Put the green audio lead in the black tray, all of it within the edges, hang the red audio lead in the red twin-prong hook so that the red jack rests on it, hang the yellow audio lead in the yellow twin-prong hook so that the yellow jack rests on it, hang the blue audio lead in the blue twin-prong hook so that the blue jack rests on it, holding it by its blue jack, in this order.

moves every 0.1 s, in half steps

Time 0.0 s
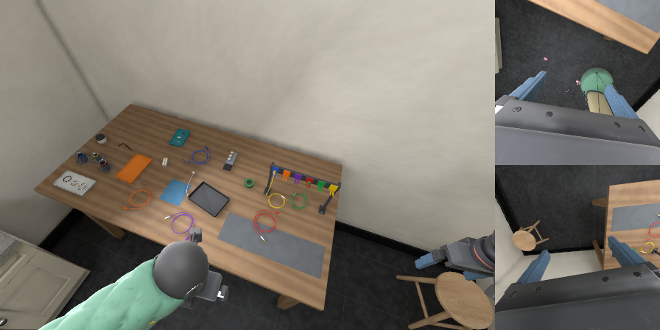C553 R630652281500600500403500523110e722615195 L473652268500600500597500477110e380594182

R502498496 L502496496
B500501500
B501503499
B501506498
L499498498 B501510497
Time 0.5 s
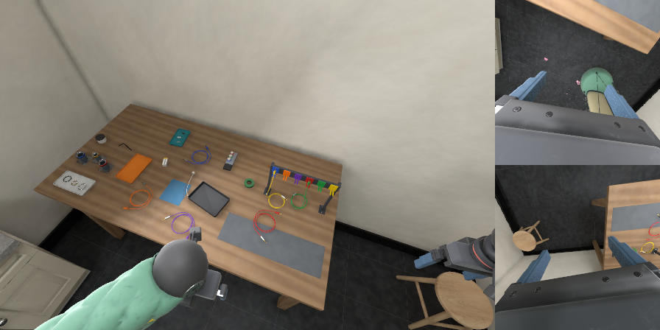C553 R630652281500600500403500523110e721615195 L472651269500600500597500477110e379594183

B502514496
B503518494
B504520493
B504523493
B505527492
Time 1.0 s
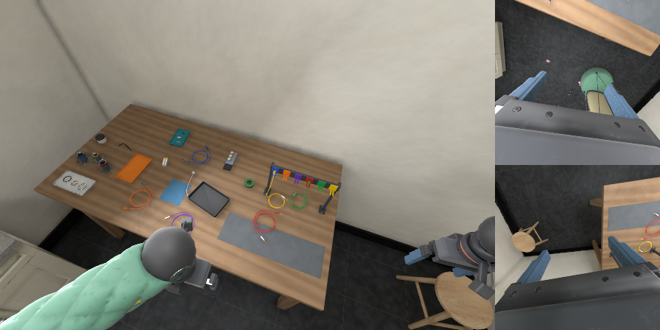C553 R623652283500600500403500525110e714615196 L465652275500600500597500475110e371594190

B505530491
B506534490
B506536489
B507539488
L500498497 B507541487
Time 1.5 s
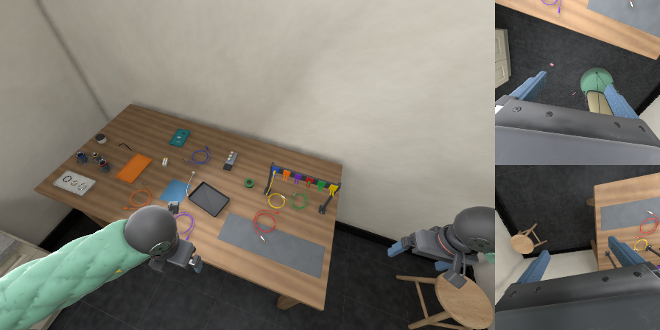C553 R613652288500600500404500529110e700615196 L455652286500600500596500471110e358594204

B508544486
B508547485
B508549485
B509551485
B510553484
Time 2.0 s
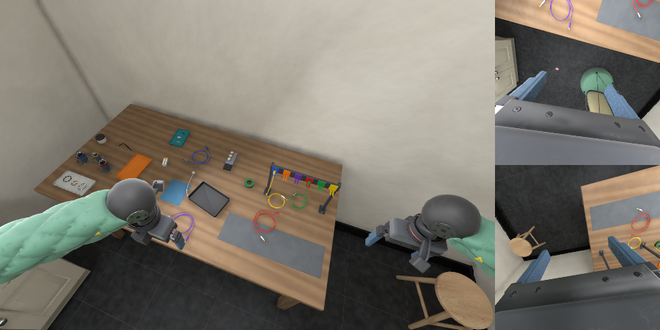C553 R599652294500600500406500534110e682615198 L441652301500600500594500466110e340594224

B510556483
B510556482
B510558482
B510560482
B511562481
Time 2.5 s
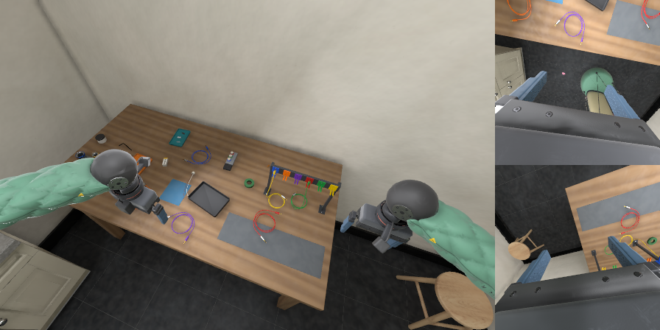C553 R583652303500600500408500540110e660616202 L426651320500600500592500460110e321594250

R499496498 B512562481
B511562481
B511564480
B511562481
B512564480
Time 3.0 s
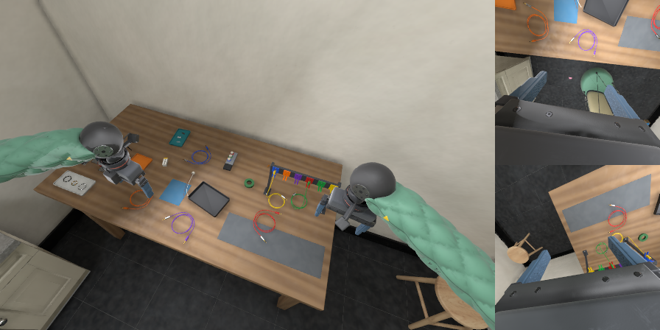C553 R566652314500600500411500546110e636616208 L411651342500600500589500454110e301593279

B512563480
B511563481
B511563481
B511562481
B511561481
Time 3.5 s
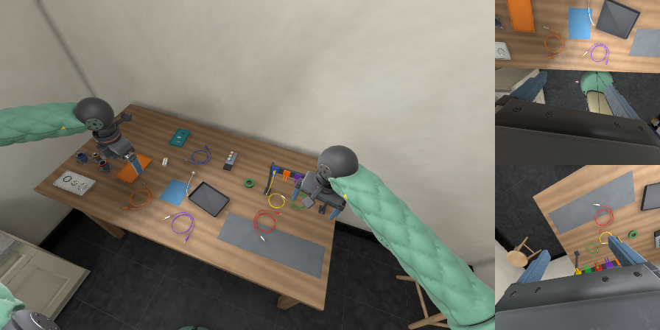C553 R550652327500600500415500552110e612615215 L397652365500600500585500448110e283594310

B511560481
B511559482
B510556483
B510555483
B510555482
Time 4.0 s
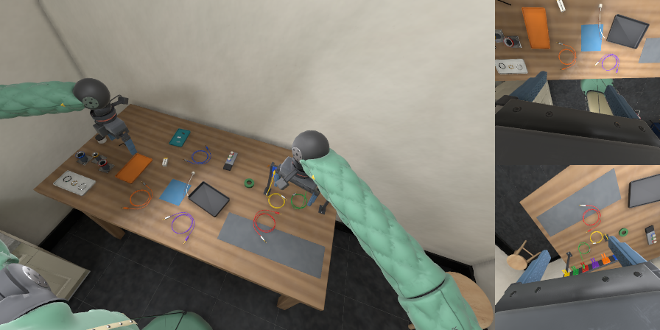C553 R537652338500600500418500558110e591616224 L386651387500600500582500442110e269593339

B510553483
B509549485
B508549485
B508546486
B508543487
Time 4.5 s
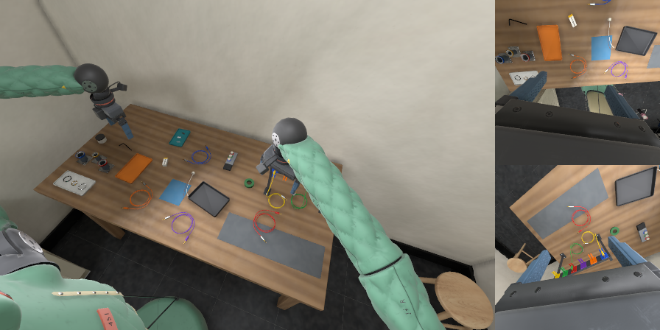C553 R526652349500600500422500562110e573616232 L378652406500600500578500438110e258593366

B507540488
B506538488
B506534489
B506532490
B505528492
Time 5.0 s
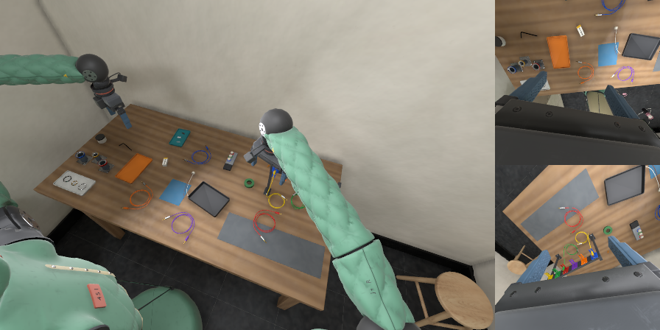C553 R519652357500600500424500565110e561616239 L373652419500600500576500435110e251593385

B504525492
B503522493
B503519494
B503515495
B502511496
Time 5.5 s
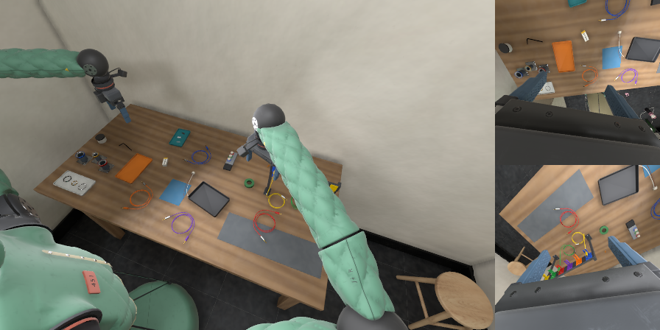C553 R514652362500600500426500567110e553615242 L370652428500600500574500433110e247593396

B501509498
B501505499
hold
hold
hold
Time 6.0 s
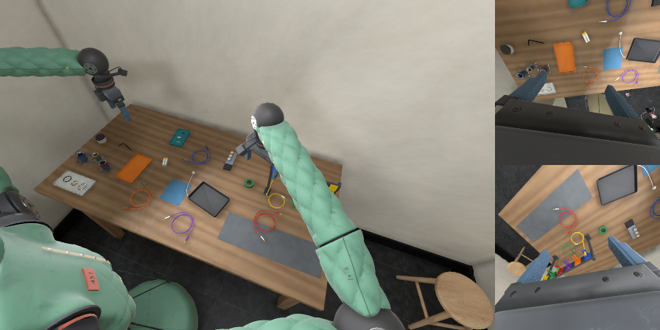C553 R513652363500600500426500567110e552616244 L370652429500600500574500433110e246593399

R515514490513522500500
R529530485524546502495
R538538478529556505500
R538536478531556507495
R538538478530556509500e509538424
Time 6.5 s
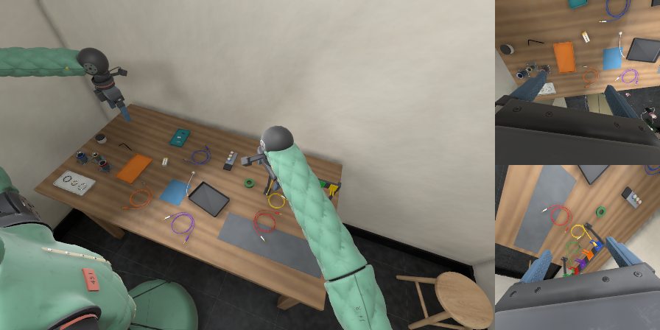C553 R521660359502598521459481589102e554623229 L370651429500600500574500433110e246594399

R538538480531556514500
R538536480532554515500
R540536479532554518495
R538534478532552521500
R538536478531552524500
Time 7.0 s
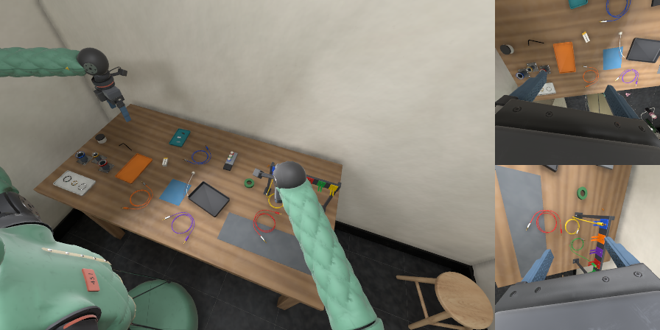C553 R531670355503588547509453588097e555633208 L370652429500600500574500433110e246594399

R538536478532550528500
R540534479531546529495e490540432
R540534479532544531500e487534434
R537534479531544534500
R536536477531542537500
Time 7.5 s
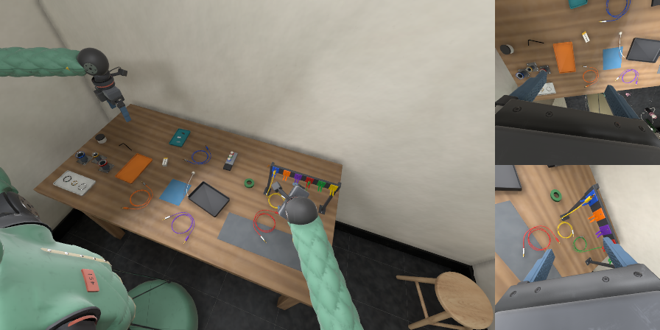C553 R541680350504573568556442559092e551643188 L370652429500600500574500433110e246594399

R538534478532540538495
R537532479534538540500
R537532479533536543500
R536532477532532544500
R537532476533530545495
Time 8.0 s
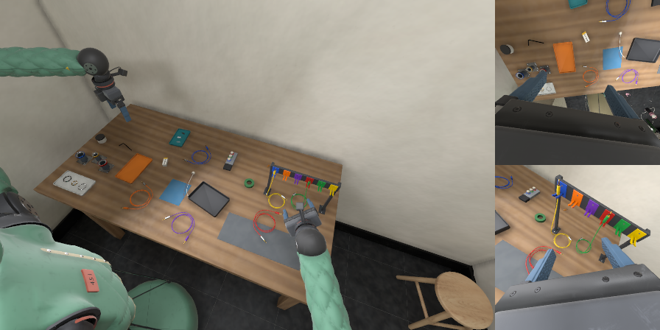C553 R551689344505552585589459520082e546651173 L370651429500600500574500433110e246593399

R537530476534528547500
R537530479533524548500
R538532478532522551500e490516480
R534530479530518548500e493510488
R523518484521512530500e496510495
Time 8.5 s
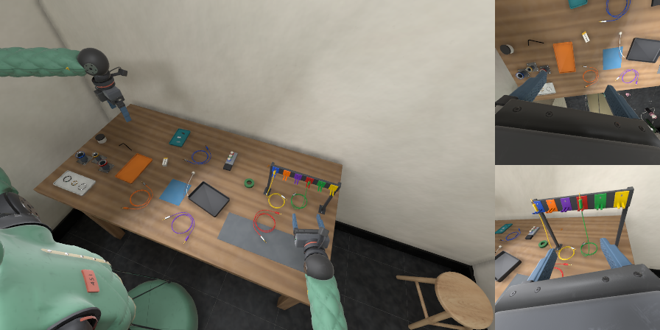C553 R561697339505529596600498495082e541656164 L370651429500600500574500433110e247594399

R507504492509506511497e501508504
Re505502509
hold
R496498501
hold
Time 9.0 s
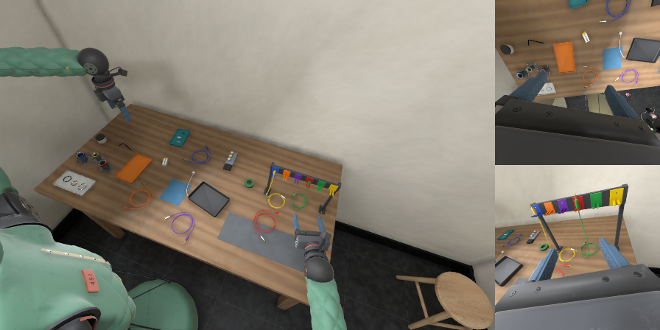C553 R561698338506527596600500494079e541656163 L370651429500600500574500433110e247594399

hold
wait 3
R494494499
R493494501
hold
R494498499
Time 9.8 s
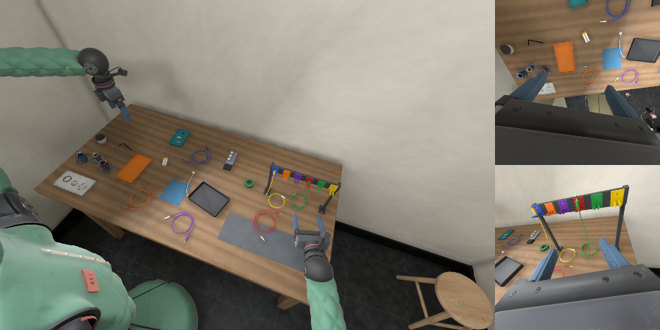C553 R561697339506527596600500494079e541656163 L370651429500600500574500433110e247594399

hold
R497498500500500500487
R498518517492496499500e515508532
R500552546476490498476e529520563
R500578566465486497500e540528596
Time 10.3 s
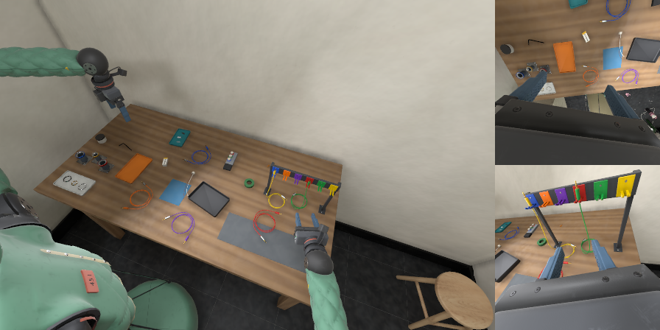C553 R561704345502538593600499498053e543658169 L369651429500600500574500433110e247593399

R503584572462484497487e540526606
R503582566465484497500e535524610
R502582567463484498486
R502580564465484497500
R502580564465484497500
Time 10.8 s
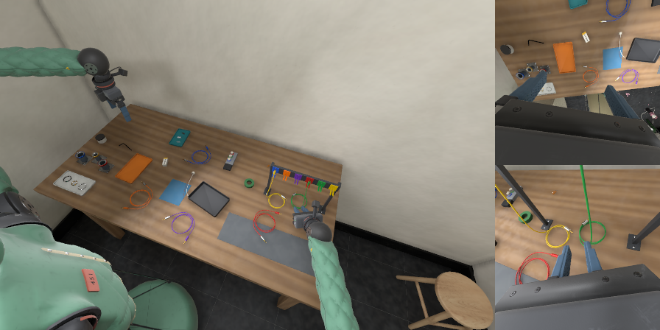C553 R562727363490565576599499514026e552664195 L370651429500600500574500433110e246593399

R501560547473488498500
R500528523484494500500
hold
hold
hold
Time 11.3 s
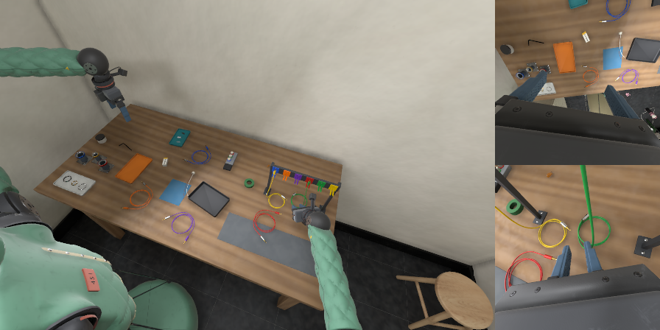C553 R562733367487572568598500518026e554666207 L369651429500600500574500433110e246594399

hold
hold
R503500500
R503498498
hold
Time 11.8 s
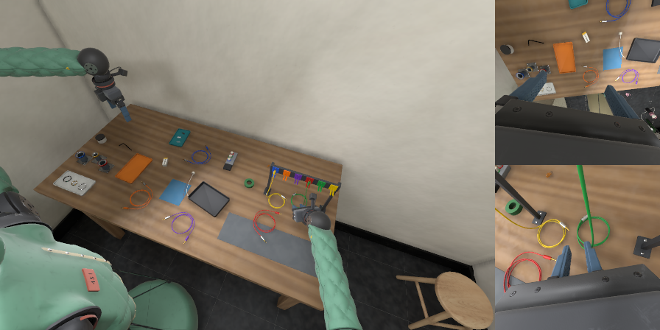C553 R563733367487572568598500518026e554666207 L370652429500600500574500433110e246594399

hold
hold
R496514521
R492532545
R489542557500502500500
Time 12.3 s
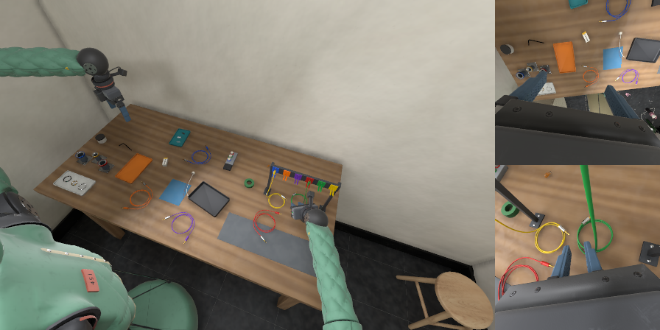C553 R562737374487572568598500518026e554668212 L370651429500600500574500433110e246594399

R491540553e500522566
R490534543e500516558
R493526533
R495516516
R498508504
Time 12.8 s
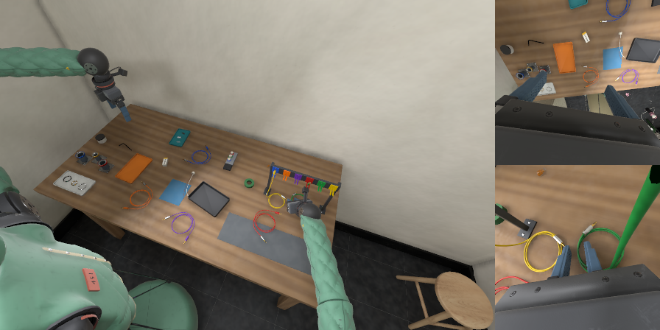C553 R561745383488572568599500517026e554672223 L370652429500600500574500433110e246594399

R500502497
hold
R499498498502500499474
hold
R500498497500500500500
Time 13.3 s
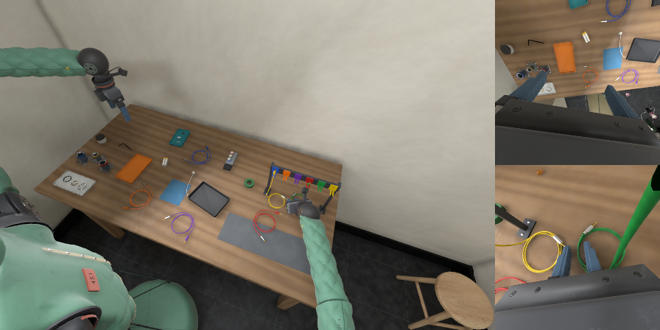C553 R560746383488572569599500517014e554672223 L370652429500600500574500433110e246594399

hold
hold
hold
hold
hold
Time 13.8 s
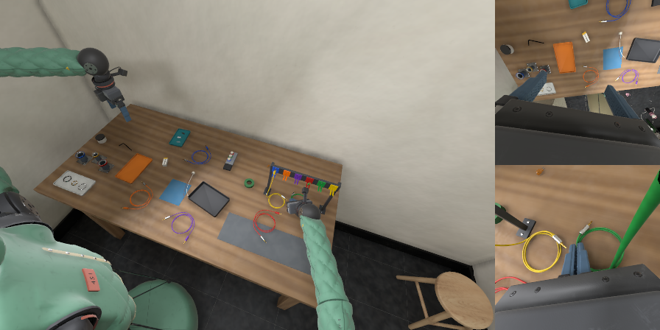C553 R561746383488572568599500517002e554672223 L370652429500600500574500433110e246594399

hold
hold
R498496497
hold
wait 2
R492482476
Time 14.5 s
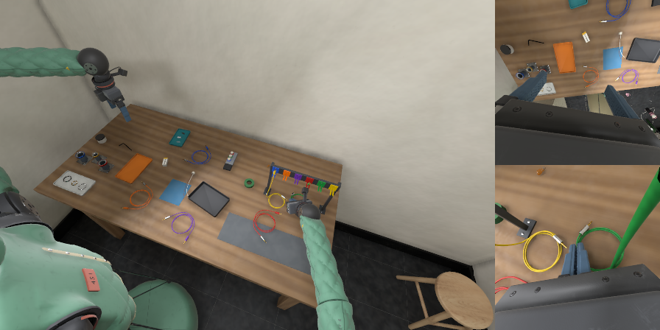C553 R560745382488572568599500517002e554672223 L370652429500600500574500433110e246594399

R485464451
R477446429
R472438418
R470428409
R470418407
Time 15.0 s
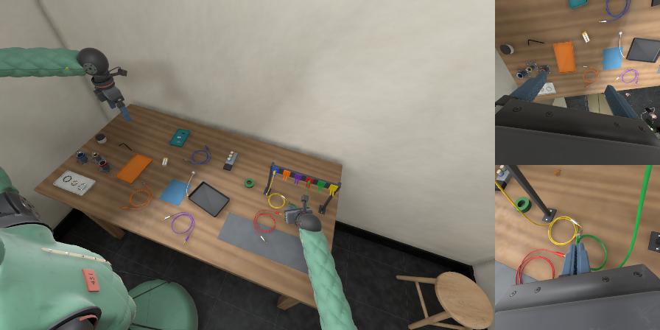C553 R554731363489572569599499517002e553665204 L370651429500600500574500433110e246594399

R475406413e489458417
R484394421e488454426
R496382437
R505376451
R509370465
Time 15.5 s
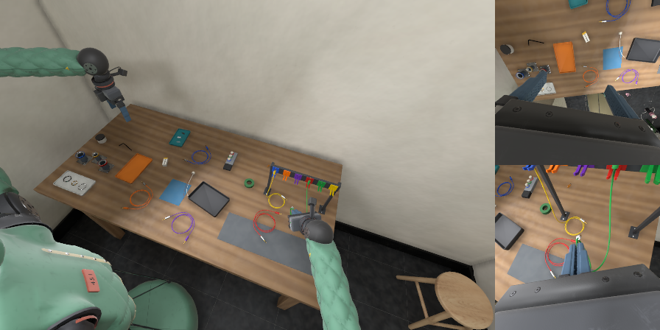C553 R552703346489572569599500517002e550654184 L370651429500600500574500433110e246594399

R510372474
R508366484e499464493
R507370492e503464508
R504366502e506464521
R503370508
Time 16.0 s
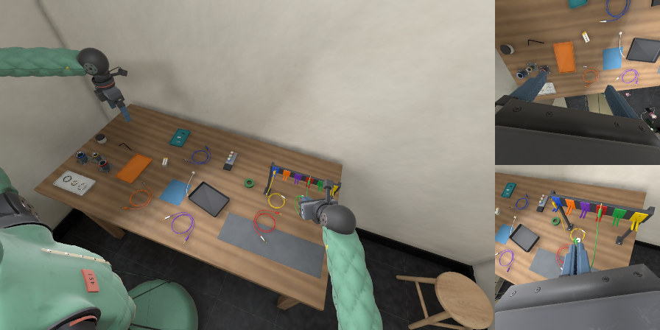C553 R554669344488572568599500517002e549645181 L370652429500600500574500433110e246593399

R503368510
R503368510
R501366512e511462540
R499372511e510458545
R479382519496502501500e512456557
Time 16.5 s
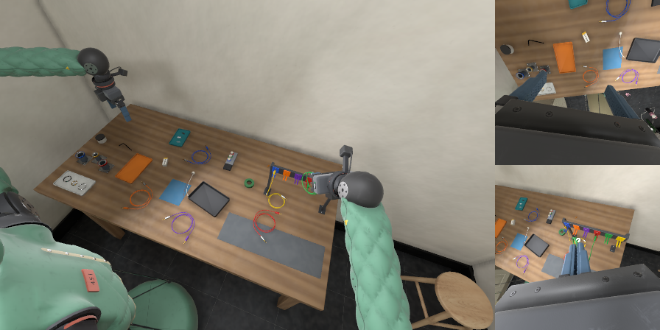C553 R554636347488572568599500517002e551635188 L370652429500600500574500433110e246593399

R453404531492506503500e513456571
R422452546488512504500e512460574
R401502552484518505500e510464578
R388530555482520504500
R387534553482518504500
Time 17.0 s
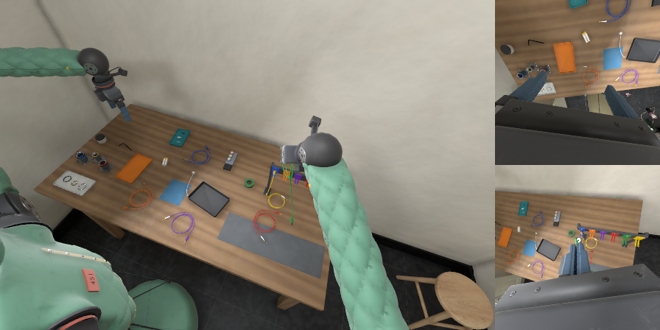C553 R532631360494580560600505503002e553625206 L370652429500600500574500433110e246594399

R390534551482518504500
R389534549482518504500e501468606
R390532551484520505500e495462608
R391534549484520505500
R391534549484520502500
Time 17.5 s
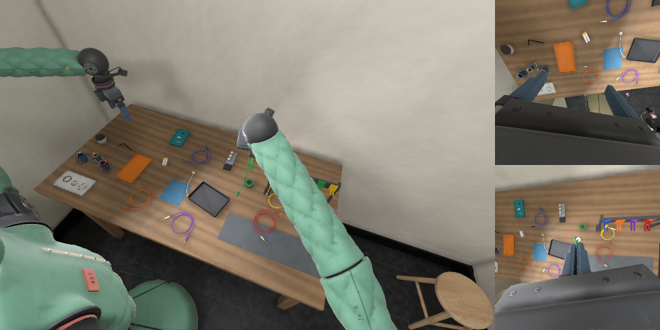C553 R504641374500588547598508485002e553616231 L369652429500600500574500433110e246594399

R390532551484520502500
R390532551486520501500e471468632
R391532549486520501500e464468630
R392530547486520501500e457472630
R390532548484520500500e449476633
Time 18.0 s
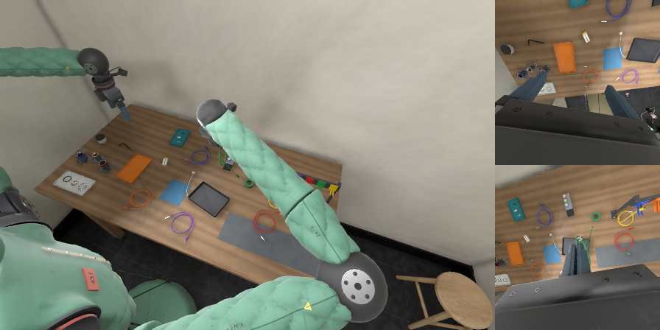C553 R476650389506594534594506466002e545607263 L369652429500600500574500433110e246593399

R400530545487518500500e446484626
R410530540489518499500e446488613
R426526532492516499500e451494594
R437524526492512499500e456496580
R446522522493510501500e458504573
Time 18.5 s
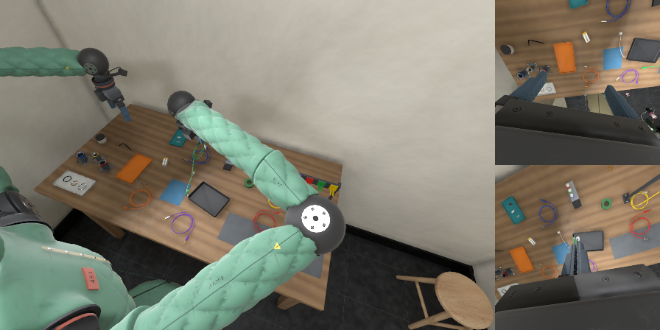C553 R455658399511597523588501453002e533603289 L369652429500600500574500433110e247593399

R450520521494510499500
R469512512
hold
hold
R502496496
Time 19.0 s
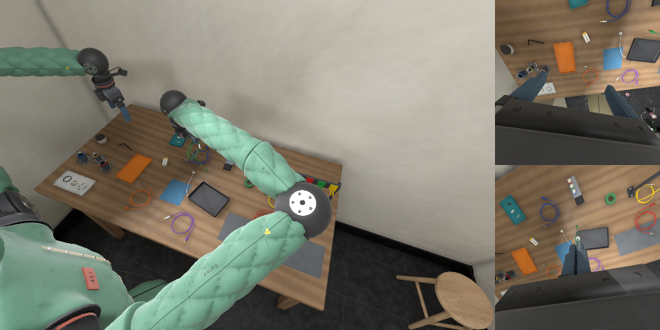C553 R450661401512597521586500450002e528603296 L369652429500600500574500433110e247593399

R500496497500502500500
hold
hold
hold
hold
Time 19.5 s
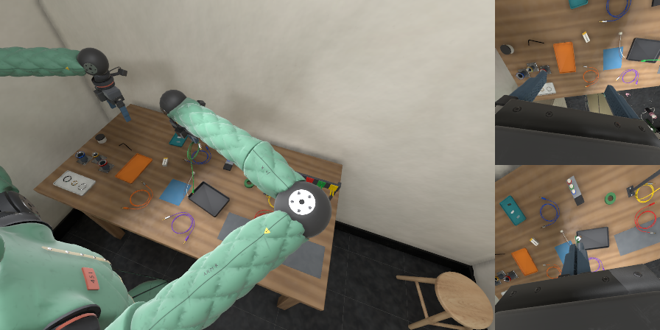C553 R449661402513597521586500449002e528602297 L369652429500600500574500433110e247593399

hold
hold
hold
hold
hold
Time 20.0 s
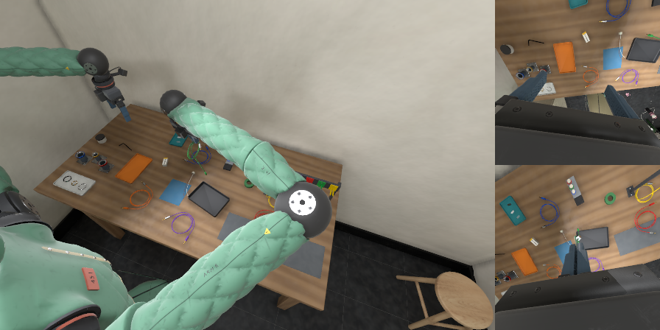C553 R450661402513597521586500449002e528602297 L370652429500600500574500433110e247593399

hold
hold
hold
hold
hold
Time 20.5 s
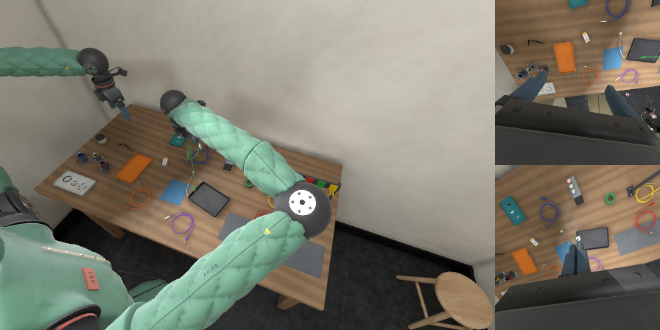C553 R450661402513597521586500449002e528602297 L370652429500600500574500433110e247593399

hold
hold
hold
hold
hold
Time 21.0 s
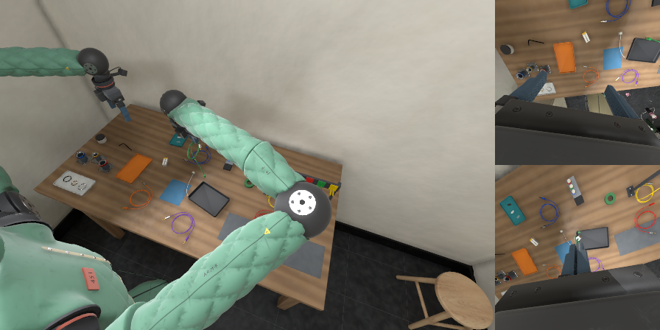C553 R450661402513597521586500449002e528602297 L369652429500600500574500433110e247593399

hold
hold
hold
hold
hold
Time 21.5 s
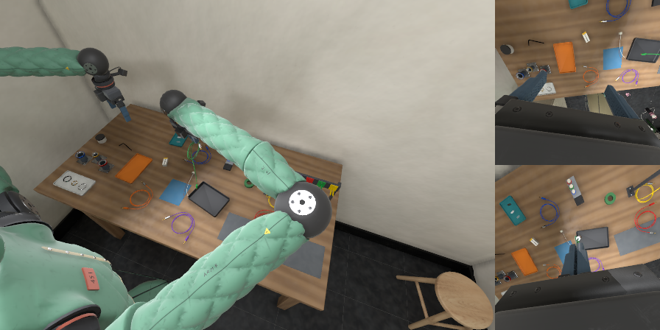C553 R450661402513597521586500449002e528602297 L370652429500600500574500433110e247593399

hold
hold
hold
hold
hold
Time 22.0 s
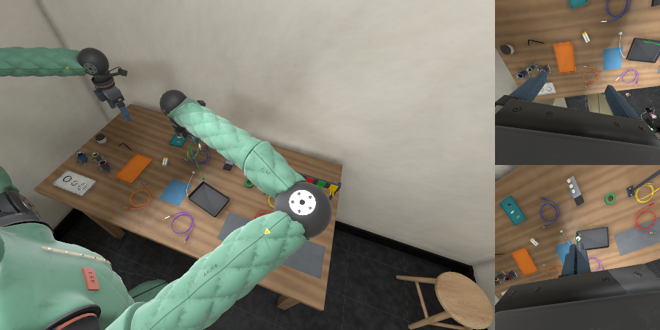C553 R450661402513597521586500449002e528602297 L370652429500600500574500433110e247593399

hold
hold
hold
hold
hold
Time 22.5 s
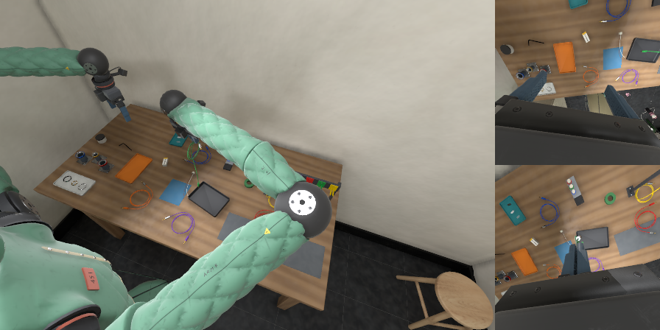C553 R450661402513597521586500449002e528602297 L370652429500600500574500433110e247593399

hold
hold
hold
hold
hold
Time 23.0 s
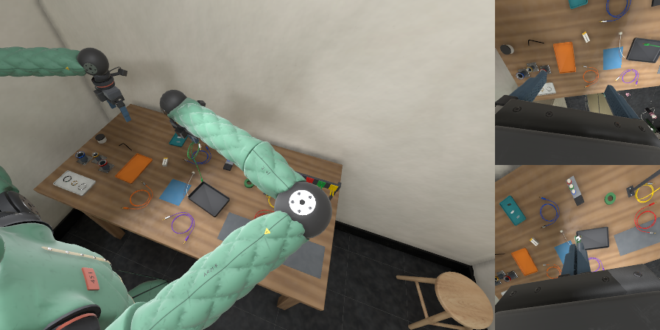C553 R450661402513597521586500449002e528602297 L370652429500600500574500433110e247593399

hold
hold
hold
hold
hold
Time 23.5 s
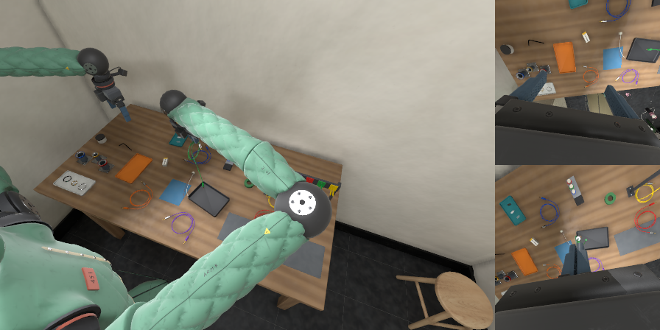C553 R450661402513597521586500449002e528602297 L370652429500600500574500433110e247593399

hold
hold
hold
hold
hold
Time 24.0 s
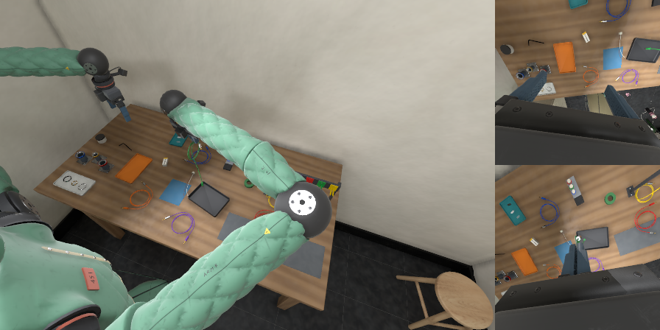C553 R450661402513597521586500449002e528602297 L370652429500600500574500433110e247593399

hold
hold
hold
hold
hold
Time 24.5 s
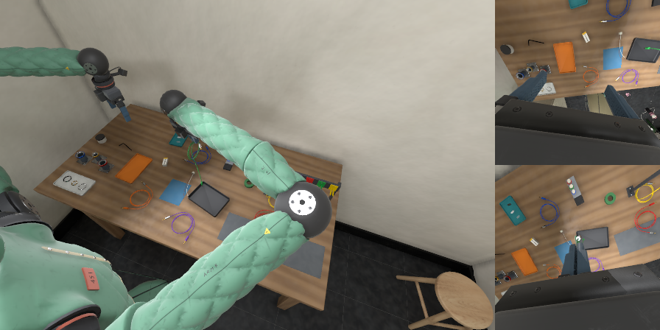C553 R450661402513597521586500449002e528602297 L370652429500600500574500433110e247593399

hold
hold
hold
hold
hold
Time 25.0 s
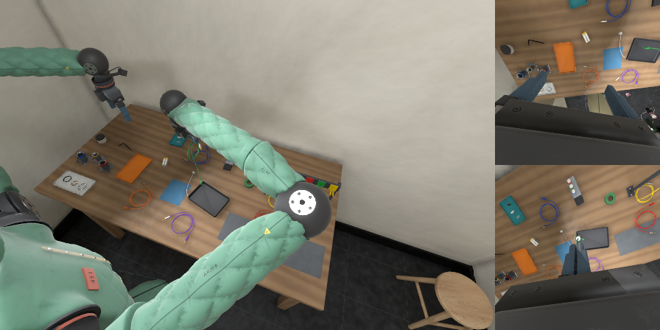C553 R450661402513597521586500449002e528602297 L370652429500600500574500433110e247593399

R499522496
R501546494498498501500
R501562494
R507556492
R532544473
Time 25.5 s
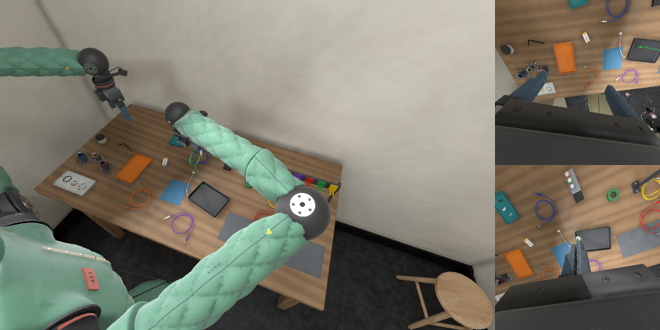C553 R451673401512597520586500450002e530609298 L370652429500600500574500433110e247593399

R562526449
R579520436e550522428
R580526437e546524429
R572538443e539530436
R563556448e535542444
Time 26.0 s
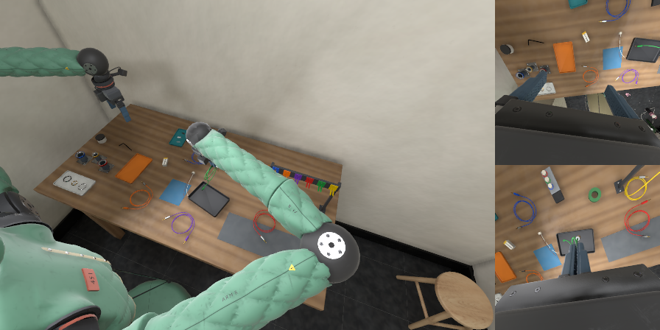C553 R469682386512597521587500450002e541614279 L370651429500600500574500433110e246593399

R551568455e528546458
R539578462e526548465
R524586469e516554485
R507588477e508550501
R490588487
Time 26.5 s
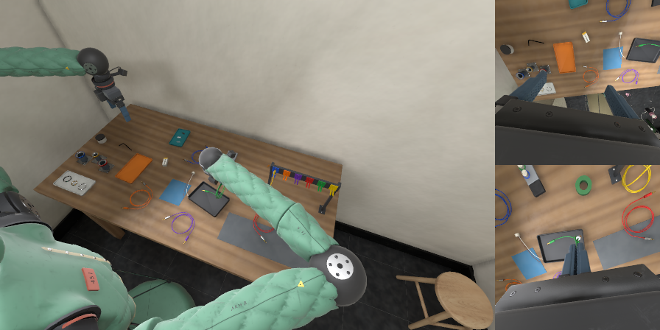C553 R476704379512597520586500450002e547625270 L370652429500600500574500433110e246593399

R475584497
R464578506
R459570512
R452562517e479540557
R453552521e472536562
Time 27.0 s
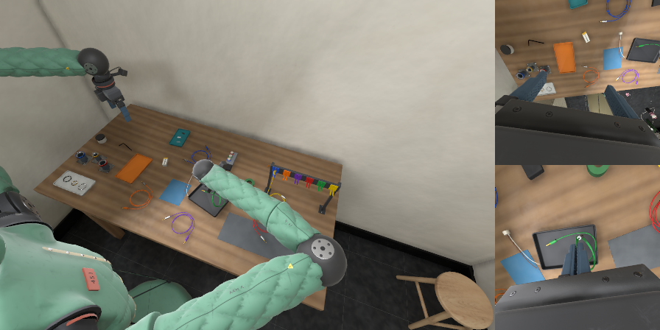C553 R466723382512597520586500450002e545637281 L370652429500600500574500433110e246594399

R450548524e471536563
R453544524e470534559
R458542520 Le509494505
R461540518
R462532520
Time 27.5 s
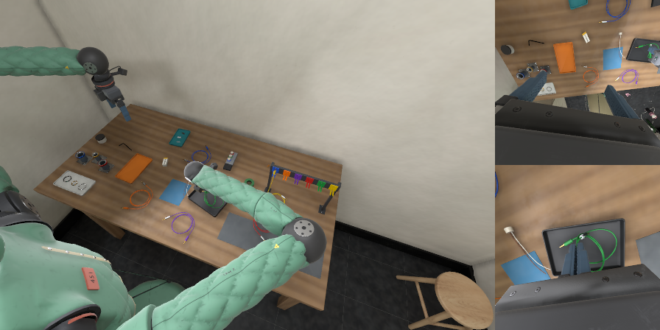C553 R455735388512597520586500450002e538643294 L370651429500600500574500433110e247593399

R461544515
R466538519
R470532516
R481520508
hold
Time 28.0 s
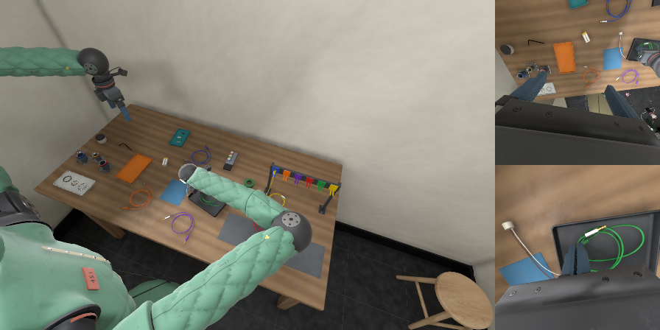C553 R448743393512597520586500450002e532651303 L369652429500600500574500433110e247593399

R500498497
hold
hold
hold
hold
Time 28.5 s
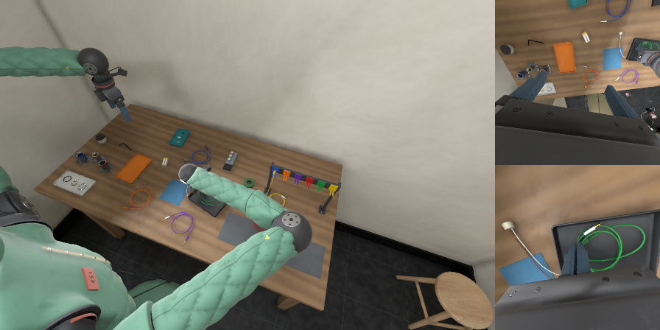C553 R448743392512597520586500450002e532651303 L369652429500600500574500433110e247593399

hold
hold
hold
hold
hold
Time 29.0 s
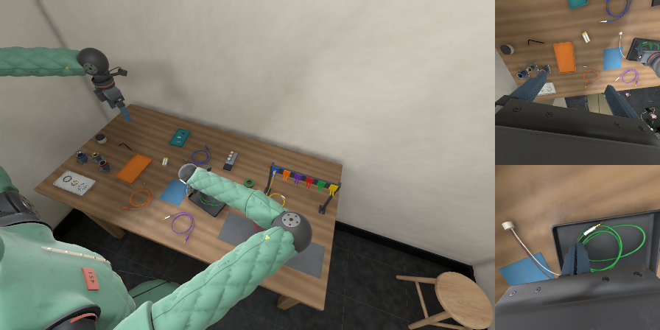C553 R448743392512597520586500450002e532651303 L370652429500600500574500433110e247593399

hold
hold
R500496497500500500514
hold
hold
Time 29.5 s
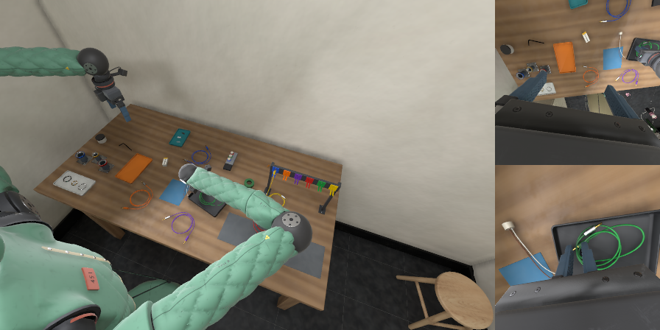C553 R448743392512597520586500450016e532651303 L370652429500600500574500433110e247593399

hold
R500496497
R497472492
R495438487
R492416483
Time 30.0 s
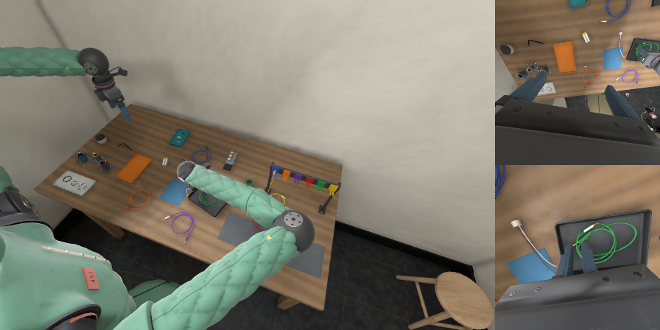C553 R447735391512597520586500450016e533648302 L370652429500600500574500433110e247593399

R491414482e503454495
R490416485e502454496
R490416485e499456498
R495444487e500472497
hold
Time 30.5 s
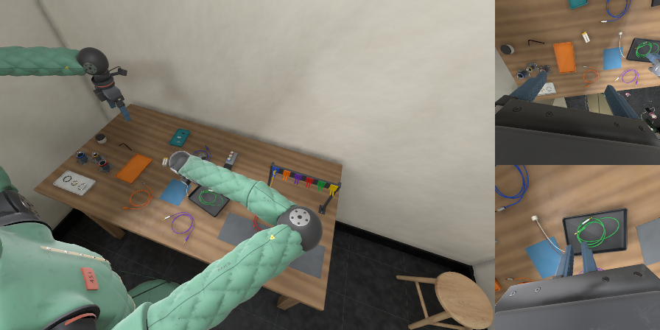C553 R445718388512597521586500450016e534636300 L369652429500600500574500433110e247592399

hold
R500496500
R503496498
R536492484503514510500
R579484468507530525500
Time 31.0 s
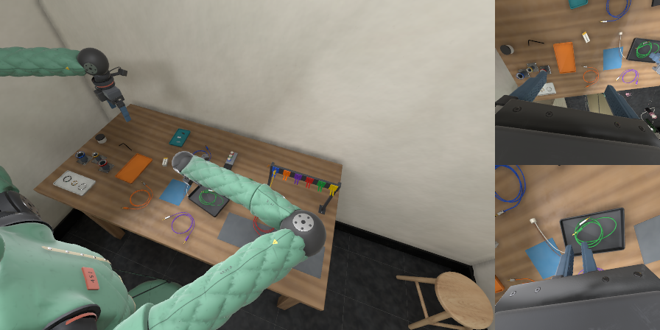C553 R450717386509597521583505444016e536636296 L369652430500600500574500433110e247593399

R611480457509540534500
R617478454507542535500e566534357
R614482457503542536500e552534363
R612484461501542537500e544532364
R610494459498542537500
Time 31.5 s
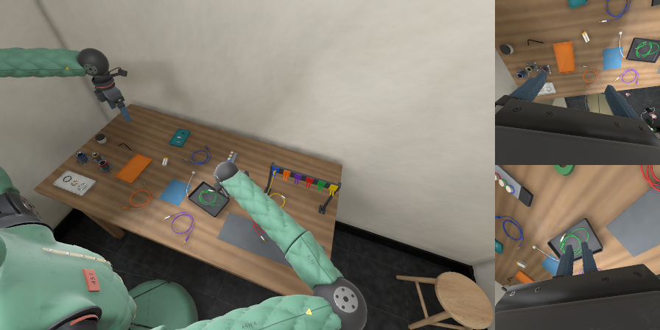C553 R479713376486595526551530419016e553645258 L370652429500600500574500433110e246594399

R613494460497542538500
R615508456494544538500
R614516457492542539503e510534399
R609524458490540539500
R610532459488540540500
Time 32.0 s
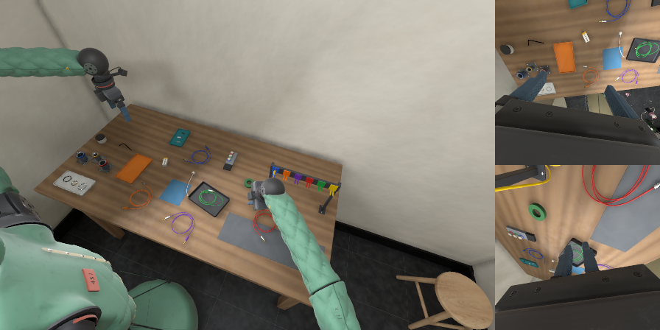C553 R508717365464589529506533406019e556653228 L370651429500600500574500433110e246594399

R603540460487538538500
R604546462484536538504
R600548462484534538500
R603550460482534539500
R602550458480532539500
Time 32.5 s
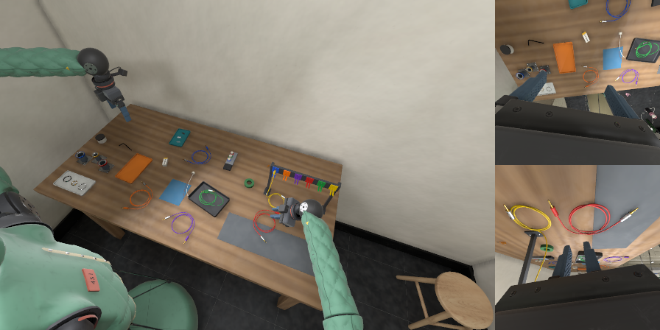C553 R535729355444577532466514407023e555663214 L370652429500600500574500433110e246594399

R600548460477530538500e496528501
R566532474484520525500
R529512488493510511500
hold
hold
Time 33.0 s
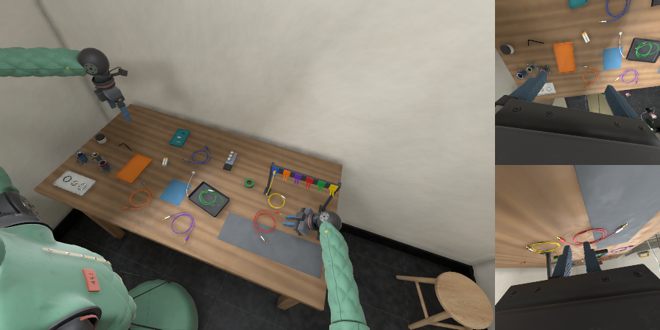C553 R547735350437570532454499411023e554667212 L370652429500600500574500433110e246594399

hold
hold
R500498500
hold
hold
R499498498
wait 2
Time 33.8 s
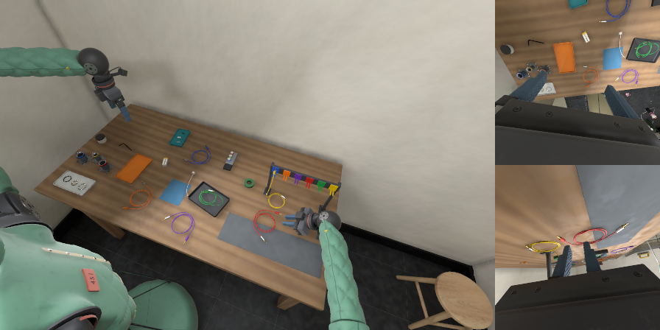C553 R547735351437570532454499411023e554667212 L370652429500600500574500433110e246594399

R491508527
R482518555
R477526568
R481526560500502497500
R481528540
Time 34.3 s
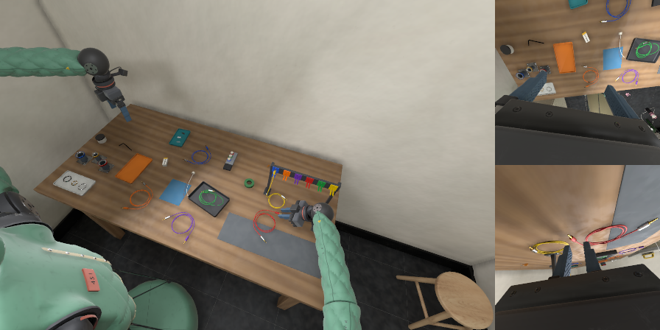C553 R543741363437571532454499411023e554670224 L370652429500600500574500433110e246594399

R482528519
R490522503
R494512499
hold
R502500499
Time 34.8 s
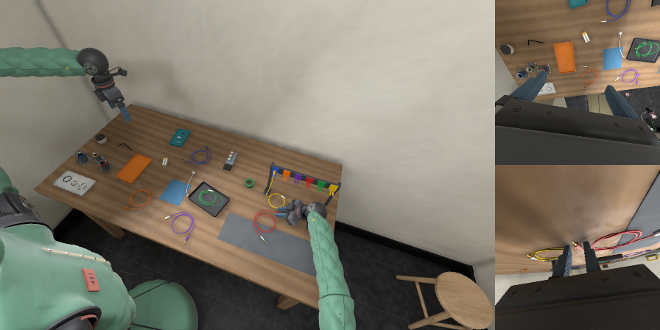C553 R541746366438571533453500412023e554673227 L370652429500600500574500433110e246594399

R502498499500500500477
hold
hold
hold
hold
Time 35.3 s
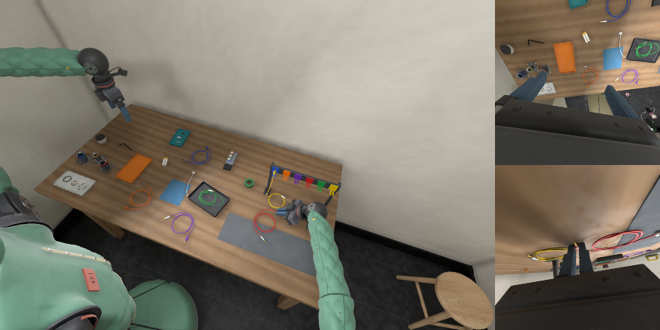C553 R541746366438571533453500412008e554673227 L370652429500600500574500433110e246594399

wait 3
R499498496
hold
hold
R500498497
hold
R499492493
R490464467
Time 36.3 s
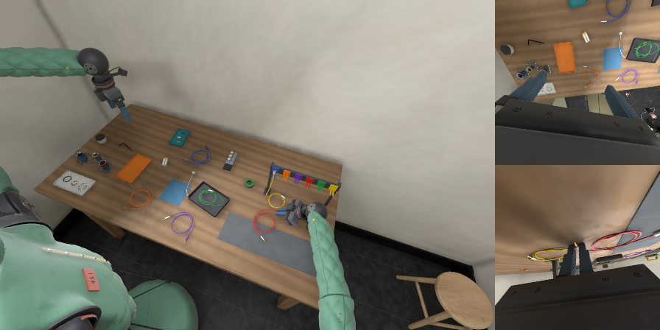C553 R541746365438571533453500412008e554673227 L370652429500600500574500433110e246594399

R484430444503498498500
R488416443516492488500
R498420461529482475500
R506426482536476464500
R513424495538474458500e501468469
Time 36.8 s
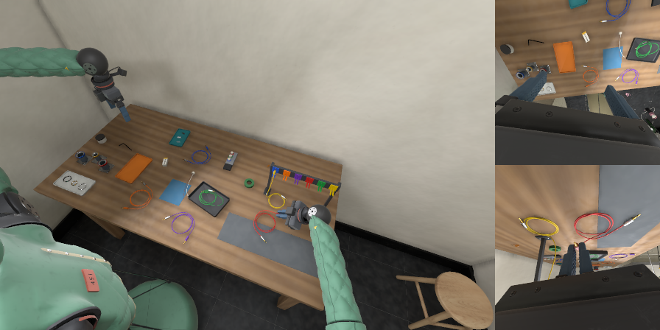C553 R539727355446575539465522409008e554664210 L369651429500600500574500433110e246594399

R516428500535472457500e502466476
R519424498536472454500e500472477
R516424495533470451500
R517422492530470451500
R518422491527470451500
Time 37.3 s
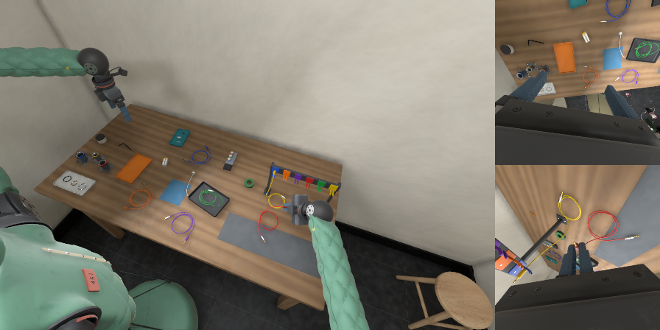C553 R544708355467580551506555417008e554656201 L370651429500600500574500433110e246594399

R520424490525470450500
R520424490522470447500
R520424487521470446500
R520426484517470446500e497470480
R521424481514470443500e495470481
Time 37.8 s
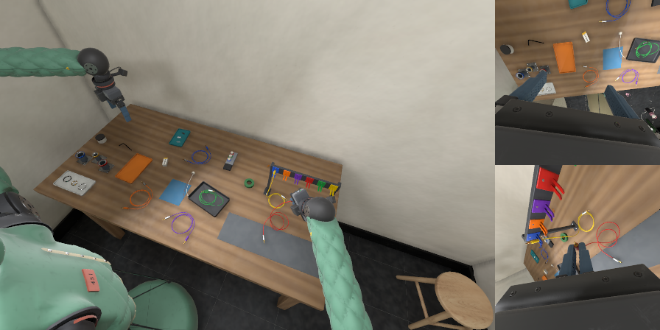C553 R549689352490579560553555436008e552649193 L370652429500600500574500433110e246594399

R522422480511470443500
R521424481508472443500
R522424483506472442500
R522430486501474443500
R526446500499476447500
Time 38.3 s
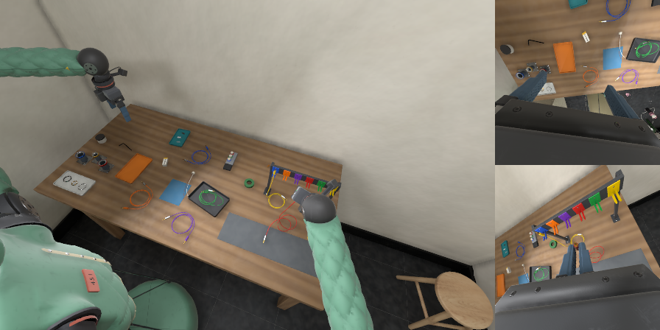C553 R555671348514575565588521457008e551644187 L370651429500600500574500433110e246594399

R529468521499478453500
R529516551501488472500e514502557
R530558571501496489500e518514575
R521596560e515526562
R513608533
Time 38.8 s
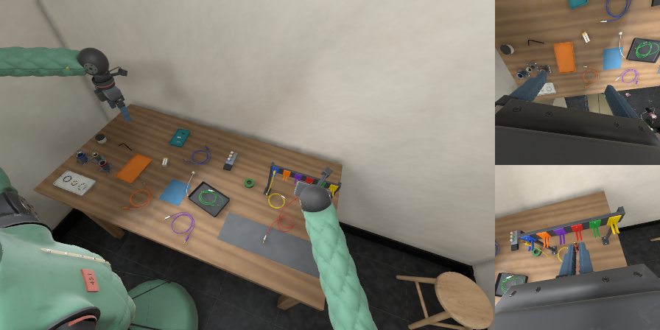C553 R562678360523571566594500467008e553645197 L370652429500600500574500433110e247593399

R503570508
hold
R498498494
hold
hold
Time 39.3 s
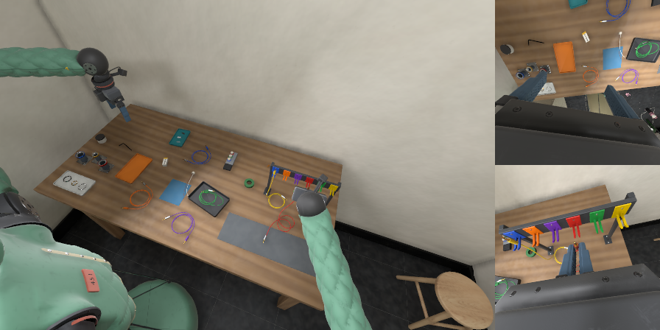C553 R563687361524571567594500466008e554648198 L369651429500600500574500433110e246594399

hold
R500498500
R500498500
hold
hold
hold
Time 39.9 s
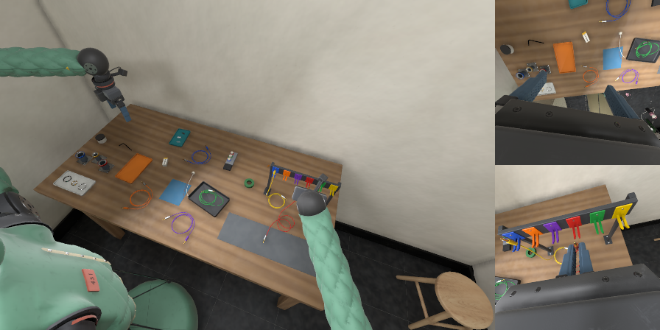C553 R563687362524571567594500466008e554648199 L370652429500600500574500433110e246594399

R502498509
R508498519
R511496524499502498500
R511496524
R510496525
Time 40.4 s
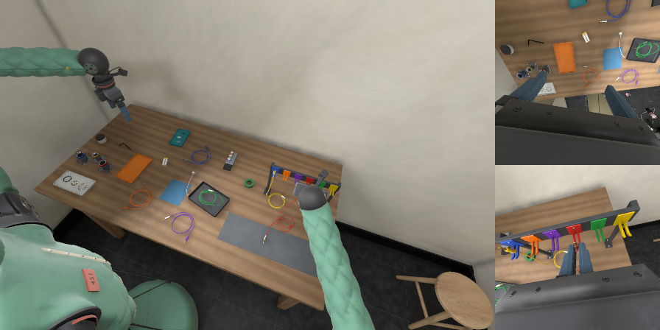C553 R565687366524571566594500466008e555649204 L370652429500600500574500433110e246594399

R510498525
R510498525
R507500525
R504504518
R502508506
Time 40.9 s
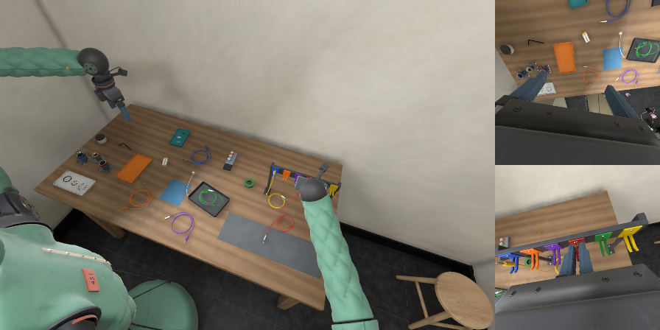C553 R567688374525571566594499466008e556649211 L370652429500600500574500433110e246594399

R502506499
hold
hold
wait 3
R499496496
hold
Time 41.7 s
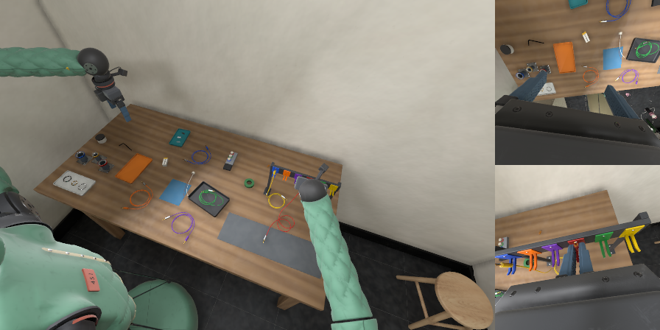C553 R567689374525571566594499466008e556650211 L370652429500600500574500433110e246594399

R499496496
hold
hold
R499498498500500500511
hold
hold
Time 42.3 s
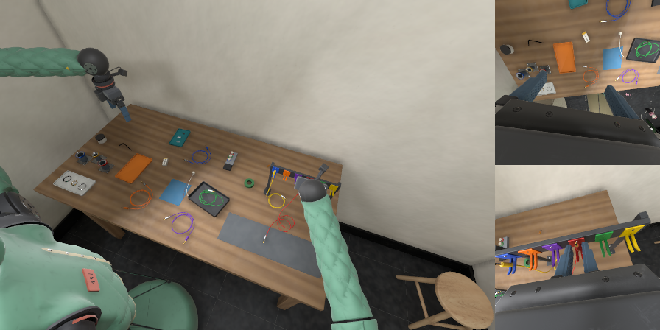C553 R567689374525571566594499466018e556650211 L370652429500600500574500433110e246594399

hold
R499494493500500500505
R493476478
R486458463500500500504e497482477 Le514486505
R484446454e497480470
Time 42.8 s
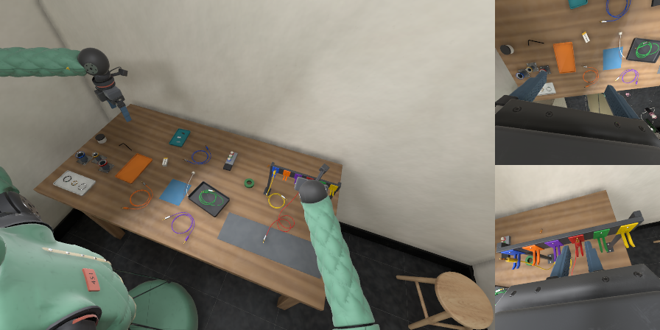C553 R566686371525571566594499466028e555648207 L370652429500600500574500433110e246594399

R486448455e497484474
R491468472e497492487
hold
hold
hold
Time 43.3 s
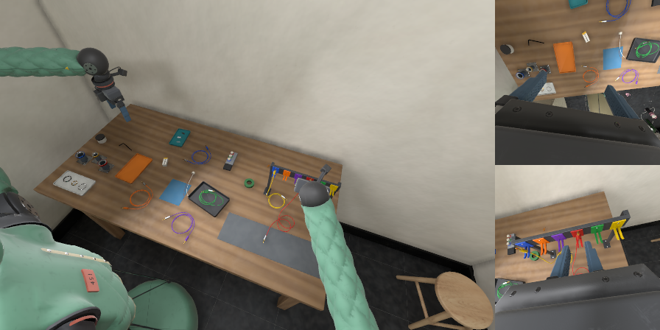C553 R564679365525571566594499466027e554645202 L370652429500600500574500433110e246593399

R450502475512492499500
R400506459525484496500
R371510471532480493500e489530450
R375510512535478493500
R390514561535480493500
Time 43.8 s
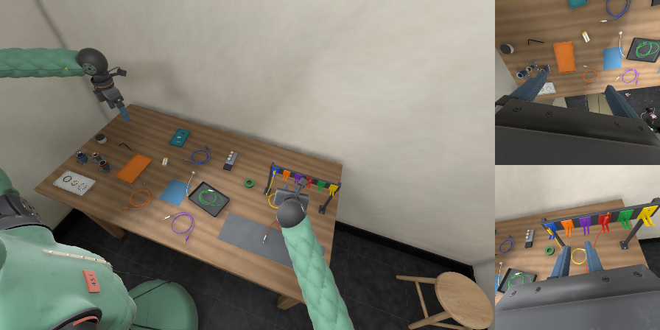C553 R541681361518556581597500478027e552651193 L369651428500600500574500433110e246595398

R415514592531482494500
R449510571519488495500
R480502526
hold
hold
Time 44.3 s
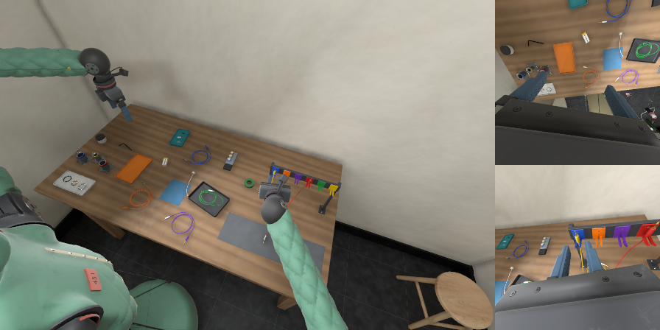C553 R530683374513543589599500486027e554659202 L370652430500600500574500433110e246595399

hold
hold
R502502503
R502500503
hold
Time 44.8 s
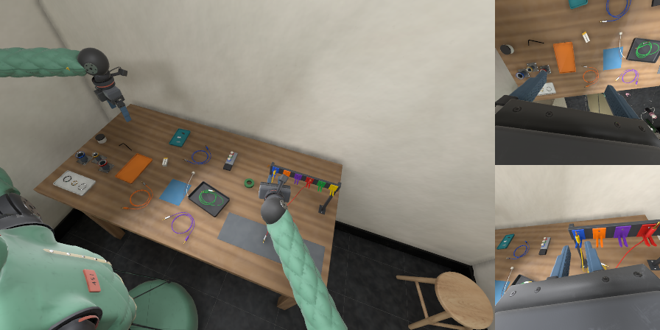C553 R530683375513543589599500486027e554659203 L370652429500600500574500433110e247594399

hold
hold
hold
R503508520
R506518543501500502500
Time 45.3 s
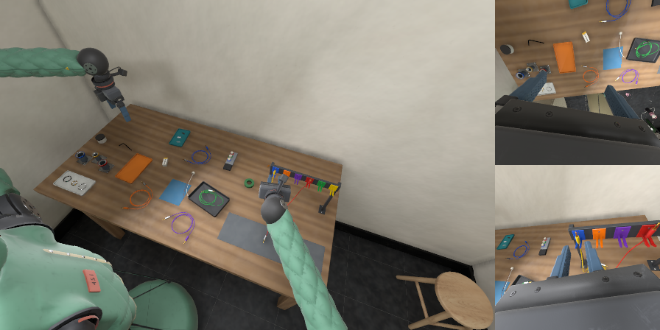C553 R530683376513543590599500486027e554660204 L369651429500600500574500433110e246594399

R506524553
R507522545
R504510528
R500504513
R501498502
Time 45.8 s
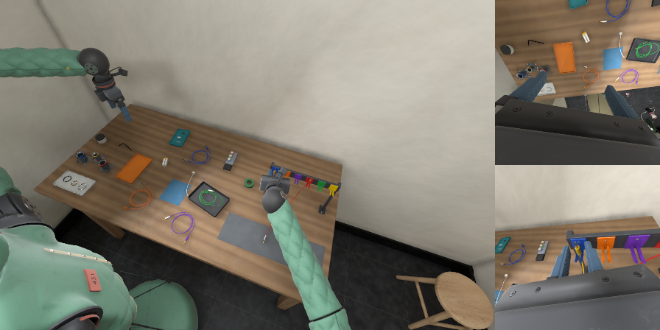C553 R532688386513543590599500486027e555664214 L370652429500600500574500433110e246594399

Re502496509
hold
R500498497500500500472
hold
hold
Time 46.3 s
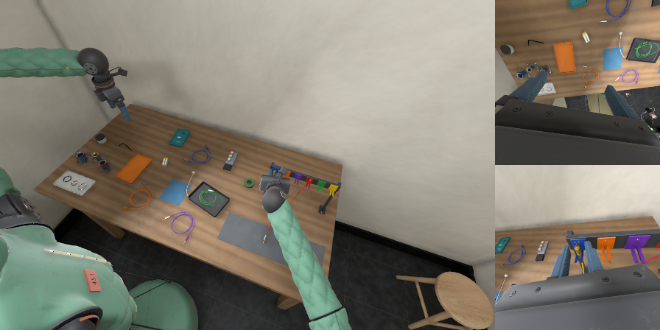C553 R532688387512543590599500486025e555663214 L370652429500600500574500433110e246595399

hold
hold
hold
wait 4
R498496494
hold
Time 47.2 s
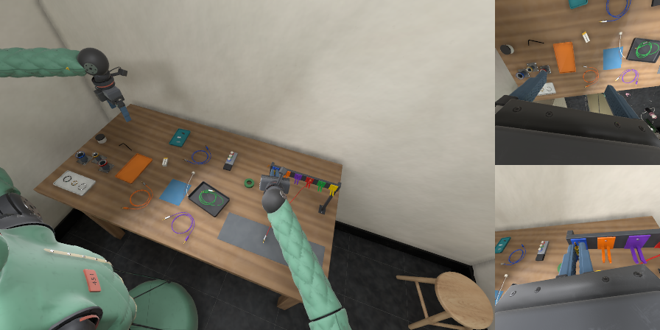C553 R532688386513543590599500486008e555663214 L370652429500600500574500433110e246595399

hold
hold
R497488490
R493478478
R486478453
R485486433
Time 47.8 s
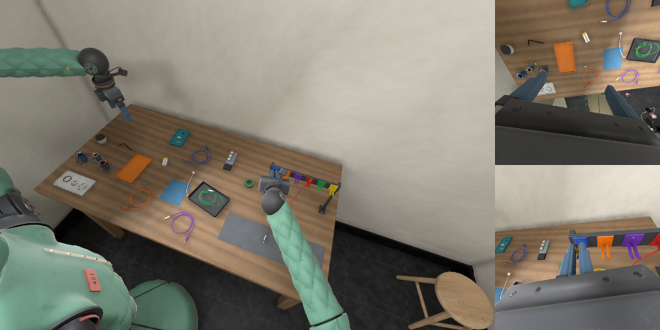C553 R530685382513543590599500486008e555662210 L370652429500600500574500433110e246595399

R517492421e491486426
R562492424e489470417
R599494438e488468426
R617500449e488470443
R625498456e490470457
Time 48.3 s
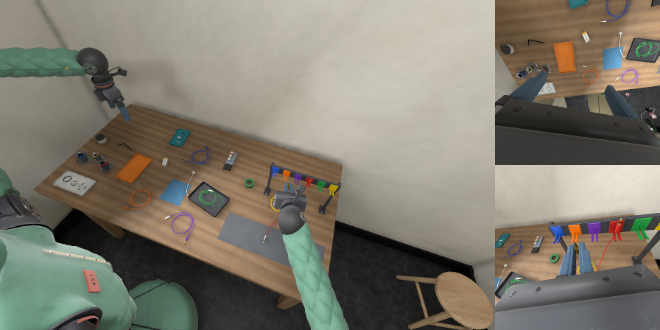C553 R547684365512542590599500486008e551656190 L370651429500600500574500433110e246594398

R624498457e490476462
R627496454e492472471
R622500455
R617502472
R604504490
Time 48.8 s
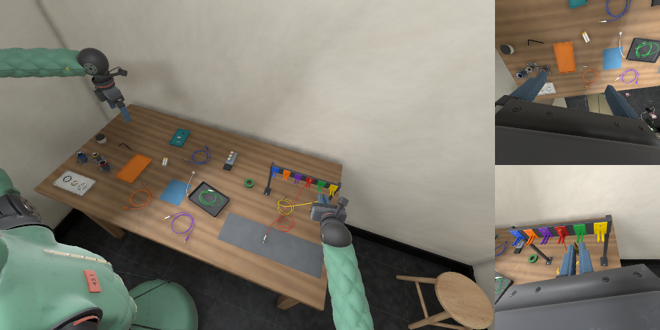C553 R579685355512542590599501486008e549650181 L370651429500600500574500433110e246595399

R563506499
R524502499
hold
hold
hold
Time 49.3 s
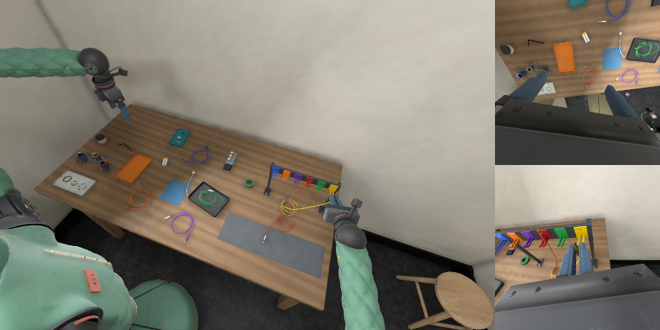C553 R587686354513543590599500486008e549651182 L370651429500600500574500433110e246595399

R497496500
R497496502
hold
R496496501
hold
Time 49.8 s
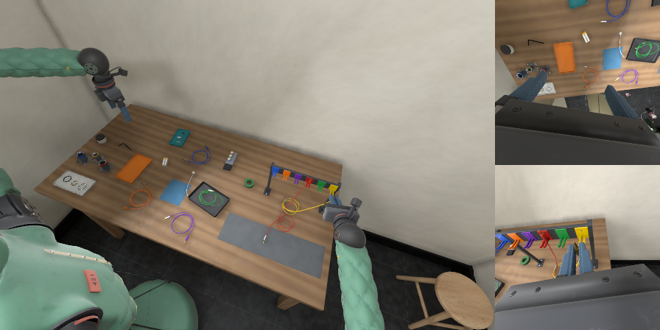C553 R587686355513543590599500486008e550651183 L370652429500600500574500433110e247594399

R497496500
hold
R501500507
R508504524
R513504536
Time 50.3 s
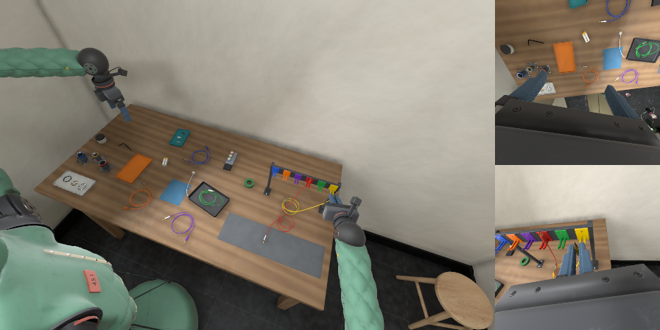C553 R587686357512543590599500486008e550651186 L370651429500600500574500433110e246594399

R514502535
R511500530
R508498527e510500538
R504500522e510496538
R503504513e507500528
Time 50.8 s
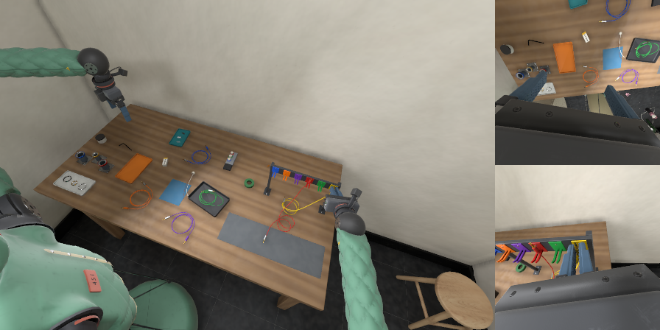C553 R591688365512543590599500486008e553651194 L370651429500600500574500433110e246595399

R501506504e504508518
R497504500
hold
hold
hold
R497498500500500500511
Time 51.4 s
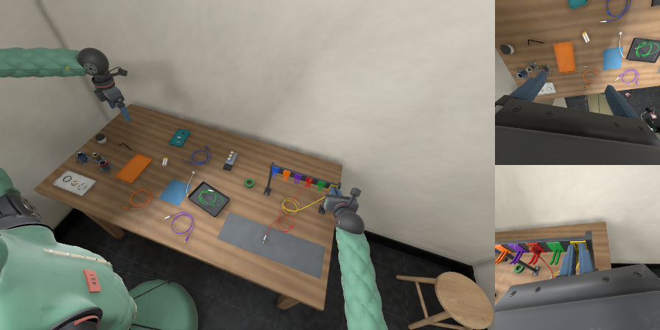C553 R591689366513542590599500486008e553651195 L370652429500600500574500433110e246594399

hold
hold
hold
hold
R499498498
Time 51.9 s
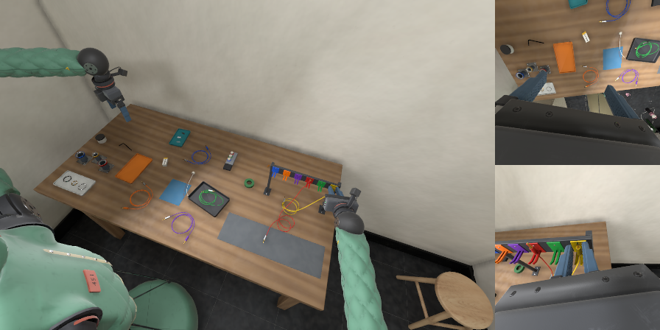C553 R591689366513542590599500486018e553651195 L370651429500600500574500433110e246594399

R496492488500500500505
R494480467
R491466446500500500505
R491462436
R489468447
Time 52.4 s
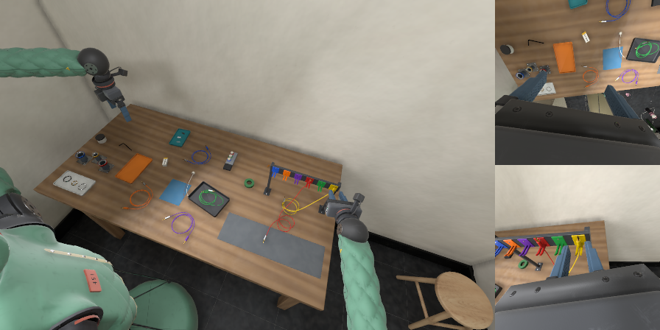C553 R590684357513542590599500486028e550650185 L370651429500600500574500433110e246595399

R495484474
hold
hold
hold
R498496497
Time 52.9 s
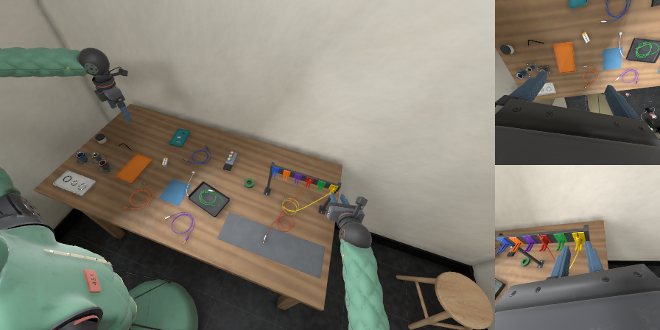C553 R589683354513542590599500486028e549650183 L370652429500600500574500433110e247594399

R498494494
hold
hold
R499498498
hold
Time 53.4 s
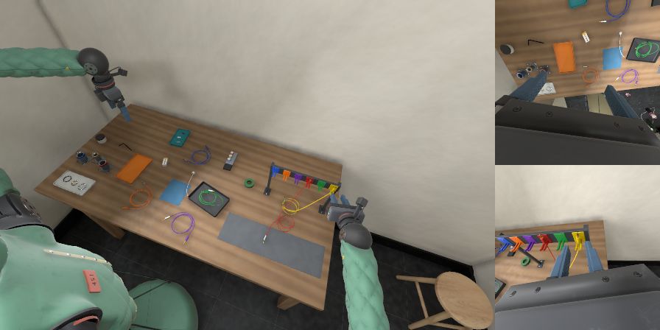C553 R589682354513542590599500486028e549650182 L370651429500600500574500433110e247594399

R492498499499500498500
R450500511492498496500
R401502526485496494500
R372504537479494493500e516484543
R369506537478494492500e515480552
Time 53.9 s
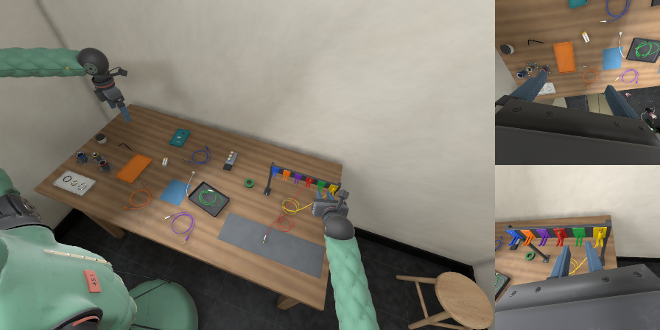C553 R573683358512550586599496489028e550648186 L370651429500600500574500433110e246594399

R367506535477494493500
R370508535478494494500
R370506535478492494500
R369506537478492494500e518484588
R370508538478492494500e516478599
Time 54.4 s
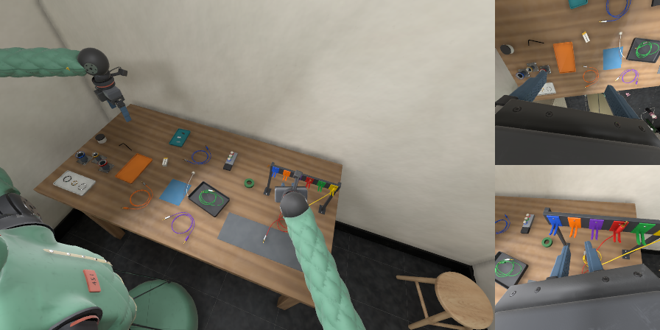C553 R540686368511565575599488496028e554644202 L370652429500600500574500433110e247594399

R371512543478492494500e513476611
R377516548478490494500e507478626
R381520555476490496500e503482637
R386518561476490496500e494482652
R386526566476490496500e486482658
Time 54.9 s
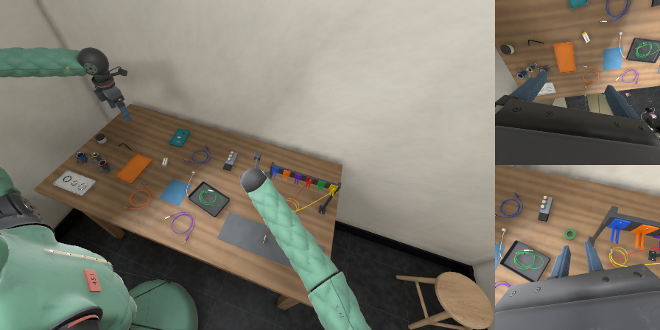C553 R509691382508579561599484507028e556638234 L370652429500600500574500433110e246594399

R396530571476490496500e478488657
R402532576478490497500e468492657
R410536583478490497500e458494657
R417538585478490497500e448498655
R420542593478488497500e440510654
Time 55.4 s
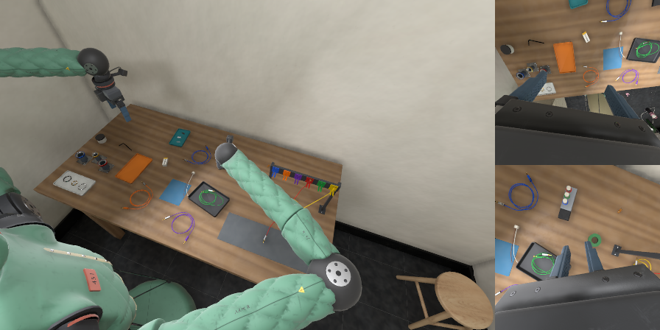C553 R484701404506590544597484519028e547635273 L370652429500600500574500433110e247594398

R429542594480488498497e432520647
R435546596480490498500e426522639
R436548600482490499500
R441548600482490499500
R441548600480490500500
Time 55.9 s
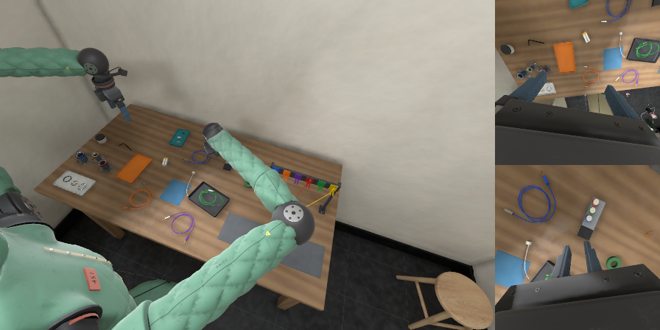C553 R467713430504596527594488531025e529640308 L369652429500600500574500433110e247594398

R441546600482488499500
R440546602482488499500
R440546602483488501500
R441546600481490502500
R447542592483490501500
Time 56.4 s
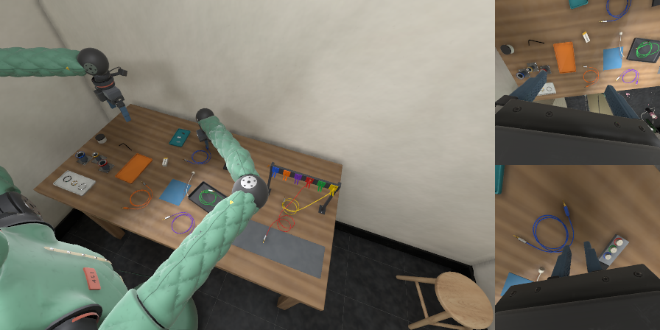C553 R451727457501600508590496542025e499651337 L369652429500600500574500433110e247593398

R453536583486492501500e344568583
R463530567490492500500e355566568
R483516531494496499500e407542537
hold
R506496495
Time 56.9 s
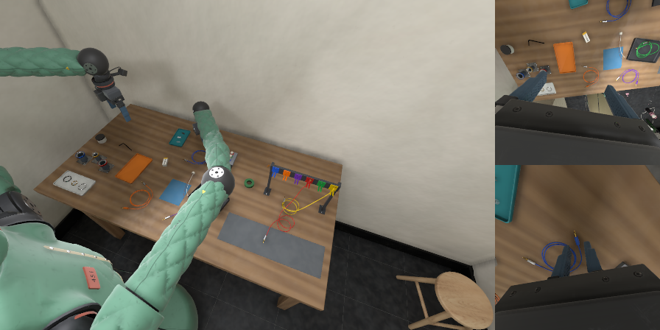C553 R444733471500600499588501547025e476660349 L369652429500600500574500433110e247593398

hold
hold
hold
hold
R502496496
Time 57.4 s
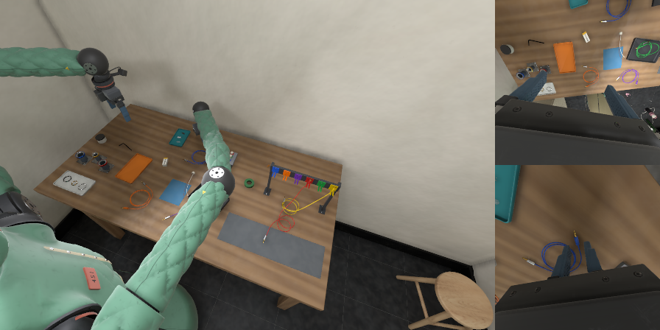C553 R444733471500600499588500547025e476660349 L369652429500600500574500433110e247593398

hold
hold
hold
hold
R497530492501498502500
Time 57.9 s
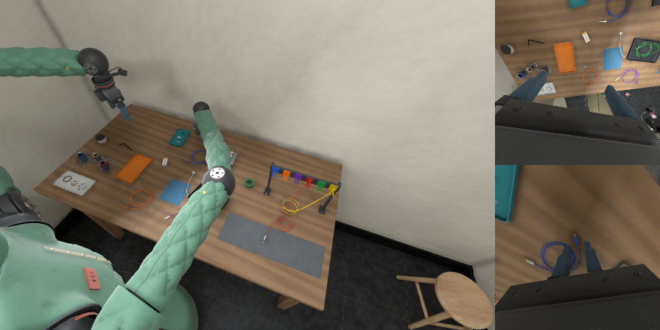C553 R444733471500600500588500547025e476660349 L369652429500600500574500433110e247593398

R496560488
R497568490500498500500
R501546494
R498530494
R499512496
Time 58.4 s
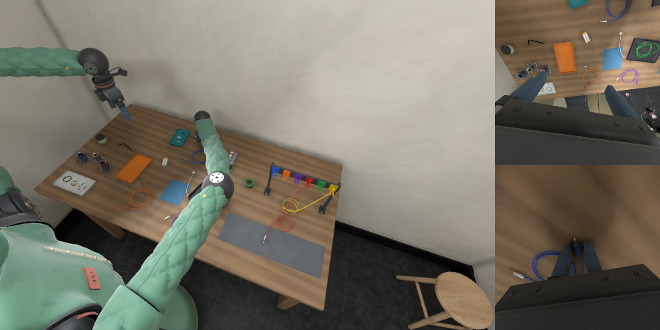C553 R444747470500600499588500548025e475668349 L370652429500600500574500433110e247593398

hold
hold
R500498497501500502475
hold
hold
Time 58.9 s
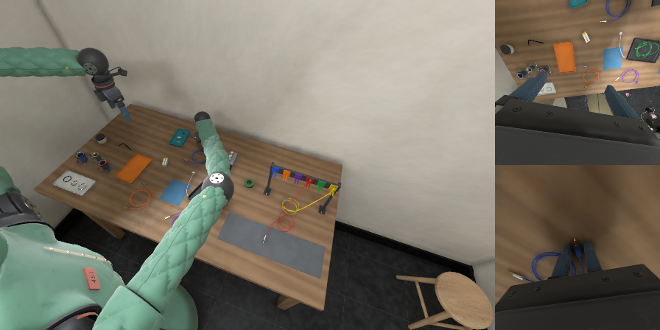C553 R443747470499600500588500548025e475668348 L369652429500600500574500433110e247593398

hold
hold
hold
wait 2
R499444496506500501500
R498392494511502501500
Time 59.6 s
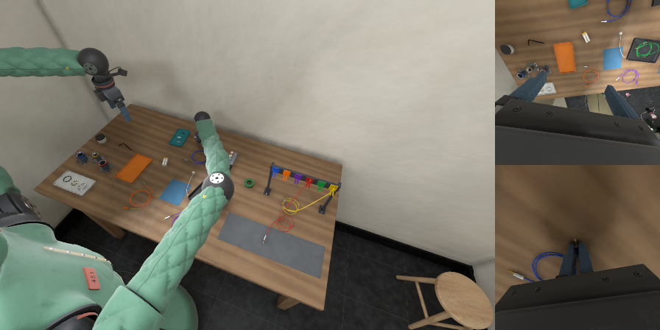C553 R443745470499600501588500548008e477667348 L369652429500600500574500433110e247593398

R497358487514502502500
R491364479512502503500
R489362476512502503500
R489366476511504504500
R489366476511504504500
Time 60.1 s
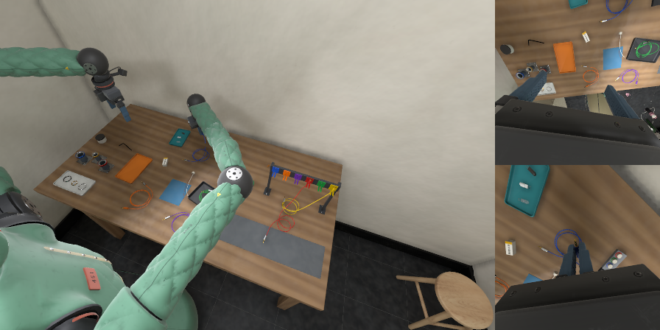C553 R441710466498599513589496546008e492648341 L369652429500600500574500433110e247593398

R487368474511502504500
R489364473512502503500
R489368473512502503500
R489364473512502503500
R487366474512502503500
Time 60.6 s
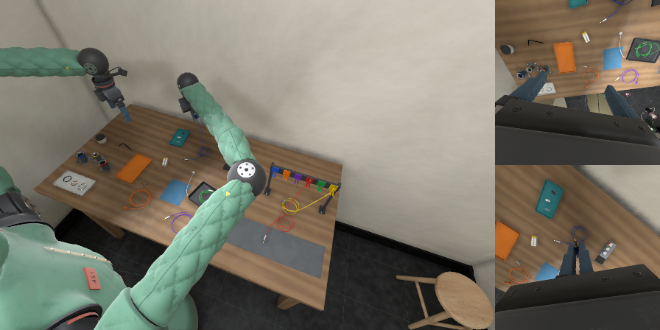C553 R438676460496597524590493543008e500630334 L370652429500600500574500433110e247593398

R487366474512502503500
R487366474512502503500
R490368475511504504500
R487370474511504504500
R489364473512502503500
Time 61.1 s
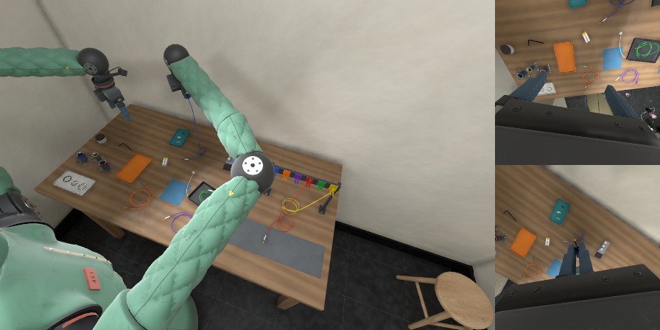C553 R435642454494594535591491540008e503614328 L369652429500600500574500433110e247593398

R489366473512502503500
R489364473512502503500
R487368474512502503500
R487370474512502503500
R487366474514502505500
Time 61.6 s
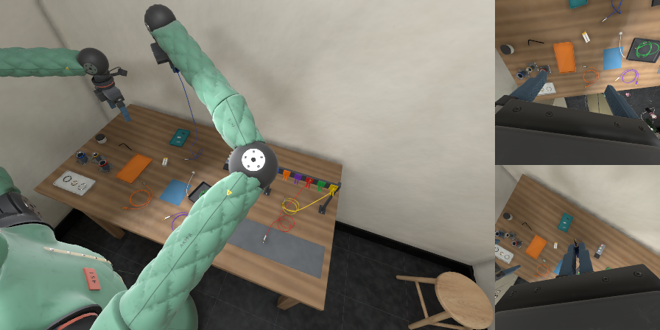C553 R432608448492589545592489537008e502598322 L369652429500600500574500433110e247593398

R489366473512502506500
R489364473512502506500
R489364473512502503500
R489368473512502503500
R489366473512504503500
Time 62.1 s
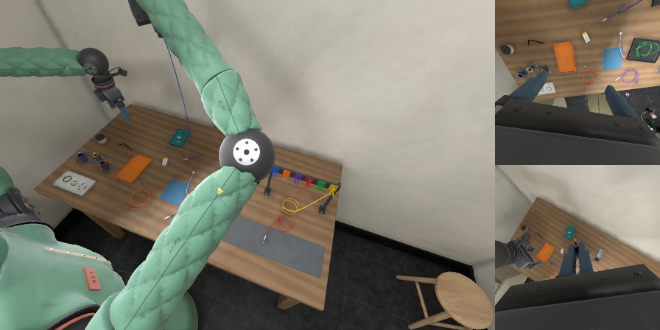C553 R429575442490583554593489534008e498583317 L369652429500600500574500433110e247593398

R488364471514502505500
R489366470514502505500
R497368464514502505500
R512376450515504503500
R528390435516504505500
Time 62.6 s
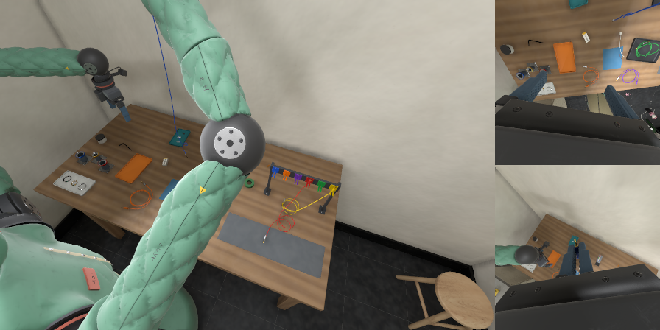C553 R427542434489576564594488531008e492569310 L369652429500600500574500433110e247593398

R552412417518502506500
R570442407515502506500
R584466399514502505500
R585484398512502506500
R586494399512500506500
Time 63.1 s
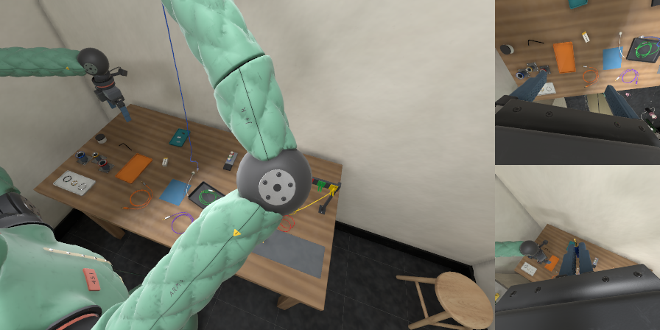C553 R445528411487566574596489527008e511570291 L370652429500600500574500433110e247593398

R585496401511500504500
R584496399511502504500
R584496399511502504500
R588494401511502504500
R595494403511500504500
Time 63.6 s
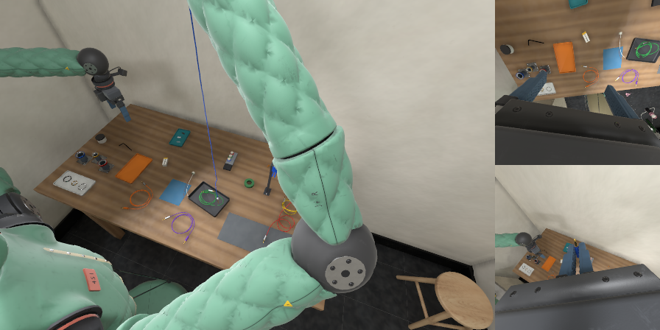C553 R467527386486556581597489524008e531581268 L369652429500600500574500433110e247594398

R602496416512500506500
R611496428512502506500
R619496448512502506500
R623496462514502505500
R624506477514502505500
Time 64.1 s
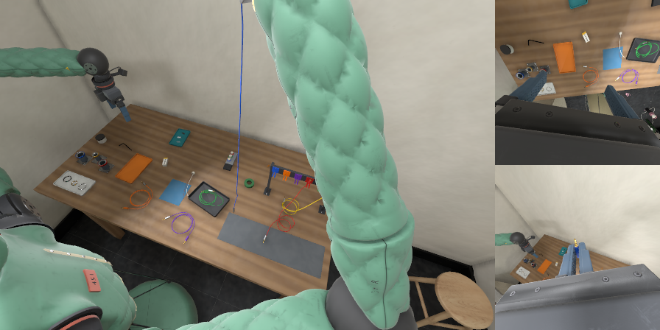C553 R496527370484546587597491522008e544596249 L370652429500600500574500433110e247594399

R623520485514502505500
R608550492515500506500
R583580496515500506500e536596454
R554608501515502506500
R527618502514502505500
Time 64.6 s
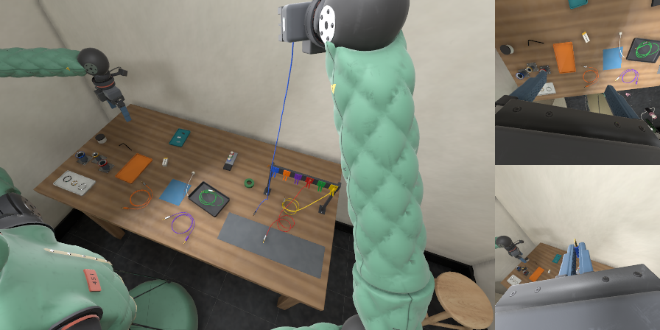C553 R521542369484534593598493520008e552617236 L370652429500600500574500433110e246594399

R512626506514500505500
R508624507512500506500
R508628507512500506500
R508628507512500506500e506586449
R509626505512500506500e503582452
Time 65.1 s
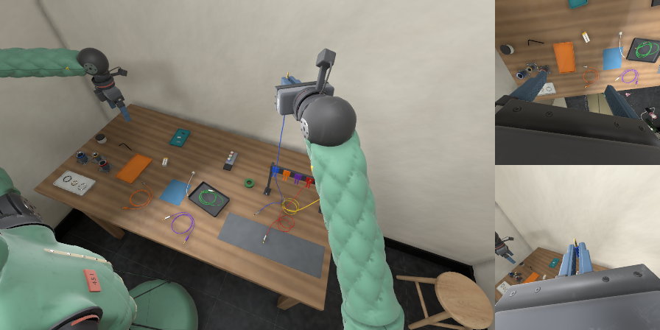C553 R523576371483522596598495518008e556641222 L370652429500600500574500433110e246595398

R509628505512500506500
R509628505511500504500
R509630505511500504500
R508626507512500506500
R508628507512500506500e489570463
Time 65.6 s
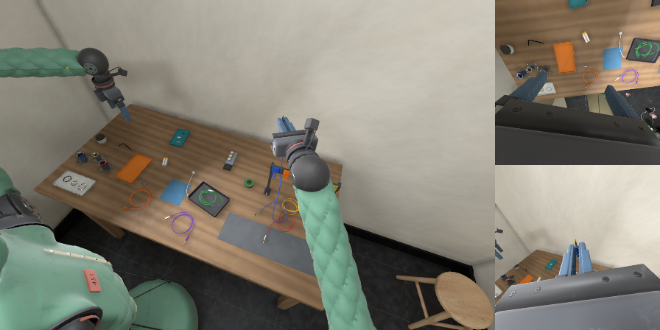C553 R526609373482512598598498518008e555662210 L370652429500600500574500433110e246595399

R508626507514500505500e487566467
R507628505514500505500e485568471
R507624505511500504500e484568480
R505626503508500504500e484562482
R502628503e485554484
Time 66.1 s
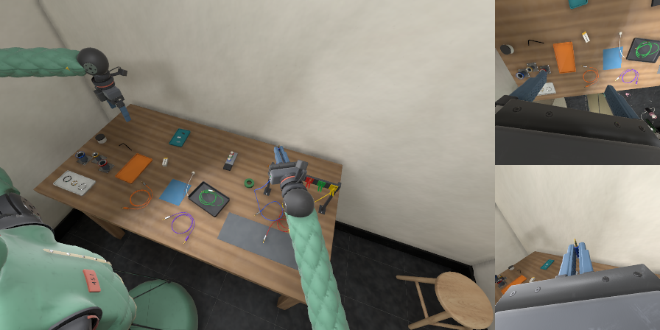C553 R528643375482501598598500518008e551677201 L370651429500600500574500433110e246594399

R501630502e486548485
R500626500e489536489
R499628498e489532493
R499618498e492524496
R499604498e490534503
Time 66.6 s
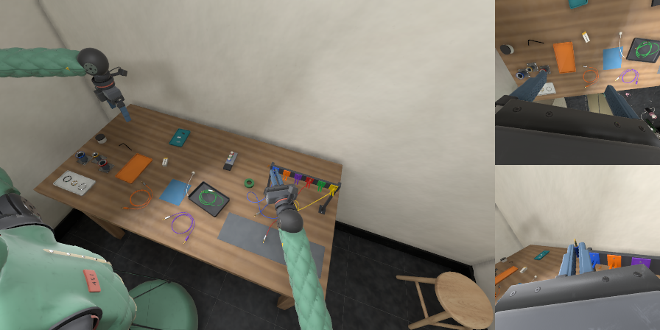C553 R528676376482500598598500518008e547686196 L370652429500600500574500433110e246594399

R499580498500502500500e487546505
R496542498e488540507
Re495520509
Re499508508
Re499510508
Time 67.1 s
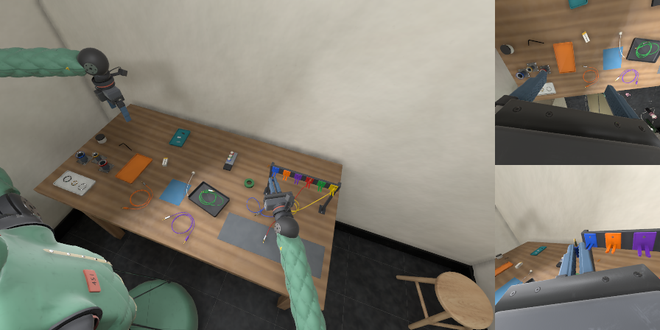C553 R528687376483500599599500517008e546691196 L370652429500600500574500433110e246594399

Re499510511
Re499510511
Re499510511
hold
hold
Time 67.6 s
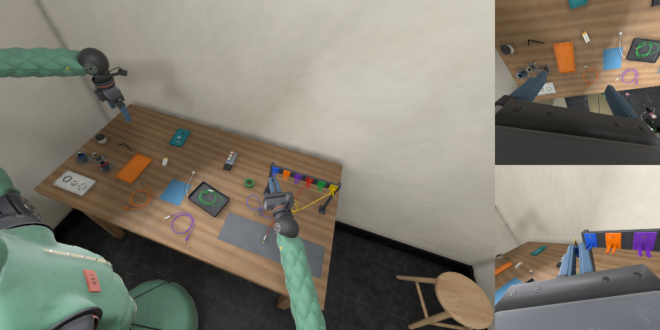C553 R528687376483500599599500517008e546691196 L370652429500600500574500433110e246594399

hold
hold
hold
hold
hold
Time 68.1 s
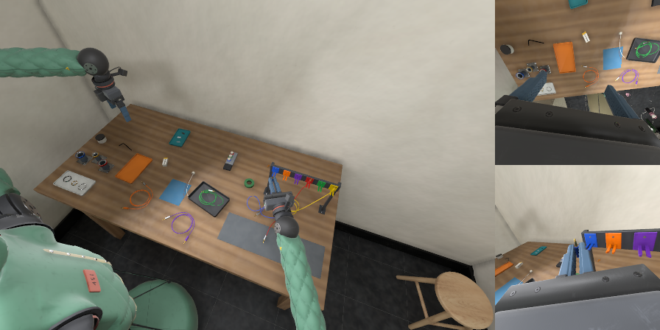C553 R528687376483500599599500517008e546691196 L370652429500600500574500433110e246594399

hold
hold
R488496501e487544515
R490494503500506500500e472580517
R500498503500512500500e464596518
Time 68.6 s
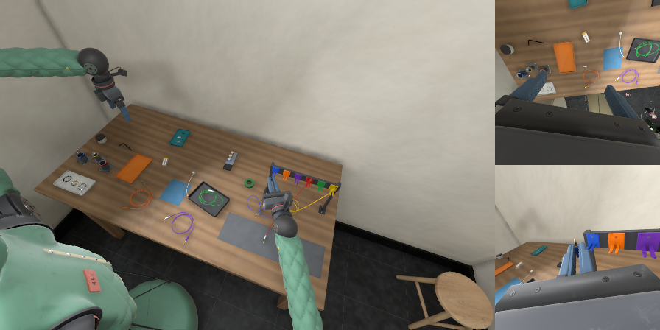C553 R527687377484500599599500516008e543699197 L370652429500600500574500433110e246594399

R507494502502514499500e462590520
R504494502502514499500e463582521
R502494503500516500500
R502494506500522500500
R506494508501526502500
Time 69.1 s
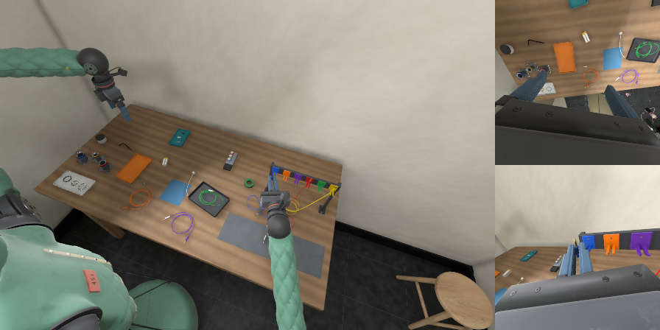C553 R528686378497501600600500503008e532723203 L370652429500600500574500433110e246594399

R510496513501520502500
R510498520502510499500e469548547
R511498527e489520541
R509500528
R511498527
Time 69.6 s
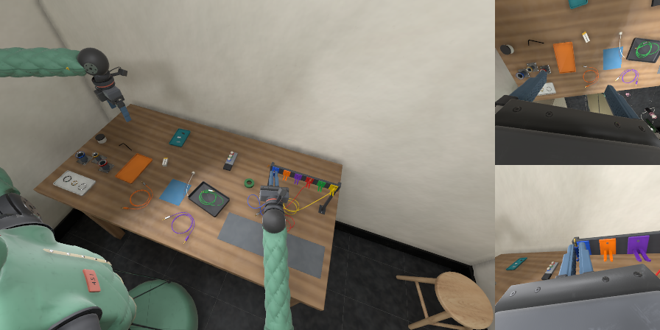C553 R531686384507500600600500493008e523736213 L370652429500600500574500433110e247594399

R508500524
R505504513
R502508503
hold
hold
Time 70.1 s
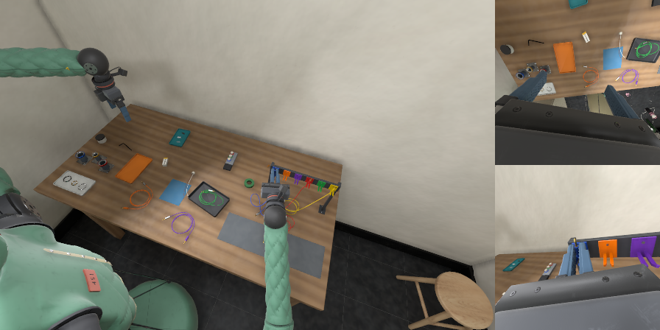C553 R532688388507500600600500493008e523736216 L370652429500600500574500433110e247594399

R499498498
R499498498
hold
hold
hold
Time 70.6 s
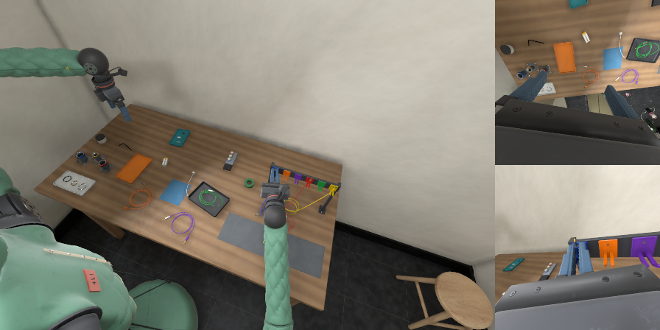C553 R532688388507500600600500493008e523736217 L370652429500600500574500433110e247594399

hold
hold
hold
hold
hold
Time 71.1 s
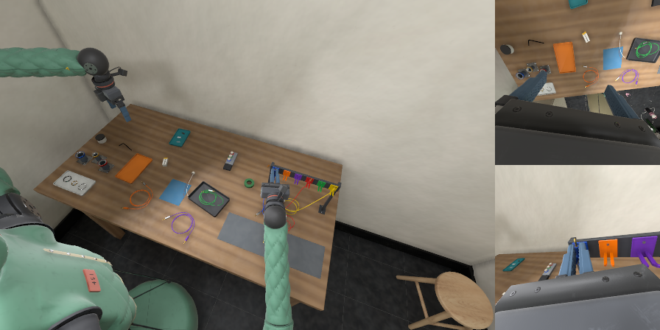C553 R532688388507500600600500493008e523736217 L370652429500600500574500433110e247594399

hold
hold
R500496497500500500511
hold
hold
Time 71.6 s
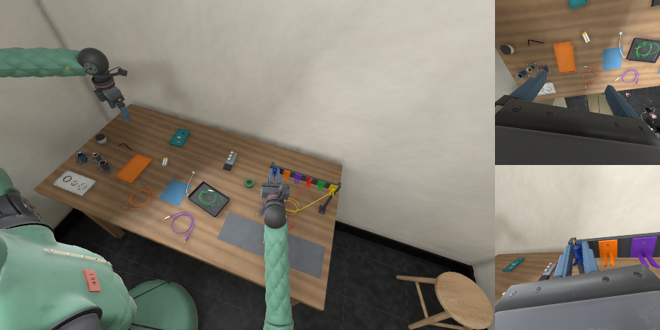C553 R532688388507500600600500493018e523736217 L370652429500600500574500433110e247594399

hold
R500498490500500500507
R498496458
R494490424501500502515
R487476399e503478409
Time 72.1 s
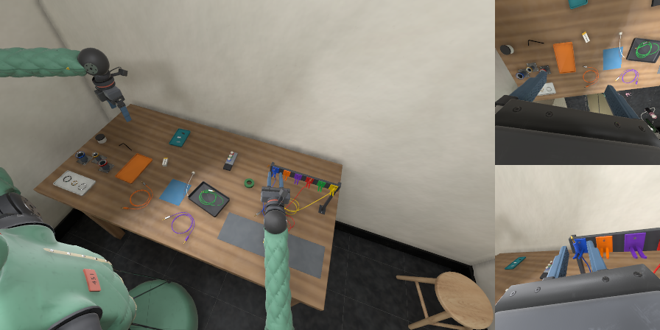C553 R532687381507500600600500493041e523736209 L370652429500600500574500433110e247594399

R477464389500500500519e504470401
R468452388e502466405
R464448396e498468413
R477464434
R492484473
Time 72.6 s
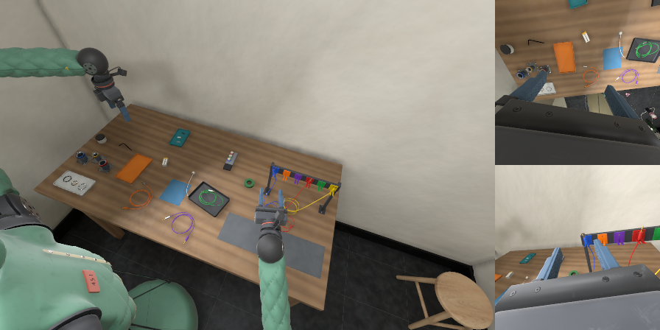C553 R524677356507500600600500493060e522729186 L369651429500600500574500433110e246594399

R500496497
hold
hold
hold
hold
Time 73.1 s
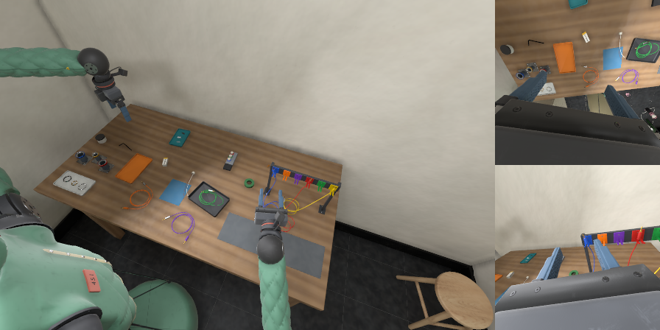C553 R524677355507500600600500493060e522728185 L370652429500600500574500433110e247594399

R501498494
hold
hold
hold
hold
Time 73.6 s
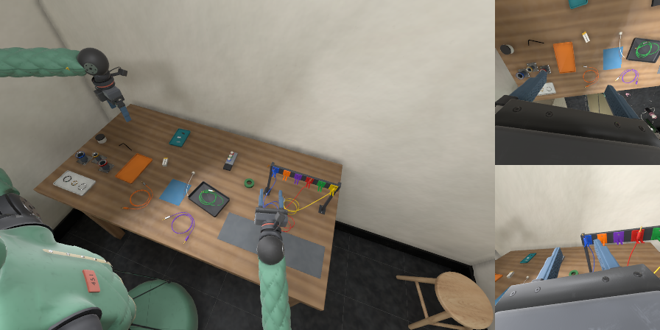C553 R525677355507500600600500493060e522728185 L370652429500600500574500433110e247594399

hold
hold
hold
hold
hold
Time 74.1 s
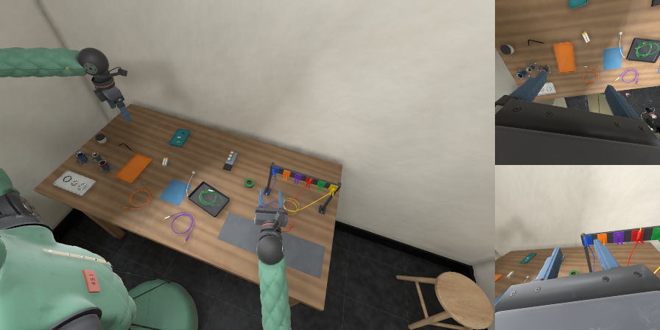C553 R524677355507500600600500493060e522728185 L370652429500600500574500433110e247594399

done
